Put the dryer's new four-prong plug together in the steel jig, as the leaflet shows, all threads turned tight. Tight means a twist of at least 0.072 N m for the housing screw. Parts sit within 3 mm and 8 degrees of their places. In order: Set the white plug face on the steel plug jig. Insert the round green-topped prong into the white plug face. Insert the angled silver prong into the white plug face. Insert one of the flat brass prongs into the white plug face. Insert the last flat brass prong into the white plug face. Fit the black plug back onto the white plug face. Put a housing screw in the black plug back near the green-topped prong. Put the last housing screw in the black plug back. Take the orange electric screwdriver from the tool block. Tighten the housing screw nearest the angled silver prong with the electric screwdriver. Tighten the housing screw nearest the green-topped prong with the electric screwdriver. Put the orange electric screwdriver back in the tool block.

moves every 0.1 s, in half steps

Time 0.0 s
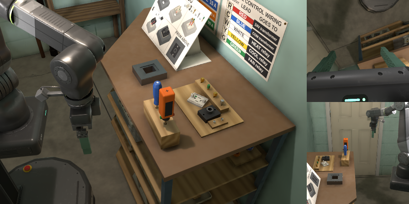C544 R455664383500600500488500599110e389566435

R498498502
B505500500
B518499500
B534497500
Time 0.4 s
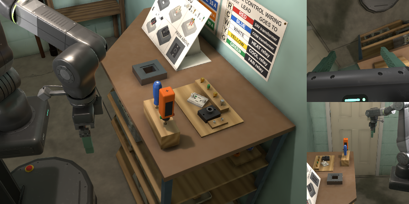C544 R459663383501600500488500599110e392566435

B547496500
B552495500
R502500502 B550496500
B541497500
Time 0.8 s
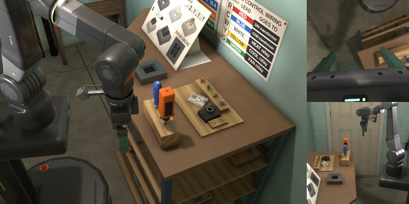C544 R482664384500600500488500599110e413566436

B527498500
hold
hold
hold
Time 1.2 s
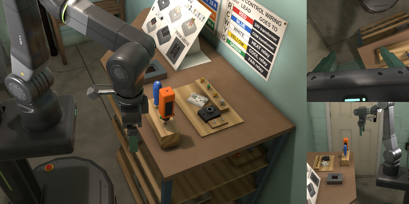C544 R485663384500600500488500599110e419566436

hold
hold
hold
hold
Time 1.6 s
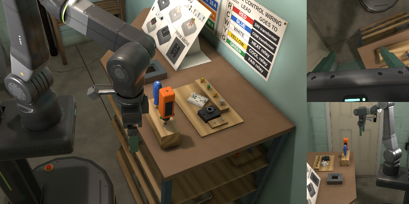C544 R486664384500600500488500599110e419566436

R520504504500496500474
R545508507500492500500
R575516511500486500500
R595520517500482500500
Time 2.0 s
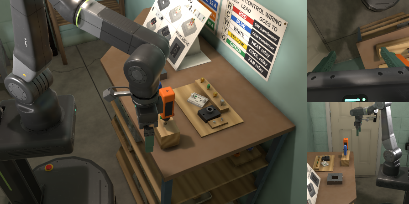C544 R497666386500600500480500598110e426569434

R603524527500480500500
R601524535500478498500
R597526544500478498500
R591528553500476498500
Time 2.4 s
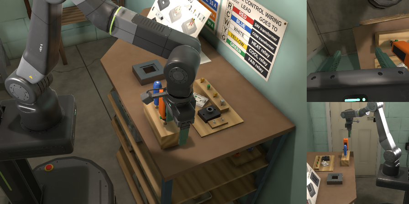C544 R519672393499600500465499594084e443575433

R585528562500476498500
R578528571500478498500
R565530582498478498500
R553530590498478498500
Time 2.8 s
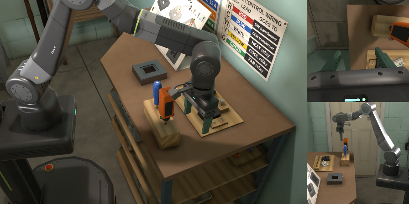C544 R535679409500600500450500586084e455582438

R542530596500478498500
R533530600502480498500
R524528605500480498500
R518526606500480500500
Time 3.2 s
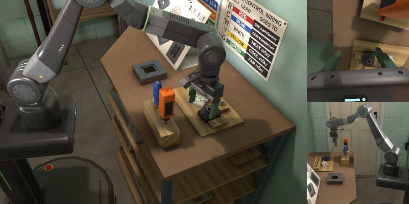C544 R542685431500600500437500578084e460585447

R511528606500482500500
R511528606500482500500
R509526608500482498500
R509528606502482498500
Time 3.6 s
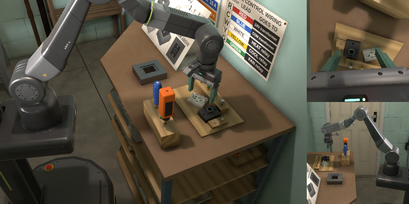C544 R544690450500600499428501570084e463588457

R510530604502480500500
R511530598500480500500
R507530575500484500500
R503528546502490500500
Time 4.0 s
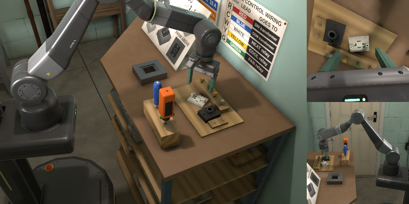C544 R546698472500600499419500559084e466592467

R500518518
hold
R498498500
hold
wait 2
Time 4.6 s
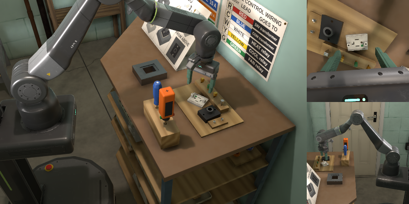C544 R547700473500600500418500558084e467593469

R496498497
hold
hold
R498498500
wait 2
R498518498
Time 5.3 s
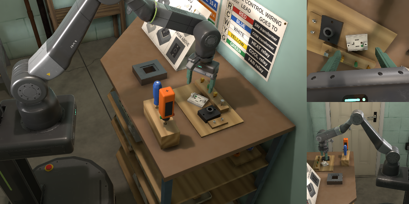C544 R546700473500600500418500558084e467593468

R499540496
R498562498
R498570500500502498500
R496558499
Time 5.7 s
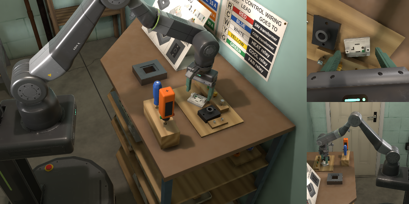C544 R547709473500600500419499558084e472598469

R498536500
R498516500
hold
hold
R498498498500500500473
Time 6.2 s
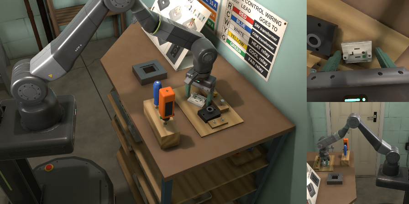C544 R546716473500600500419500559084e473600470

hold
hold
hold
hold
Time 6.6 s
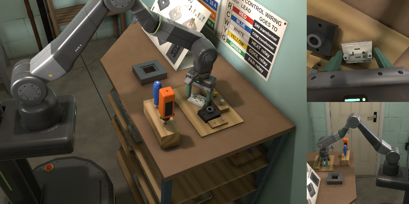C544 R546716472500600500419500559070e473600470

hold
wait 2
R496486501500504500500
R493472505500512500500
R478462518500524500500
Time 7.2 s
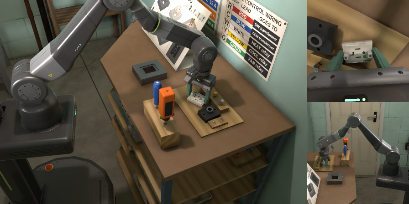C544 R546715473500600500420500560070e472599470

R465464530500532500500
R465472532500536500500
R471484525502538500500
R475490522502538500500
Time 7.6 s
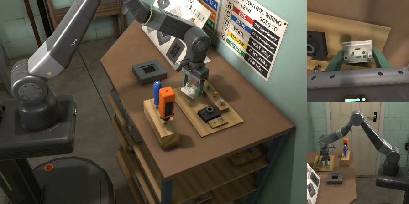C544 R540709478500600500437500578070e466593472

R473490521502538500500
R471490523502538500500
R469490524502538500500
R468490528502538500500
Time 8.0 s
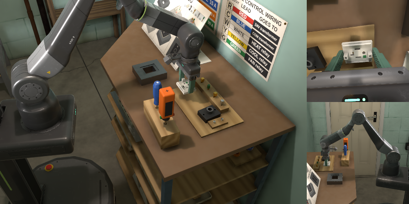C544 R535707483500600502461499592070e462590474

R465490530502538500500
R463492531502538500500
R463492531502538500500
R461492533502538502500
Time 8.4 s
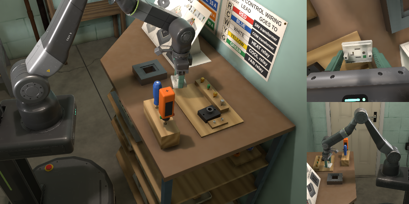C544 R526705491501600503492497600070e456587476

R461492533502538502500
R461492533502538500500
R461492533502538500500
R461492533502538500500
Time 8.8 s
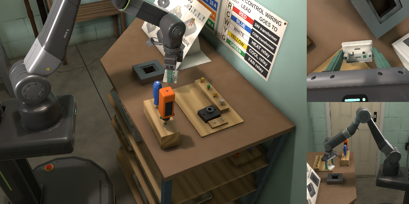C544 R519704497501600503517497598070e451584479

R461490531502538502500
R463492531502538502500
R463494529502538502500
R466494528502538500500
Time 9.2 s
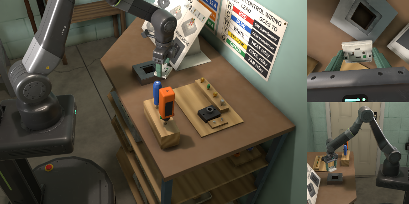C544 R511703505501600504547496588070e445581481

R468494526502538500500
R471496523502538502500
R473496523502538502500
R474498519502538502500
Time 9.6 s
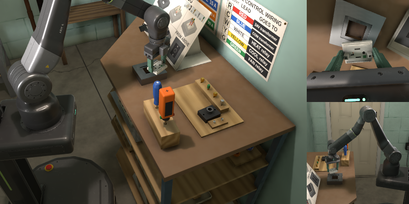C544 R505702510501600505570496571070e442580483

R474500519502536500500
R468506526502536500500
R463512531502536502500
R471516523502530502500
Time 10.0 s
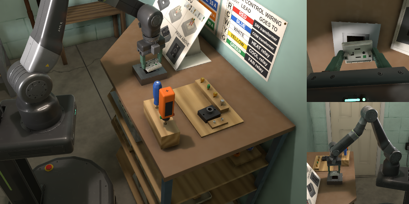C544 R498704516501600505587496549070e438579485

R485516511502520500500
R494510501502510500500
hold
R498498498
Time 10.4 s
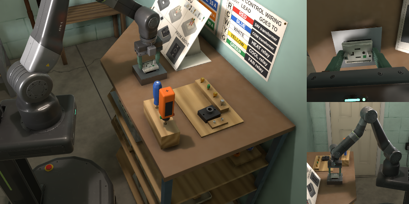C544 R496706518501600506591496541070e439580487

hold
hold
R500502500
R502506500500502500500
R502508500
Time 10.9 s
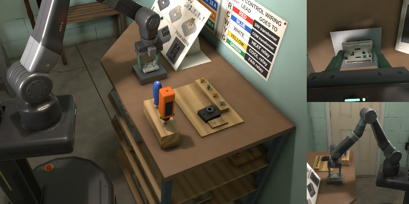C544 R497707518501600506592497540070e439580487

R500506500
R498504498
R496504497
R497502495
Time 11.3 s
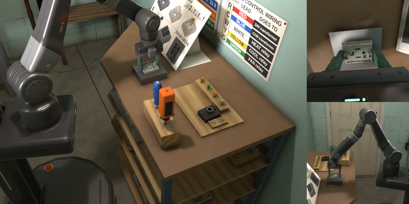C544 R497709518501600506592496540070e440581488

R497500495
R497500495496500499500
R498502498494500501500
R498506500491500502500
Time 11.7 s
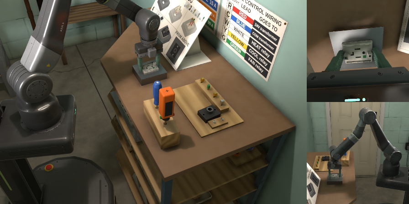C544 R497709518501600503592498540070e440581489

R498506500491500502500
R500502500
hold
hold
R498500498500500500511
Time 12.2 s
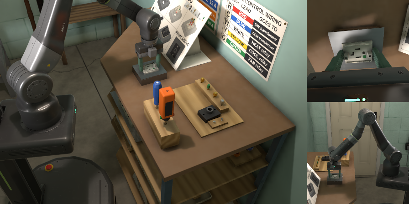C544 R497710518500600500592500540070e441583490

hold
hold
hold
R498500500
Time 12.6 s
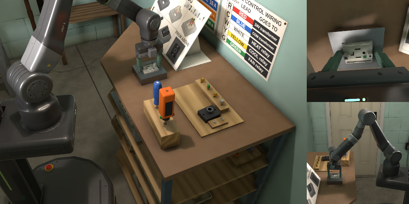C544 R497710518500600500592500540081e441583490

hold
hold
R498498498
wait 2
R498480498500498500500
R498462498500492500460
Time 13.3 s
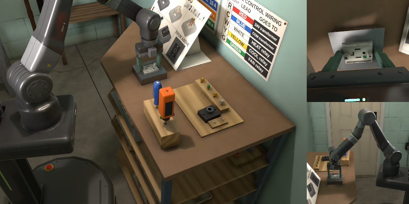C544 R497710518500600500591500540081e441582490

R502446498500480500460
R509442498500470500460
R517446495500464500460
R526454495500462500480
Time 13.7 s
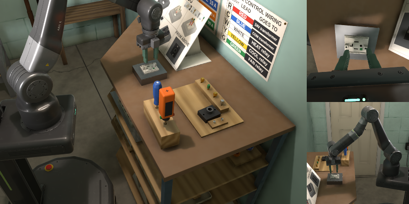C544 R498699518500600500584500555041e437578486

R540468494500464500500
R555480491500464500500
R569494483500464500500
R576502477500464500500
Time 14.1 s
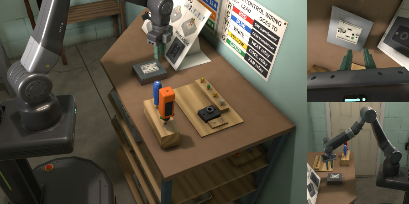C544 R510693516500600500563500578027e442581485

R575506470500464500500
R570506465500462500500
R560504463500462498500
R552504464500464498500
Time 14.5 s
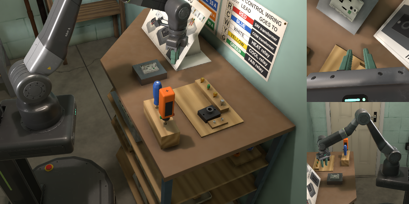C544 R524695510500600500542501591027e452586484

R551504461500464500500
R553504460500464500500
R554504456500464500500
R552504453500462500500
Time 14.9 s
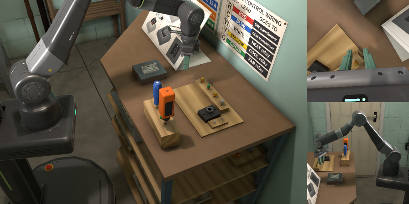C544 R537696501499600500514500599027e459591481

R552506455500462498500
R549508457500464498500
R544508462500464500500
R540508465500464500500
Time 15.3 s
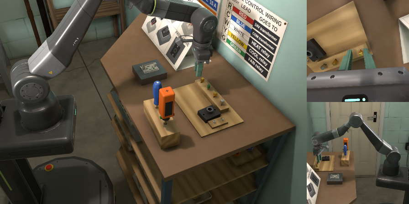C544 R547698493500600500489500599027e467596478

R540514463500466500500
R542522464500468498500
R532528472500474498500
R518524483500482500500
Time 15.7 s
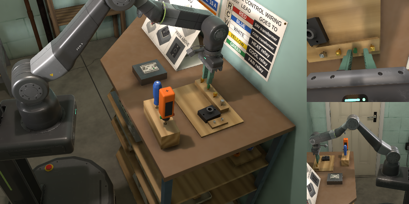C544 R556702485500600500463500593027e474602475

R506514491500490500500
hold
R498500500
hold
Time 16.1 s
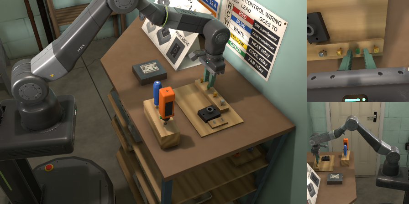C544 R557704484500600500459500591027e475604475

hold
R498498500
R498504500
R498514500
R498522500
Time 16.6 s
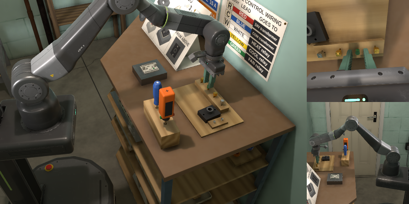C544 R557707484500600500459500591027e476605475

R500520500
R498512498
R498504498
hold
hold
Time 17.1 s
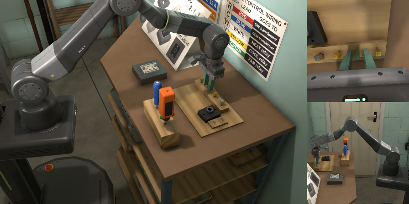C544 R558709484500600500459500591027e477606475

R498498500500500500473
hold
hold
hold
hold
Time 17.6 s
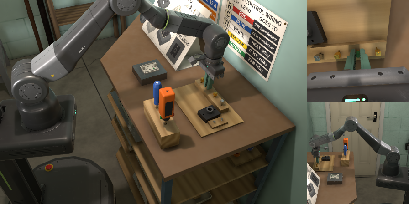C544 R557709484500600500459500591010e477606475

hold
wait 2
R498478500
R493454503
R470438516
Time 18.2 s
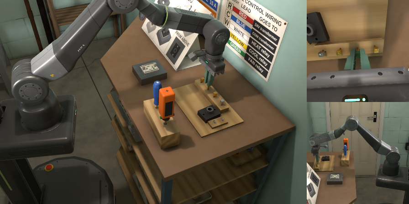C544 R557703485500600500459500591010e475604475

R442440533
R421454545
R410470551500500500500
R403480554
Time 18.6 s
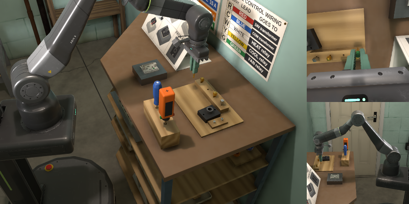C544 R542695493500600500459500591010e462592478

R403484554
R403486554
R405486554
R403488554
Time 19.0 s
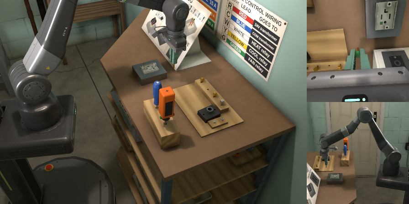C544 R522692505500600500459500591010e448583481

R403492554
R405502554
R414512550
R443528531
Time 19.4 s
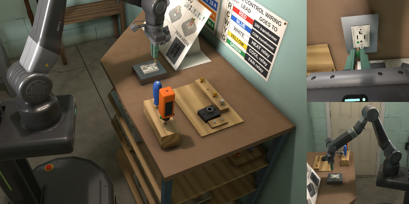C544 R503693517500600500459500591010e437578484

R473534513
R494526501
hold
hold
hold
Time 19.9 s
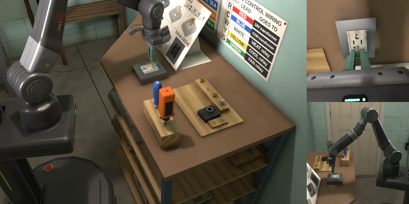C544 R499698519500600500459500591010e437579486

R498500500
R498502500
R498504500
R498506498
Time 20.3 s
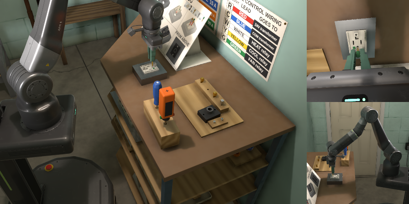C544 R499699519500600500459500591010e438579487

R498506498
R498508498
R498508498
R498510498
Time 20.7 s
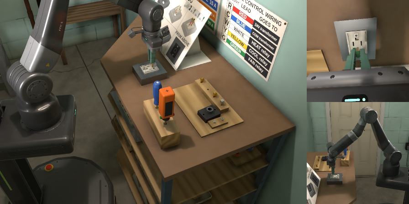C544 R499701519500600500459500591010e438580487

R498510500
R498510500
R498510498
R498510498
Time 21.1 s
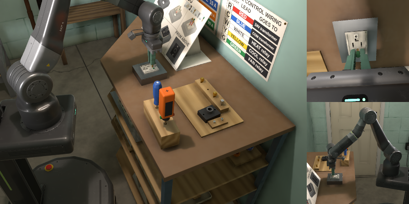C544 R499704519500600500459500591010e440581488

R498510498
R496510497
R496510497
R498510500
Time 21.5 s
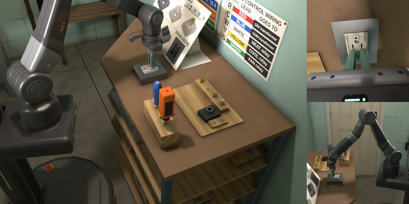C544 R499706519500600500459500591010e441582489

R498510500
R498510500
R498508498
hold
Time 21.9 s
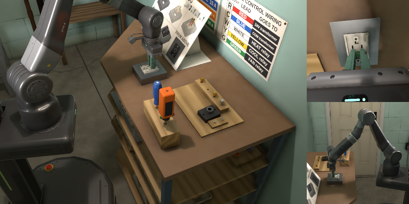C544 R499708519500600500459500591010e442583490

hold
R498502500500500500510
hold
hold
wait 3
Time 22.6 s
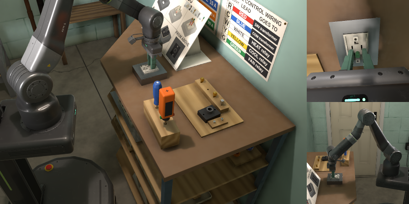C544 R499709519500600500459500591020e442583491

hold
hold
R501478496
R506460491500500500506
R530454471
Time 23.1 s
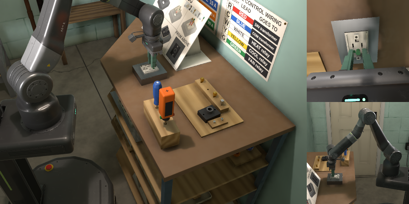C544 R500705518500600500459500591020e440581489

R557462450
R574476435
R579486432
R579494432
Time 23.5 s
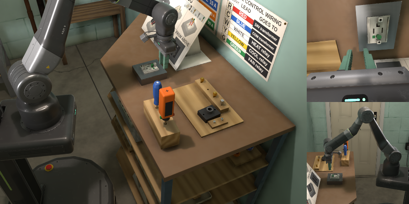C544 R514699507499600500459500591026e447582482

R579496434
R579498434
R579496432
R579496432
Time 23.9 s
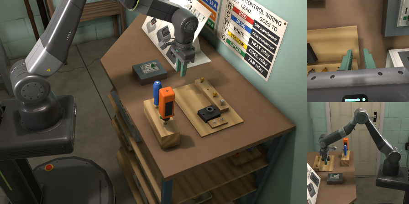C544 R532699493499600500459500591026e457587477

R577498434
R579498434
R579498434
R579498432
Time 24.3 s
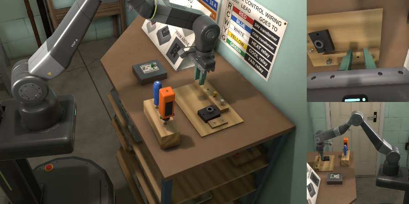C544 R549698479499600500459500591026e468595471

R577502434
R576510436
R571516441
R549524457500500498500
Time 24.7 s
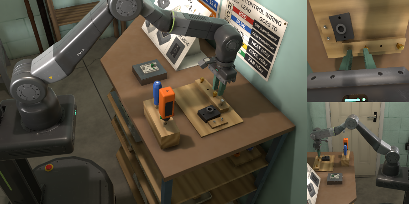C544 R565701465499600500459500591026e480607465

R527526475
R510516492
hold
R498498500
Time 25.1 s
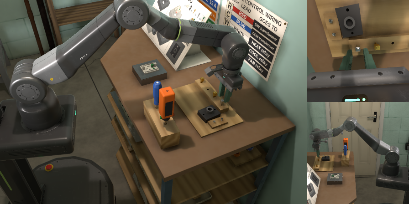C544 R569704462500600500459500591026e483611464

hold
R498500500
R496510499
R496518501
R498522502
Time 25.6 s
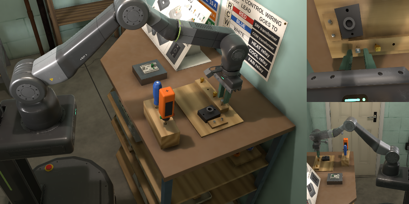C544 R569707462500600500459500591026e483611464

R498518500
R498510500
hold
R498498500
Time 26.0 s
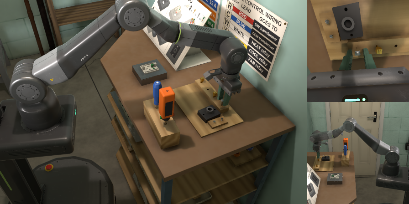C544 R569709462500600500459500591026e484613464

R498498500500502500473
hold
R498498500500500500500
hold
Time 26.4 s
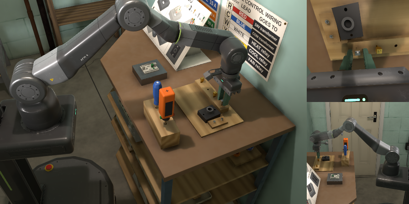C544 R569709462500600500460500592014e484613464

hold
hold
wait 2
R498476500
R493452503
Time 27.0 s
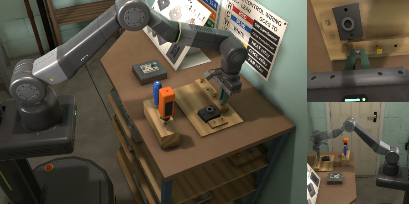C544 R569708462500600500460500592011e484612464

R472434519
R447434538
R426446552
R414464560
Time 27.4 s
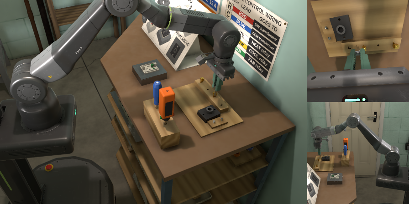C544 R559695469501600500460500592011e474600467

R409478565
R409486567
R407490565
R407492565
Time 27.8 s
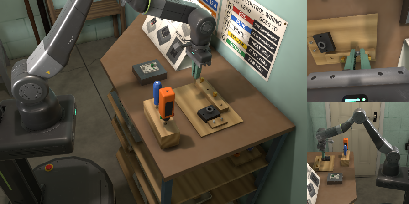C544 R540692483501600500460500592011e460588472

R407492565
R407494565
R407494565
R407494565
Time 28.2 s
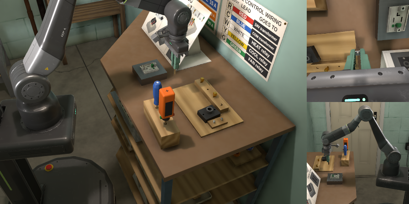C544 R521691497501600500460500592011e447580477

R407496565
R407498565
R410508563
R417520559
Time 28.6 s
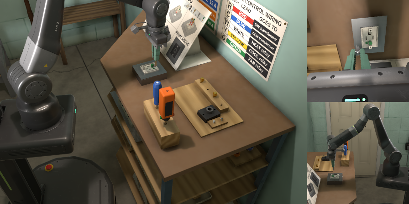C544 R502691511501600500460500592011e435576481

R445532538
R474538515
R493526503
R498508500500498500500
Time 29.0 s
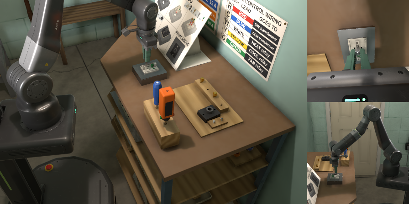C544 R494698517500600500460500592011e434577485

hold
hold
R498500498
R498502498
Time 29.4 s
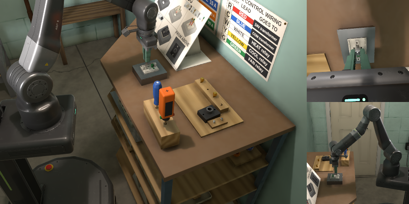C544 R494698517500600500459500591011e434577485

R498506498
R498506498
R498506498
R498508498
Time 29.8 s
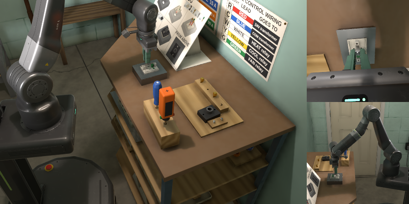C544 R494700517500600500459500591011e435577485

R498510498
R498510498
R498510500
R498510500
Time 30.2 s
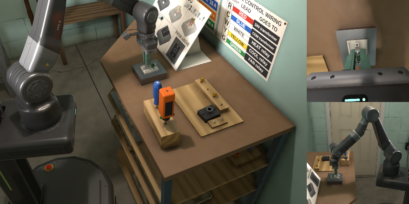C544 R494702517500600499459501591011e436578486

R498510500
R498510500
R498512498
R498512498
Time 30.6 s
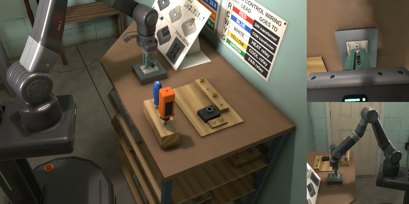C544 R494705516500600500459500591011e437579487

R498510500
R498510500
R498510500
R498510500
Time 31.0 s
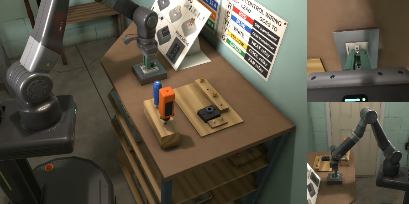C544 R494708516500600499459501591011e438580489

R498508500
hold
hold
R498498498
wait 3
R498498500500500500510
hold
hold
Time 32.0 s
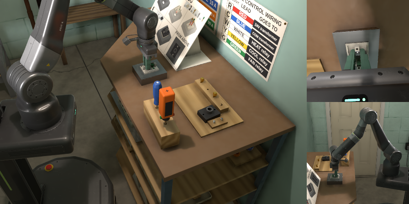C544 R494708516500600499459501591011e439581489

hold
hold
hold
hold
hold
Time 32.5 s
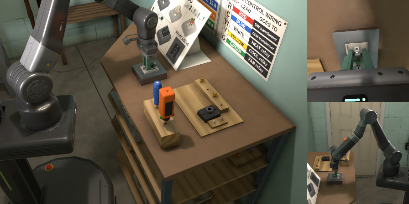C544 R494708517500600500459500591021e439581489

R498484498500498500500
R503468496500492500506
R525462489502482500500
R545466480502470500500
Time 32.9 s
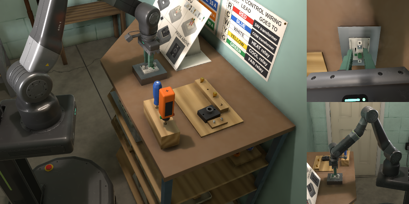C544 R498702515500600500451500587027e438579487

R547476479500464500500
R538486483500464500500
R536492485500464500500
R538494483500464498500
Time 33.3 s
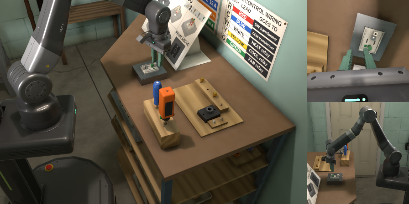C544 R506700512499600500432499573027e442580484

R542494482500464498500
R547496481500464500500
R551496480500464500500
R553496478500462500500
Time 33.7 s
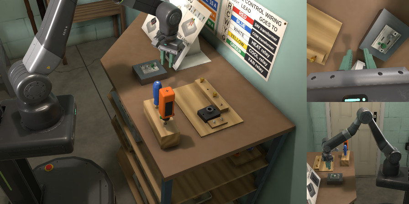C544 R517699508500600500413499549027e447583483

R554496476500462500500
R556498477500464498500
R556498477500464498500
R555498479500464498500
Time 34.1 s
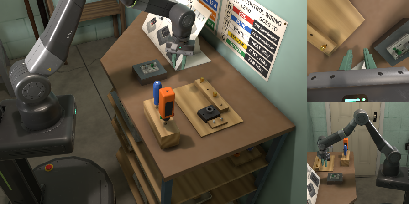C544 R528699504500600500404500527027e455587482

R553498478500464500500
R551498480500464500500
R547500481500464498500
R542502484500464498500
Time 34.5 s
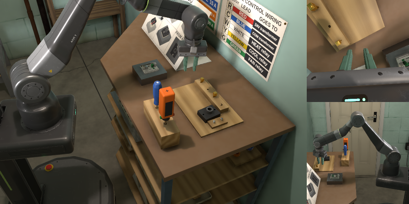C544 R539699500500600500400500500027e462593481

R538502483500464500500
R536504485500464500500
R542510482500464498500
R549518481500466498500
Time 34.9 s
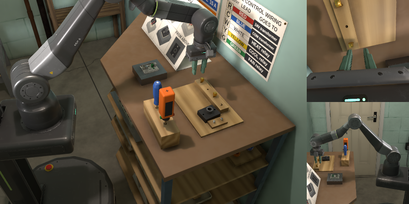C544 R549701496500600500405500470027e468598480

R536522485500474500500
R518520491500482500500
R505510497500490498500
hold
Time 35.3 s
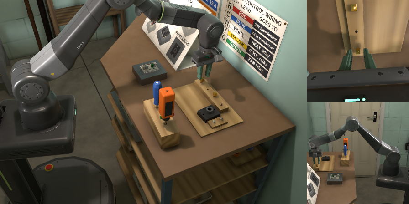C544 R553704495500600500409500459027e472603480

hold
R498506498500502500500
R498516498
R498520498500502500500
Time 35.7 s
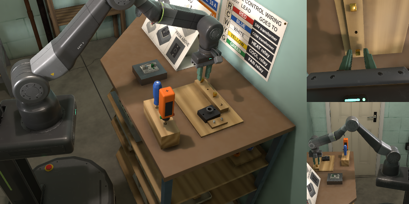C544 R553707495500600500408500460027e473604480

R498516498
hold
hold
R498498500500500500473
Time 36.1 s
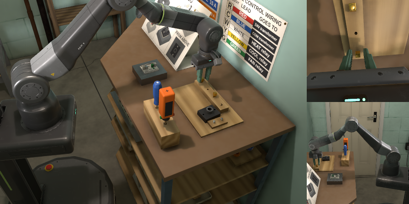C544 R554708495500600500408500460027e474604480

hold
hold
hold
hold
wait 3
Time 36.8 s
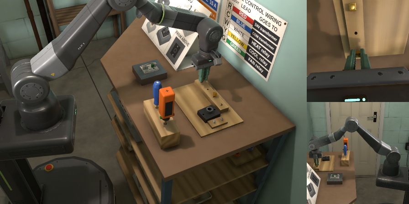C544 R554708495500600500408500460011e474604480

R498476498
R494452501
R465438511
R430440523
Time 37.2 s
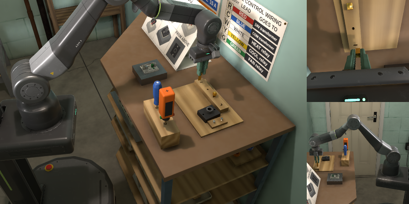C544 R551701496500600500408500460011e470600480

R408450530
R397466534
R393480536
R392484538
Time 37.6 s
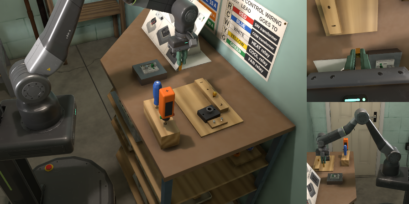C544 R530693503500600500408500460011e454586481

R391486537500498500500
R391488535
R393498534
R402510533
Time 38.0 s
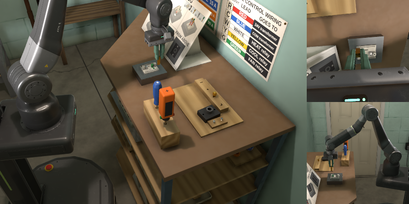C544 R507691511501600500409501459011e439578481

R432526523
R467534510
R492526500
hold
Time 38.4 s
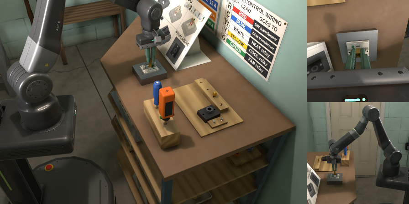C544 R498697514500600500409500459011e436577483

hold
hold
hold
R498502498
R499504496
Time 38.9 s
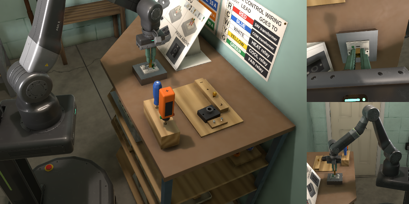C544 R498698514500600500409500459011e436577484

R499506496
R499506496
R499508496
R498508498
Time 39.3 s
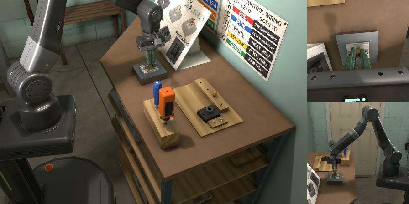C544 R499700513500600500409500459011e437578484

R498510498
R496510497
R498510498
R498510500
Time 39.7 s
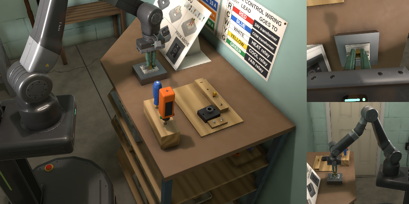C544 R499702513500600500409500459011e438579485

R498510500
R498510500
R498510498
R498510498
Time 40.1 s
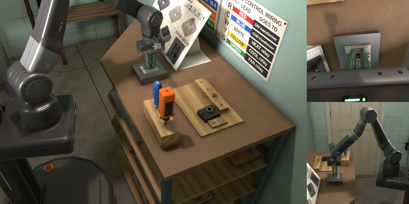C544 R498704513500600500409500459011e439580486

R498510498
R498510500
R498510500
R498510498
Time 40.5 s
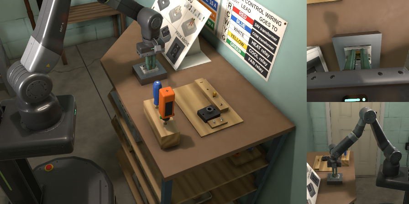C544 R498707514500600500409500459011e440581487

R498506498
R498498498
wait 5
R498498498500500500510
hold
hold
hold
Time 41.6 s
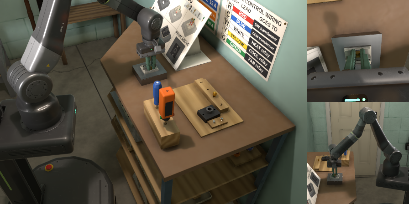C544 R498707513500600500409500459011e441581487

hold
hold
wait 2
R503478496
R512458490500500500506
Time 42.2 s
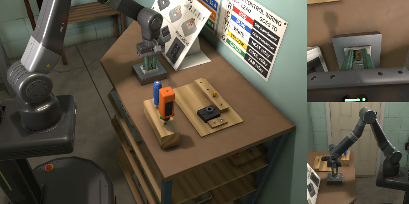C544 R499706513500600500409500459021e440580487

R540454471
R571466453
R589480442
R594490439
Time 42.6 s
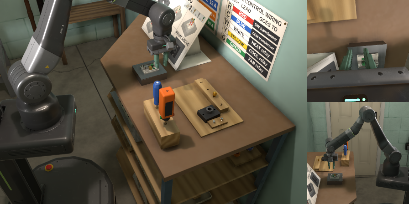C544 R512699505500600500409500459027e445581481

R594494439
R596498440
R594498439
R594500439
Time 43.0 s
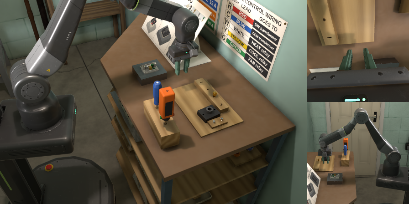C544 R533698493500600500409500459027e457588477

R593500441
R593502441
R591508441
R587516444
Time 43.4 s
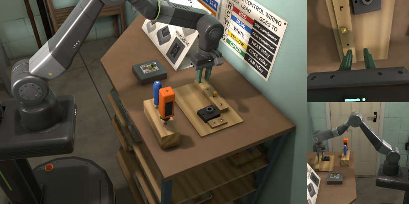C544 R553699480500600500409500459027e471598472

R563526460500498500500
R535530477
R512518490
R503504496
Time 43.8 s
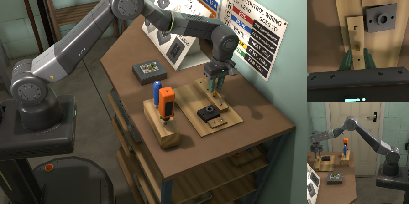C544 R562704474499600500409499459027e479607470

hold
hold
R495508503500502500500
R495516503500504500500
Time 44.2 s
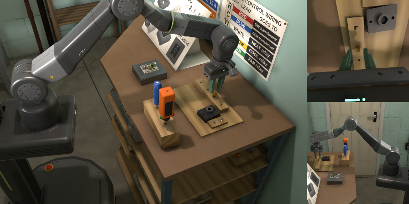C544 R563705474499600500409500459027e479607470

R495518503
R498514502
R498508500
hold
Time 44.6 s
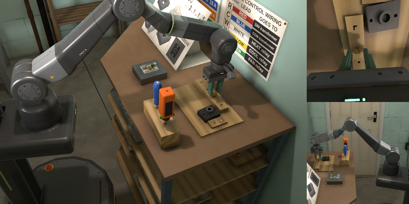C544 R562708475499600500408499460027e480608471

hold
R498496500500500498473
hold
R498498500
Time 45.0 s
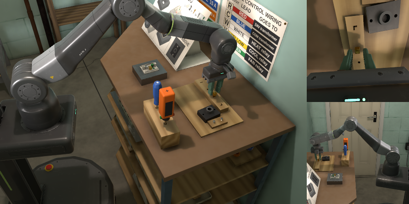C544 R562708475500600500408500460025e479608470

hold
hold
hold
R498476500
R493454503
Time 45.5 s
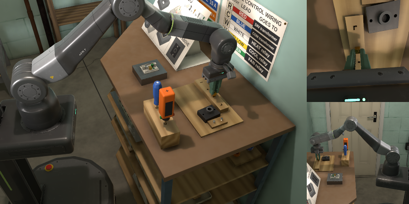C544 R562707475500600500408500460011e479607470

R469438520
R441442539
R420454553
R410472561
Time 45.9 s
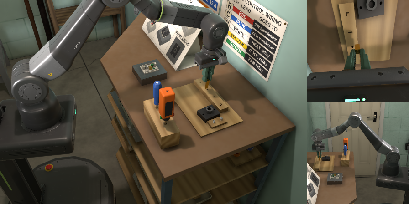C544 R552696482501600500408501460011e469596473

R407484565
R406486563
R406488563500498502500
R406488563
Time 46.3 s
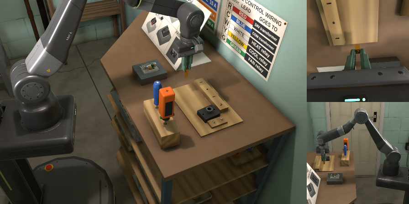C544 R535693494501600500408500460011e455586477

R408488563
R408488563
R406490563
R406494563
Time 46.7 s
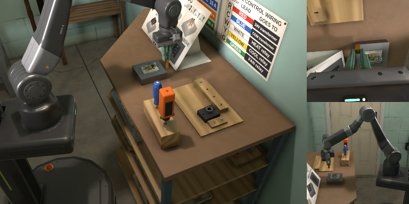C544 R513691509500600500409500459011e442579481

R408502563
R415514556
R444530536
R474536515
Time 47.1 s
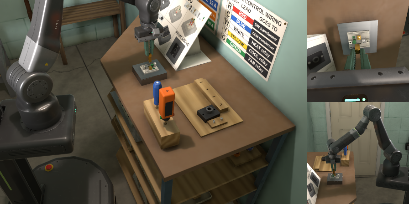C544 R496694521500600499409500459011e434577485

R493526503
R496508499
hold
hold
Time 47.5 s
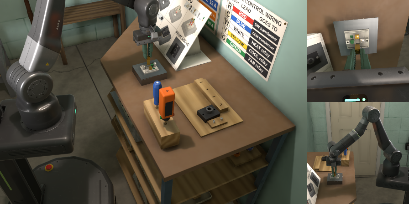C544 R495697522500600500409500459011e434578487

hold
R498502498505500503500
R498506498509500508500
R498506498507500506500
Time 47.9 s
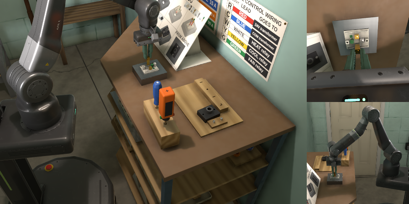C544 R495698521497600503409498459011e436578486

R498504498
R498504498
R498508498
R498510498
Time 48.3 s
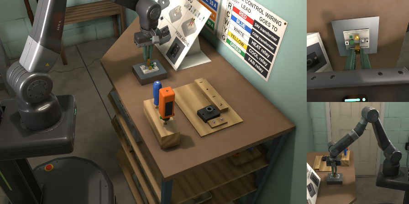C544 R495699521496600504409498459011e436578487

R498498498
hold
hold
hold
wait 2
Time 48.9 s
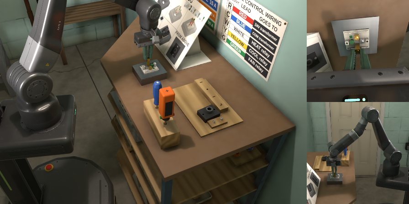C544 R495699521496600504409498459011e436578486

R498492498
R498486498
R498486498
hold
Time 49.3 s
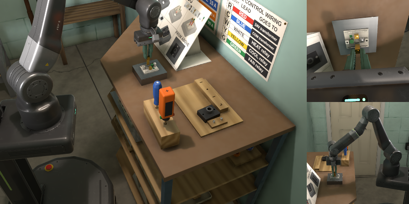C544 R495697521496600504409498459011e435578486

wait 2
R498500498
R498502498
R500504498
R500504498
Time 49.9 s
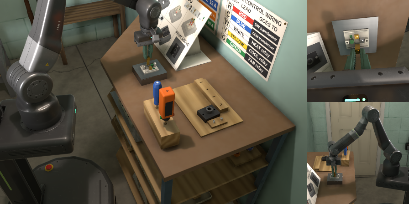C544 R495698521496600504409498459011e436578486

R500506498
R498508498
R498510498
R498510498
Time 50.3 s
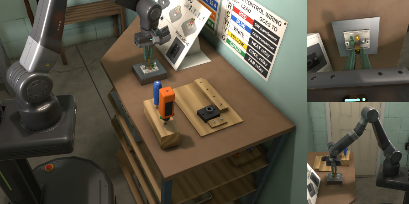C544 R495700521496600504409498460011e437579487

R498510498
R498510498
R496510497
R496510497
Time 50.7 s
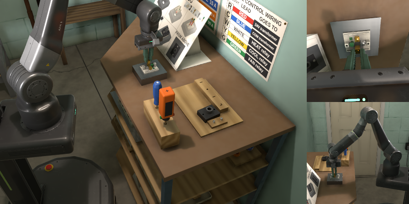C544 R495702521496600504409498460011e438580488

R498510498
R498510500
R498510500
R498510498
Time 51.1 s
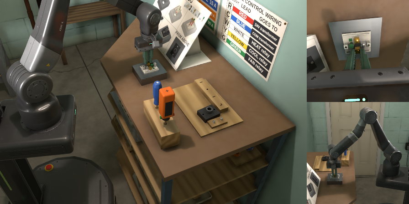C544 R495705521496600504409498459011e439581489

R498510498
R498510498
R498508500
hold
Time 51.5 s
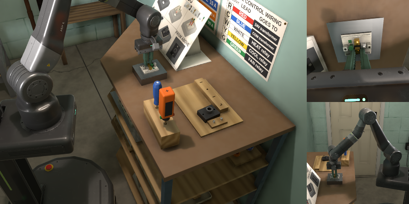C544 R495707521496600504409498460011e440582490

R498502498
hold
hold
R498498498
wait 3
R498498498500500500510
hold
hold
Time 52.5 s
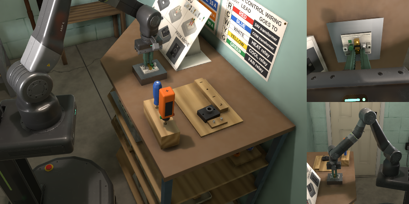C544 R495707521496600504409498459011e440582490

hold
hold
hold
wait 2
R501480496500504500500
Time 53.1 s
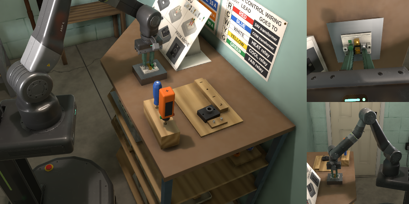C544 R495707521496600504408498460021e440582490

R506464491500508500540
R520460471500518500540
R536468452498528500540
R544476446498536500540
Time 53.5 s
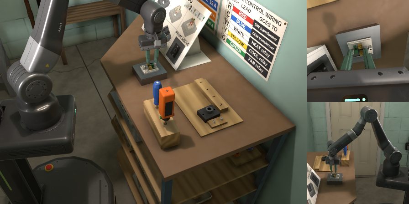C544 R501699514497600504403498475035e439579485

R544486446498538502540
R546494444498538502524
R551496439498538500500
R556496434498538500500
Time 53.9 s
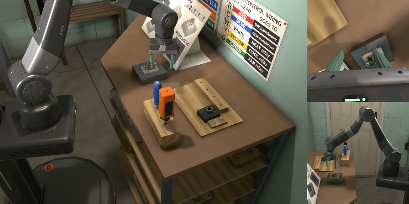C544 R510698504497600503400497499070e444580480

R557498428496538499500
R560498426496538499500
R557498428498538500500
R559498428498538500500
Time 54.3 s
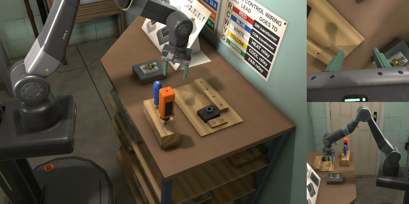C544 R523698489498600502404497528070e452583474

R559498428498538500500
R559498428498538498500
R557498428498538498500
R557500430498538500500
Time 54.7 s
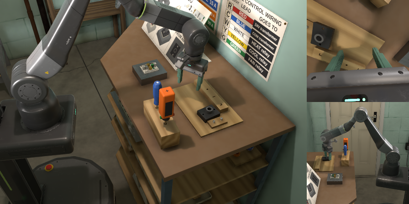C544 R537698472499600502417498556070e460587468

R556500434498538500500
R551502439496538499500
R544504444496538497500
R541510449498536498500
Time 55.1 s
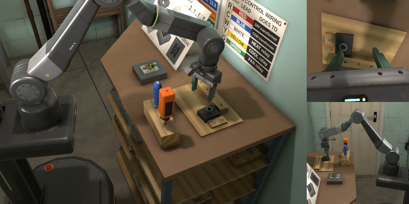C544 R548699459499600500436499577070e468593462

R540514451500532498500
R532522462498526500500
R519526475498518500500
R508518489500510498500
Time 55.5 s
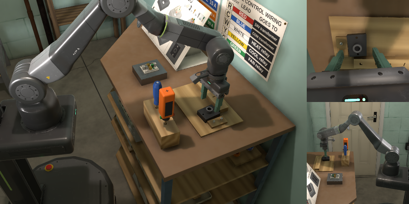C544 R555704452500600500451500587070e474599459

hold
R498498500
hold
R498502500500500500494
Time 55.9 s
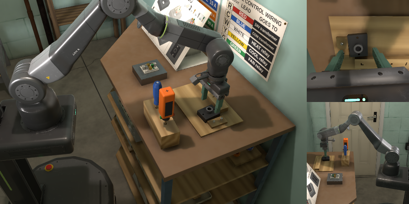C544 R555704452500600500451500587070e474599459

R500512502
R503524505
R503536505
R500542502
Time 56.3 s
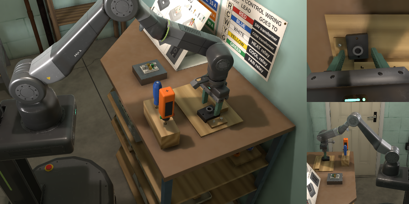C544 R556709453500600500451500587064e477602459

R498536500
R498522500
R496510499498500500500
hold
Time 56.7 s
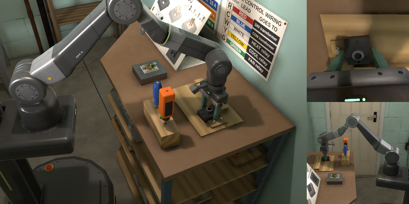C544 R555715453500600500451500587064e479604460

hold
R500498500500500500479
hold
hold
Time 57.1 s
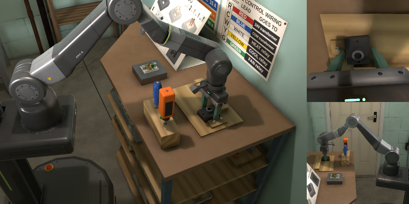C544 R556715453500600500451500587064e479604460

hold
hold
hold
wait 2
R495476503
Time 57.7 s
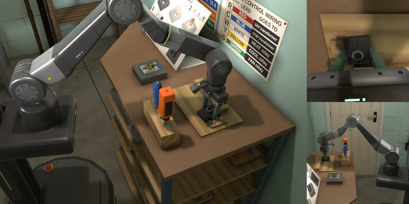C544 R555715453500600500451500587055e479604460

R488454510
R467444534500502498500
R443452562502502498500
R429462580502502498500
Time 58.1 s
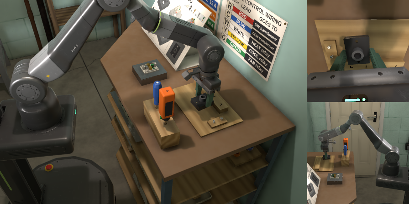C544 R547704462501600500452500588055e471596463

R426472583500504498500
R424480583500504498500
R422482582502504498500
R422484582502502498500
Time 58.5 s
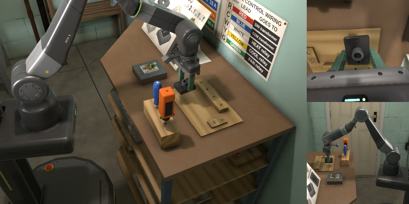C544 R533701477503600501454501589055e458586470

R422484582502502498500
R424484585502504498500
R424482583502504498500
R422484582502502498500
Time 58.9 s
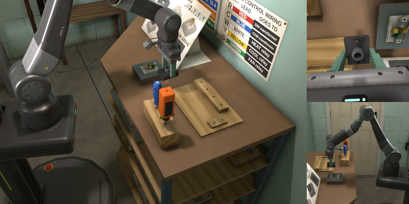C544 R515697498505600502457500590055e446580476

R422486582502502498500
R424494583502504498500
R429502578503504496500
R446514556
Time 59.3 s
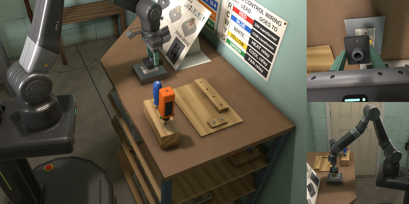C544 R500697515507600503459501591055e435576482

R467522534
R485518513
hold
R498498498
hold
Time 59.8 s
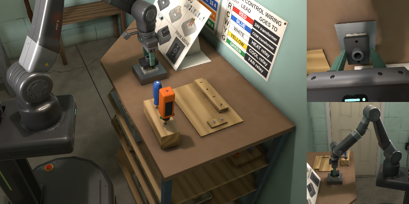C544 R497700518507600503459500591055e434577485

hold
R498502498500502500500
R498504498
R498506498
R500506498
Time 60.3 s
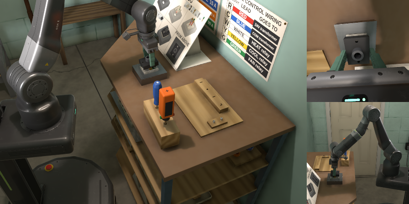C544 R497701518507600503460500592055e435577485

hold
R502500500
R502502500500500502500
R500506498497500505500
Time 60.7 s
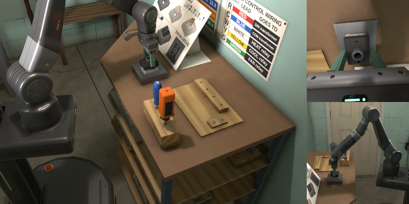C544 R498702518506600503460500592055e436578486

R498508498496500509500
R498508498496500509500
R498510498496500507500
R498510498
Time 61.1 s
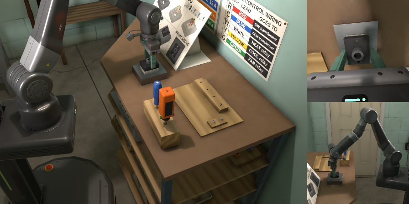C544 R498704518500600500460500592055e439580488

R498510500
R498510500
hold
hold
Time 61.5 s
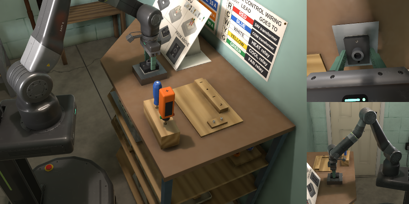C544 R498706518500600500460500592055e440581489

R498502498500500498511
hold
hold
R498502498500500500500
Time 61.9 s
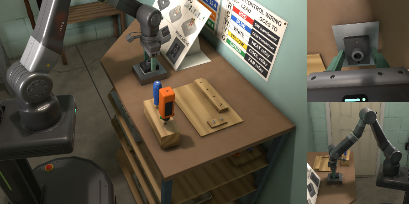C544 R498706518500600500460500592066e440581489

hold
hold
hold
R498476498
R503456495500500500460
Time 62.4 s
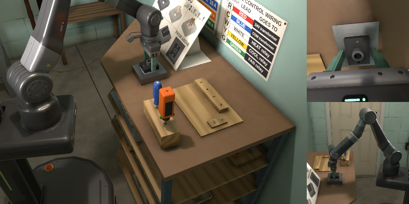C544 R498705518500600500460500592066e439581488

R522440482500500500460
R546440466500500500460
R566462448
R578488438500500500460
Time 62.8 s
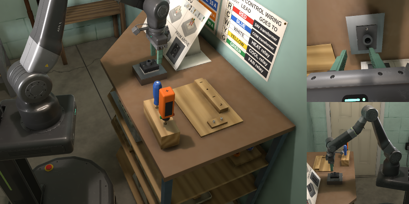C544 R506694512500600500460500592043e439578482

R579506430500500500481
R574510425
R568510418
R564510415
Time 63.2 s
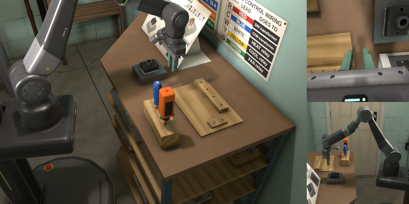C544 R523696496500600500460500592024e450583477

R560510414
R557512411
R555512411
R555510409
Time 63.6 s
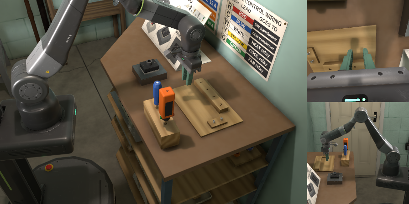C544 R536699478500600500460500592024e460587470

R553510409
R551510408
R551512410
R551516410
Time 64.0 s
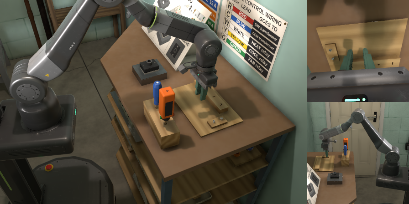C544 R547701458500600500460500592024e469593462

R550522412
R545528419
R532532443
R519530467
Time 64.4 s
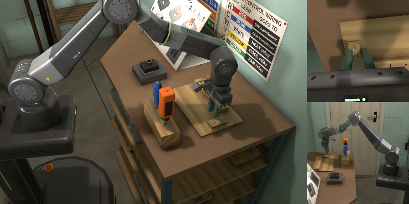C544 R557707442500600500460500592024e477602454

R507518487
hold
hold
hold
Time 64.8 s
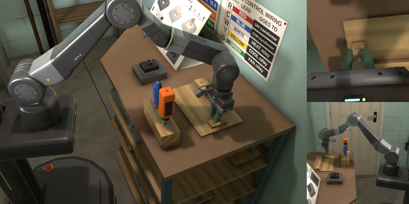C544 R558710440500600500460500592024e479604453

hold
hold
hold
R498498502
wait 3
R498508502
R498518502
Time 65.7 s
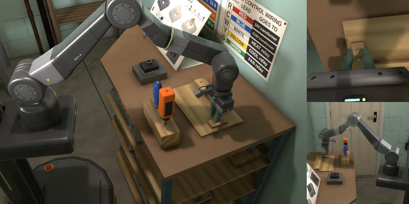C544 R558711441500600500460500592024e479604453

R498522502
R498518500
hold
R498502500
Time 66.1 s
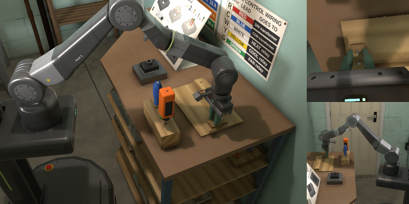C544 R558714441500600500460500592024e480606453

hold
R498498502500500500476
hold
hold
R498498500
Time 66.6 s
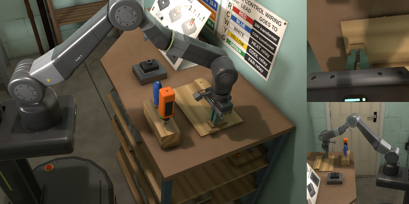C544 R558714441500600500460500592008e480606453

hold
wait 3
R497478504
R492456511
R472448539
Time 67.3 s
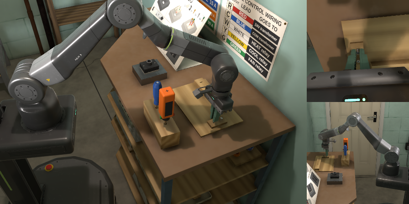C544 R557710441500600500460500592008e478603454

R452454568
R440464584
R437474589
R437482591
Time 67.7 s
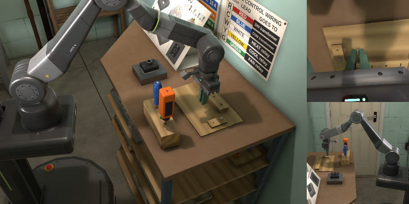C544 R548703455500600499460501592008e468593461

R437484591
R435484589
R435482589
R437484589
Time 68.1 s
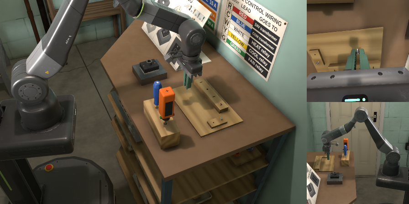C544 R533699477500600499460501592008e458586470

R437484591
R437484589
R437484589
R437486589
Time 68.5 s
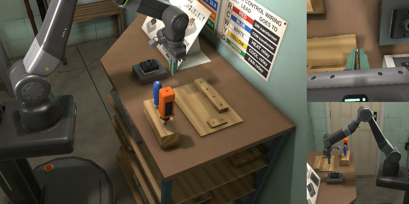C544 R519696496500600499460501592008e448581477

R437488589
R435494589
R440502584
R455514560
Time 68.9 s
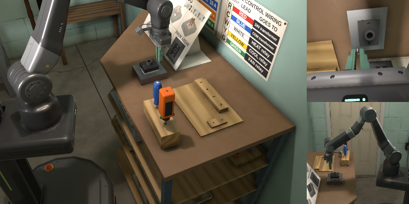C544 R506695515500600499460501592008e440580485

R472524535
R487516514
hold
R498498498
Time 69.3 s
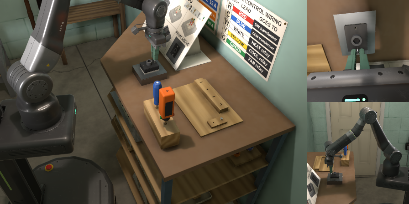C544 R503698520500600500460500592008e439581488

hold
hold
hold
R499498496
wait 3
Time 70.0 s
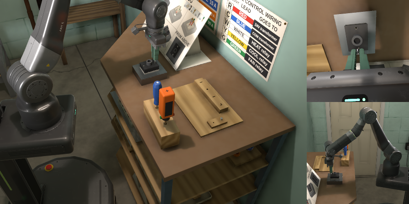C544 R503698520500600500460500592008e440581488

R498500498504500501500
R498502500507500504500
R498502500507500504500
R498502498
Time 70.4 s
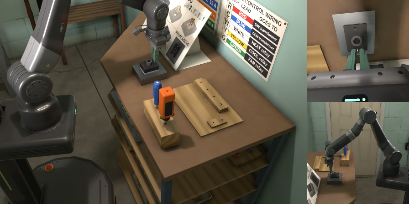C544 R503699520498600504460496591008e440581487

R498504498
R498508498
R498510498
R498508498
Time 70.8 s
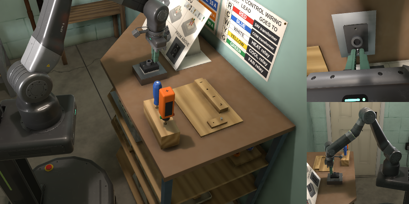C544 R503701520498600504460496591008e441581487

R498506500
R496506499
R496506497
R498506498
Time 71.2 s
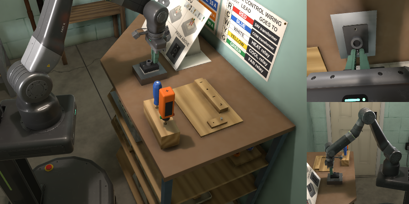C544 R503703520498600504460496591008e442582488

R498506498
hold
hold
R498498498
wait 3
R498498498500500500510
hold
hold
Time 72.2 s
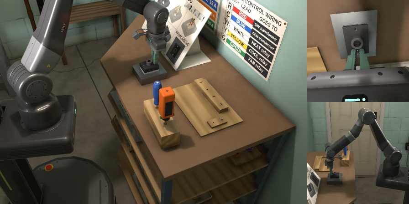C544 R503703520498600504460496591009e442582488

hold
hold
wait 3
R504480493
R512464482500500500506
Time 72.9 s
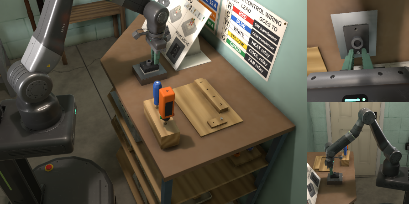C544 R503702520498600504460496591018e442582488

R533464456
R555478429
R566492413
R569500412498500500500
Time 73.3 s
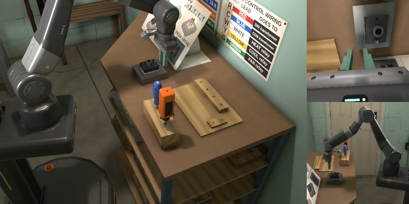C544 R514697507498600504460496591024e446581481

R569506412
R569508412498500498500
R567508411498500498500
R568506414
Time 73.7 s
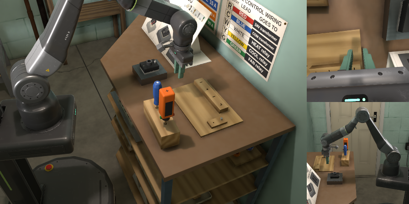C544 R529698489498600503460497591024e456585474

R568508414498500498500
R569510412
R568508414
R568508414498500500500
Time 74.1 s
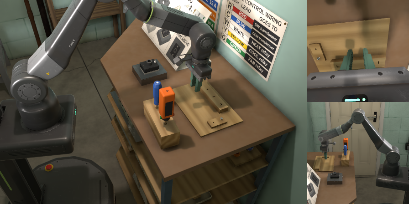C544 R544701470499600502460497591024e466592467

R568510414
R566512413496500497500
R566518415
R561524422
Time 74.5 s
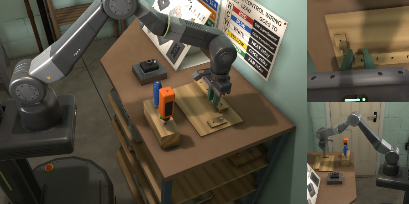C544 R559703452500600501460499591024e477602459

R544532444
R525532466
R509520487
hold
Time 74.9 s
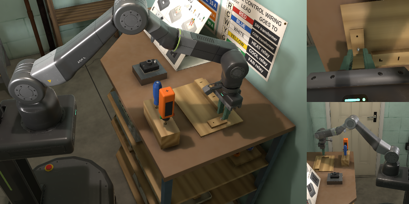C544 R566709444499600501460499591024e483610454

R498498502
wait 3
R498498502
R497498504
hold
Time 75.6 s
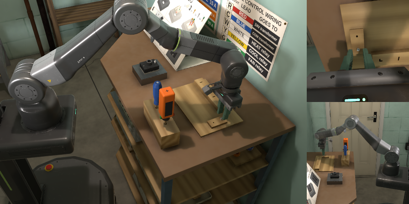C544 R566710444500600501460499591024e483610455

hold
hold
R498508500
R498518502498500500500
R498522502
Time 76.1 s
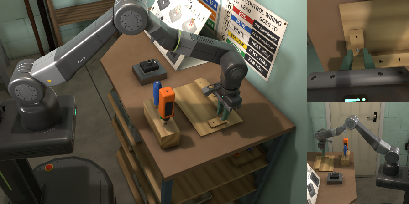C544 R566712444500600500460500591024e484610455

R498516502
R498508500
hold
hold
R498498500500500500476
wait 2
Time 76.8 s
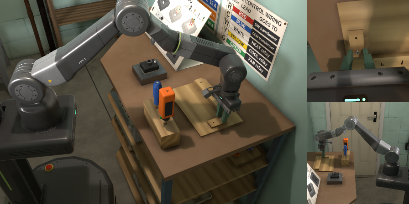C544 R566714444500600500460500591024e484612455

hold
hold
hold
hold
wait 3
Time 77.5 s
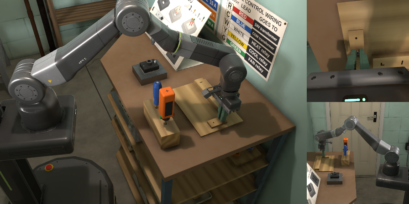C544 R566714444500600500460500591008e484612455

hold
hold
R496478501
R490458508
R467450530
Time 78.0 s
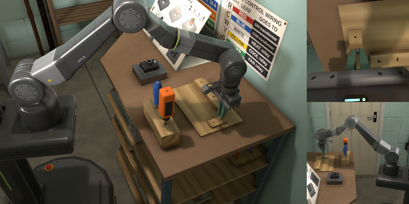C544 R564709445500600500460500592008e483609455

R443456552
R429464567
R425474570
R422482572
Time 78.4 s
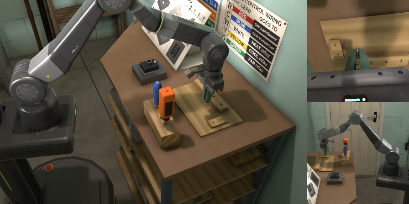C544 R549702459500600499460501591008e472596462

R422484572
R422484574
R422484572
R422486572
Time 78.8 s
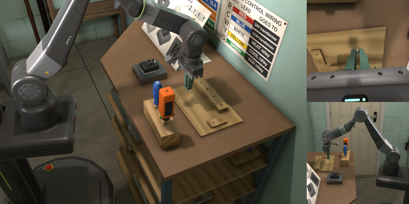C544 R535700473500600499460501591008e460587468

R422486572
R422486572
R422486572
R422486572
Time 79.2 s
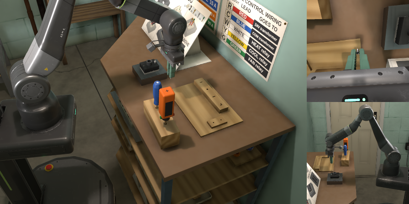C544 R519697489500600499460501591008e448580474

R423486570
R421486570
R421490570
R423496570
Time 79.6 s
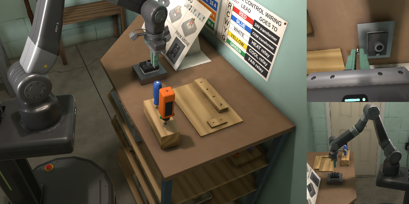C544 R500695506500600499460501591008e437576479

R429504567
R447516549
R468524526
R486516509
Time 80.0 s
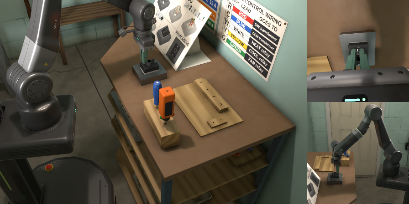C544 R491698515500600499460500591008e432575483

hold
hold
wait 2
R500500498
R501500496
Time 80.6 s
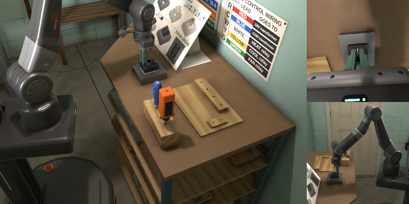C544 R491699515500600500460500591008e432576484

hold
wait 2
R498500498
R498504498
R498508498
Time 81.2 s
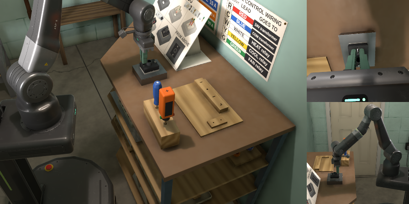C544 R491699515500600500460500591008e432576484

R498510500
R498510500
R498508498
R498506498
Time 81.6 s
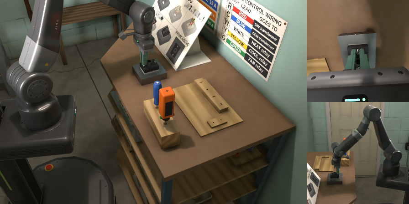C544 R491701515500600500460500591008e434577485

R498506498
R498506498
R498506498
R498506498
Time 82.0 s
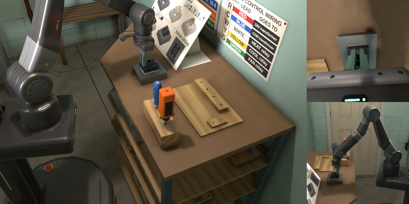C544 R491703515500600500460500591008e434577485

hold
hold
R498498498
hold
hold
hold
R498498500500500500510
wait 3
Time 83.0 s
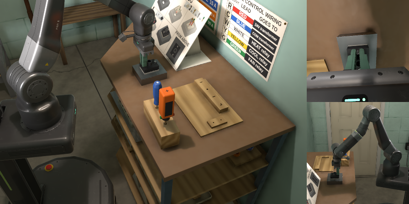C544 R491703515500600500460500591008e434577485

hold
hold
hold
hold
R499482494500496500500
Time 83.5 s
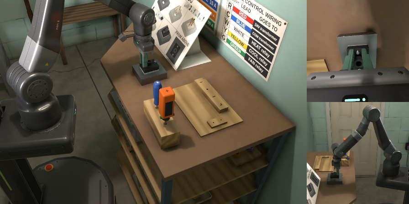C544 R491703515500600500460500591018e434577485

R502460488500490500540
R507440467500484498540
R511432445500480498540
R511440437500474500540
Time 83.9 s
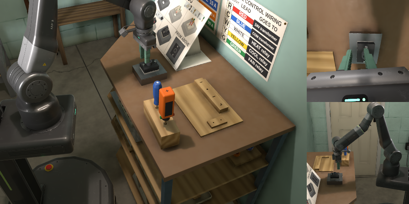C544 R493690507501600500448500585039e429573478

R512452441500468502536
R512460441500464500500
R513462437500464500500
R512462431500464500500
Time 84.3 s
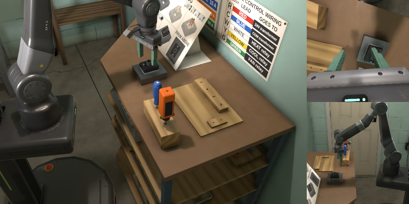C544 R495682494500600500428500569064e425569469

R517460428500464500500
R518458422498464500500
R517456418498464500500
R517456414500464500500
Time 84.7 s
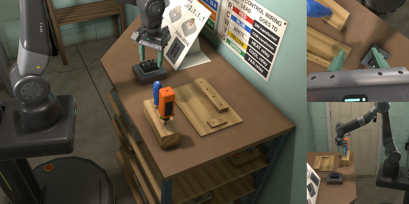C544 R499673477500600500412500547064e422567462

R520456412500464500500
R520458410498464500500
R520458412498462500500
R517460416500462500500
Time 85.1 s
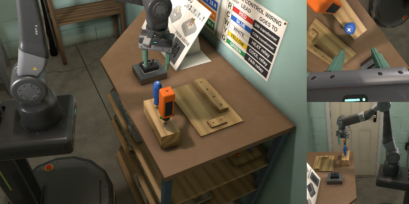C544 R504664459500600501402500522064e420566456

R516464420500464500500
R515468425498464500500
R513472433498464500500
R512478441498464500500
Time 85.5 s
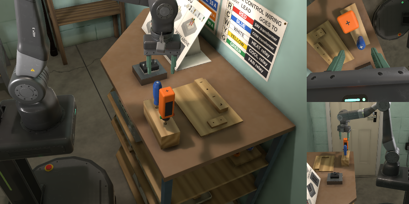C544 R507658443500600500400500495064e421566452

R511482443500464500500
R515488436500466500500
R516496430500470498500
R511512447498476500500
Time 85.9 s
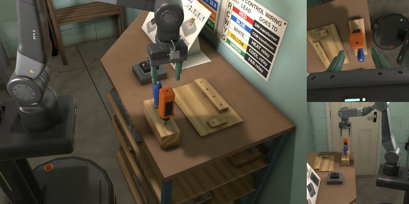C544 R510656431500600501403500474064e425567448

R504520470498482500500
R500516490
hold
hold
hold
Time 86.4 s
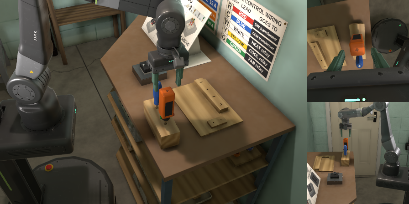C544 R511659427500600500406500466064e427568447

hold
hold
R497498504
hold
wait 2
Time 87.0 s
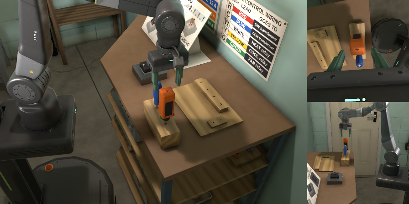C544 R511659428500600500406500466064e427568448

R500516502
R502536502
R502560502
R498574502
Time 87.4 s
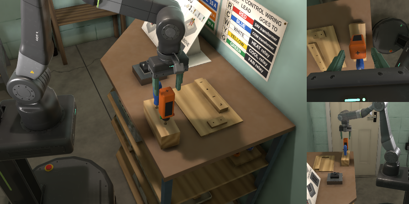C544 R511664428500600500406500466064e430569448

R498576500
R498566500
R498548500
R496528501
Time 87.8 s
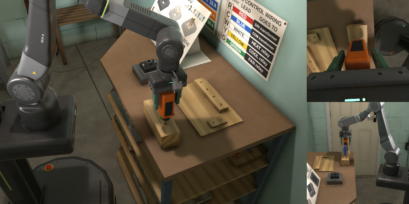C544 R511681428500600500406500466064e436571447

R498512502
hold
hold
R498498500500498500465
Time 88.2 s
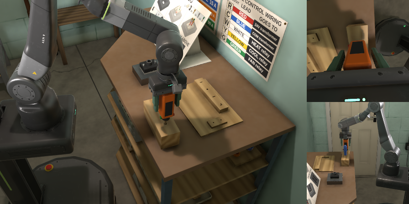C544 R511682428500600500406500466064e437572447

hold
hold
hold
hold
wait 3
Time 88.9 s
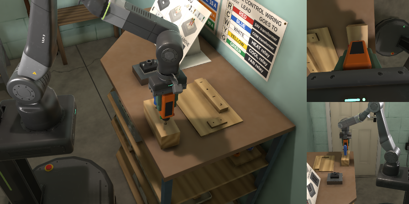C544 R511682428500600500406500466042e437572447

R498478502
R498454502
R498434500
R498426500
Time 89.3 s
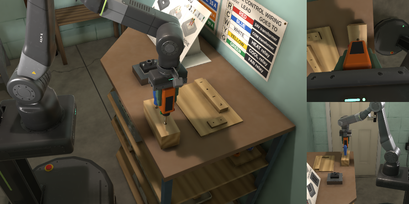C544 R511677428500600500406500466042e433570447

R498418502
R500414508
R510414533
R519422559
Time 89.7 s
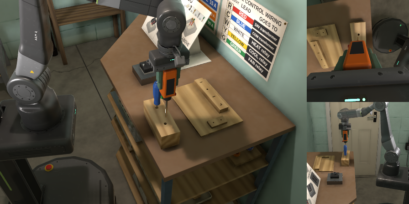C544 R512657431500600500406500466042e427568448

R528452583
R529482598
R517500607
R500504610
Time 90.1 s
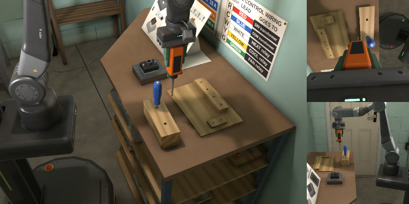C544 R518652450499600500406499466042e429568454

R482506611
R470508608
R461508604
R455508603
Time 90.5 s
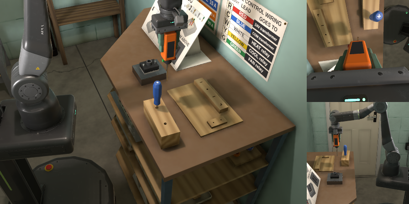C544 R513654474500600500406500466042e425568460

R449506600
R445506599
R444508597
R444512595
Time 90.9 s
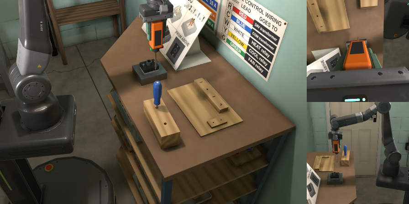C544 R503655493500600500406500466042e420567465

R447518593
R450524588
R461530563
R476530536
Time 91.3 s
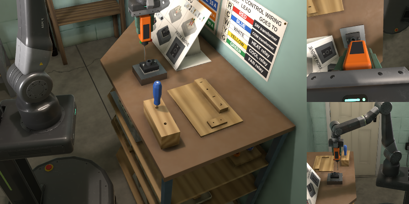C544 R492661513500600500406500465042e418567470

R489518512
R498506502
hold
hold
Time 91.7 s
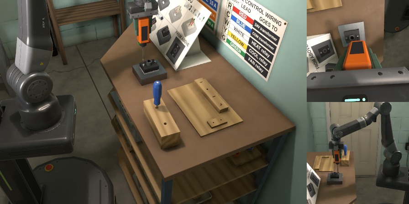C544 R491664515500600500406500466042e419568471

R498496498
hold
R499496496
hold
R499496496
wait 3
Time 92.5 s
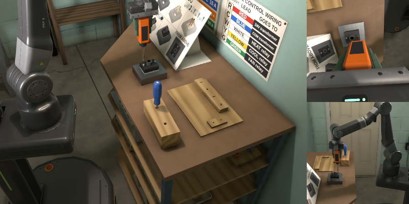C544 R491664515500600500406500466042e418568471

R498504498
R498516500
R498522500
R498518498
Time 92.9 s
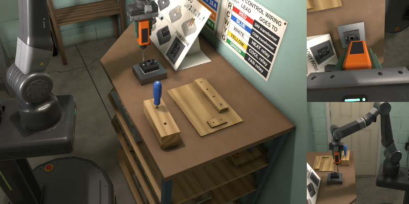C544 R491666515500600500406500465042e419568472

R498516498
hold
hold
R498516498
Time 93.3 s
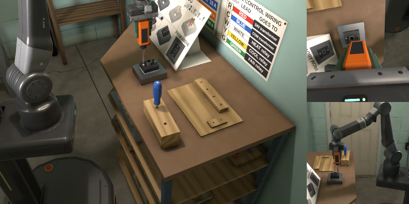C544 R491667515500600500406500465042e419568472

hold
hold
hold
hold
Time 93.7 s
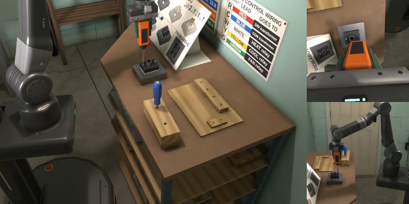C544 R491667515500600500406500465042e419568472

hold
hold
hold
R498516498
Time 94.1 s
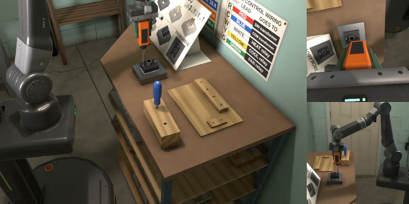C544 R491667515500600500406500465042e419568472

hold
hold
hold
hold
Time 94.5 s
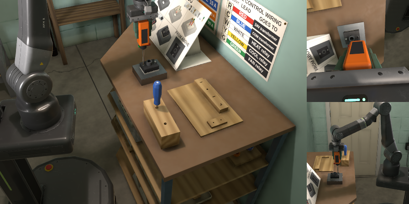C544 R491667515500600500406500465042e419568472

R498516498
hold
hold
hold
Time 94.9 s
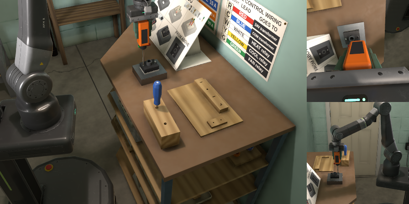C544 R491667515500600500406500465042e419568472

hold
R498516498
hold
hold
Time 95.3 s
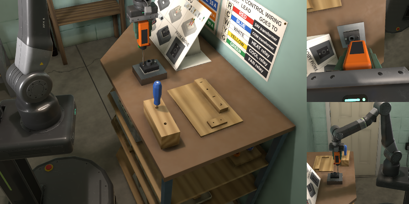C544 R491667515500600501406500465042e419568472

hold
R500516500
hold
hold
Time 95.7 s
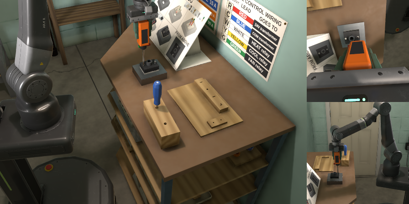C544 R491667515500600500407500463042e420568472

R498516498500506500500
hold
hold
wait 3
R498508498500490500500
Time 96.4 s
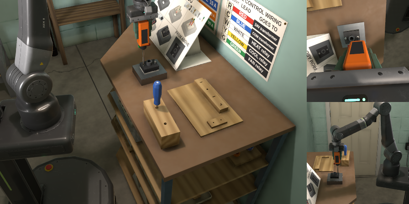C544 R491667515500600500407500464042e419568472

R498502498500480500500
R498496498500482500500
R498490498
R500474498500500500500
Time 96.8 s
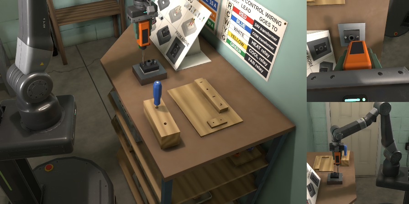C544 R491667515500600500411500454042e419568471

R506462501500506500500
R534466515500512500500
R560480526500516500500
R560504524500514500500
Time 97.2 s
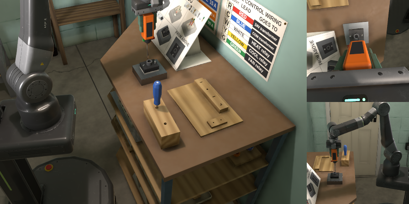C544 R497661518500600500408500461042e423569474

R540520516500510500500
R517516507500506498500
hold
R496496497
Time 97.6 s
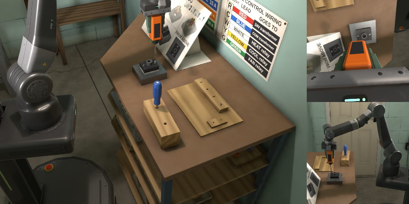C544 R503664520500600500406500466042e428572478

hold
R498500498
R498510498
R497520495
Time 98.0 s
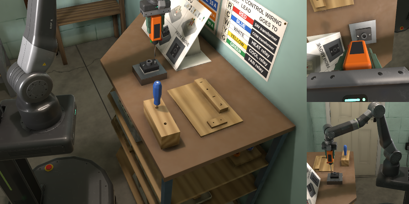C544 R503665520500600500406501466042e428572478

R497520495
R496518497
hold
R498518498
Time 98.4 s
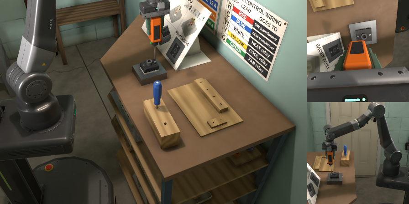C544 R503666520501600501406501466042e428572478

hold
hold
hold
hold
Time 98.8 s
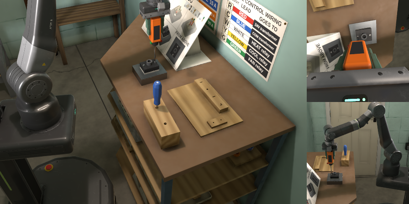C544 R503666520501600501406501466042e428572478

hold
hold
hold
hold
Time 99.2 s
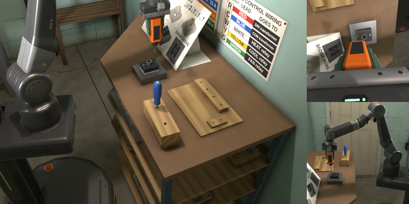C544 R503667520501600501406501466042e428572478

hold
R498516498
hold
R498518498
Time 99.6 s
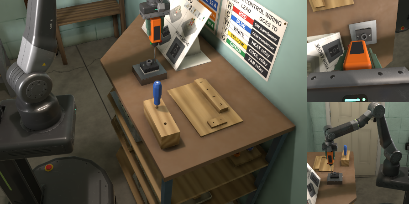C544 R503667520501600501406501466042e428572478

hold
hold
hold
hold
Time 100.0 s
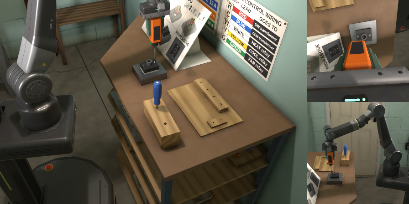C544 R503667520501600501406501466042e428572478

R498516498
R498518498
hold
hold
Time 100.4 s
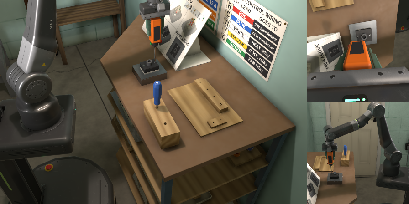C544 R503667520501600501406501466042e428572478

hold
hold
hold
hold
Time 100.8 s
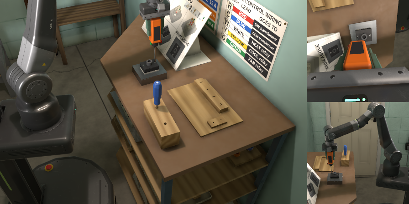C544 R503667520501600501406501466042e428572478

R498518498
hold
hold
hold
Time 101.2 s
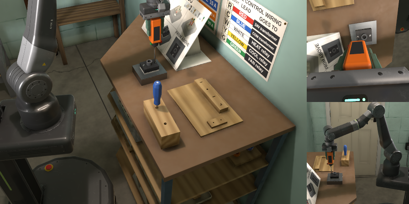C544 R503667520501600500407501464042e428572478

hold
hold
hold
R498512498500492502500
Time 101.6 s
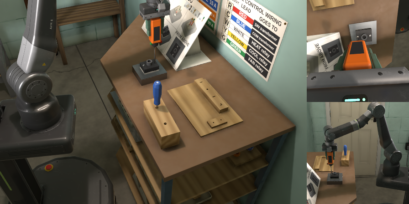C544 R503667520501600500407501463042e428572478

R498506498500480502500
R498500498500482502500
R496492497
R497478495
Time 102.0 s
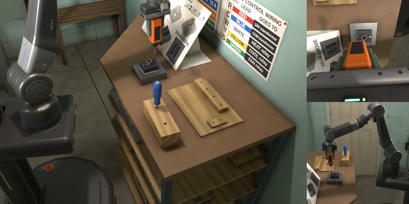C544 R503667520500600500411500455042e428572478

R498464487
R506458460
R514458431500502500500
R519466408500504500500
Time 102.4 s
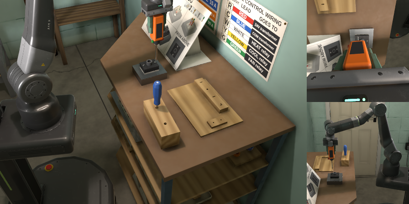C544 R504660513500600500411500455042e426570473

R520474400500504500500
R521480398500504500500
R521482398
R521486396498504500500
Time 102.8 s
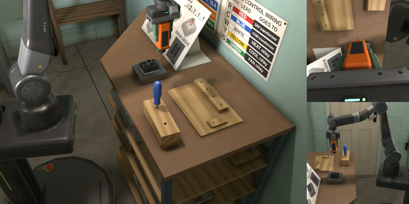C544 R510655489500600501409500458042e425568465

R521486396
R519486398500504498500
R515484397500504498500
R511484396498504500500
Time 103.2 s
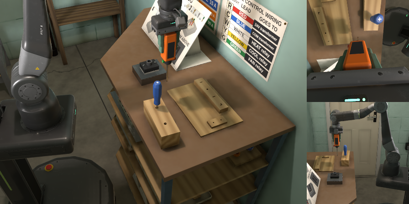C544 R514653467500600501408500461042e425568459

R509484396
R503486396500502500500
R497488395500504500500
R486492397
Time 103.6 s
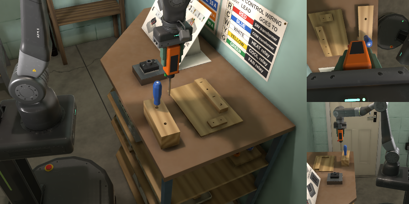C544 R515651444500600501407500463042e426567453

R481502402498504500500
R480528416498504500500
R484554438498504500500
R489560465
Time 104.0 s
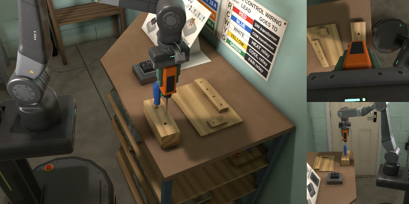C544 R511659428500600500406500465042e426567448

R495546487500502500500
R496524499
hold
R498496502
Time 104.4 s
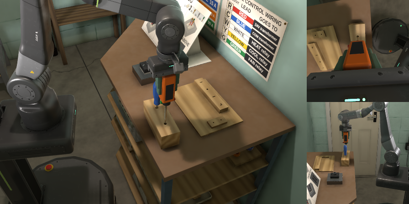C544 R511664428500600500406500466042e428568447

hold
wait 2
R497496504
R497498504
hold
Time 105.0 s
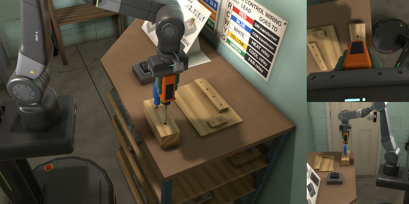C544 R511663428500600500406500466042e428568448

hold
hold
R498508500
R498518500
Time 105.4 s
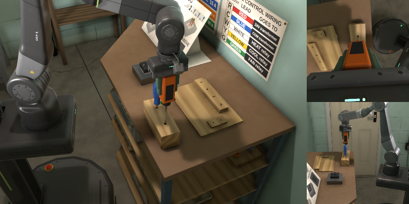C544 R511664428500600500406500466042e429568448

R498526500
R498528500
R498540500
R498550500
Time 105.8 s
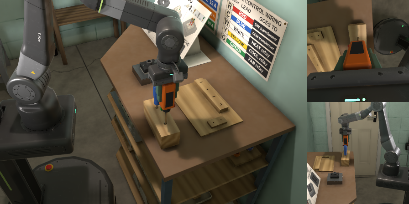C544 R511673428500600500406500466042e432569447

R496550501
R498542500
R496528501
R498516500
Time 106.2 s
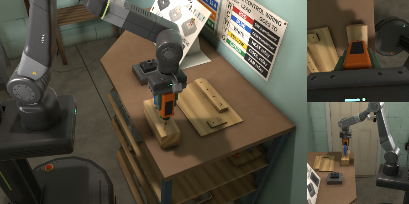C544 R511682428500600500406500466042e437571447

hold
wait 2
R498500502500500500522
hold
hold
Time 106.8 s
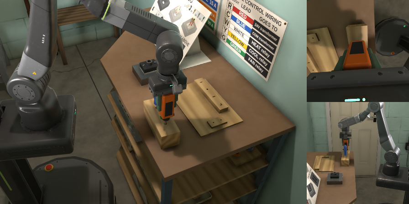C544 R511682428500600500406500466042e437572447

hold
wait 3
R498498500
hold
hold
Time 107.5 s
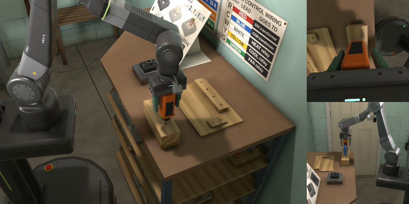C544 R511682428500600500406500466064e437572447

hold
R498480502
R498458502
R498432500
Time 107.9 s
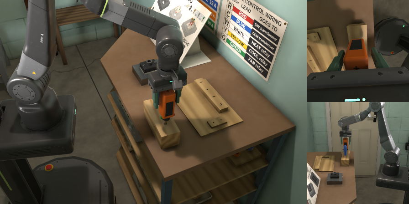C544 R511678428500600500406500466064e435571447

R498416500
R498408500
R498410502
R498428502
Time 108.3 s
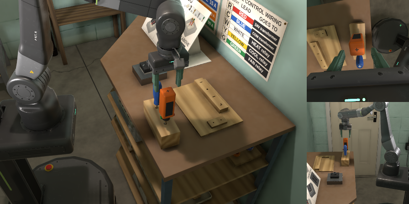C544 R511658428500600500406500466064e427568447

R498450500
R498476500
hold
hold
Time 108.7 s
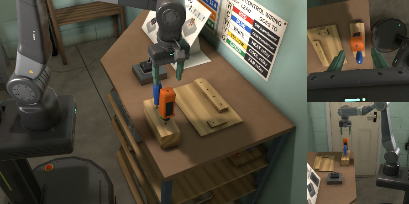C544 R511654428500600500406500466064e425567448

hold
hold
hold
hold
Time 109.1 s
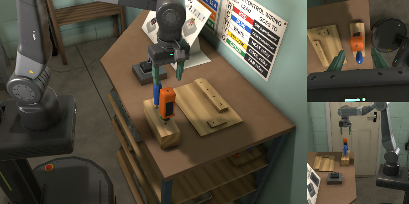C544 R511654428500600500406500466064e425567448

hold
hold
hold
hold
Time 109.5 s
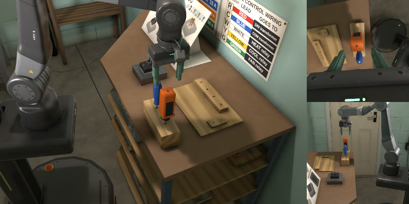C544 R511654428500600500406500466064e425567448

done
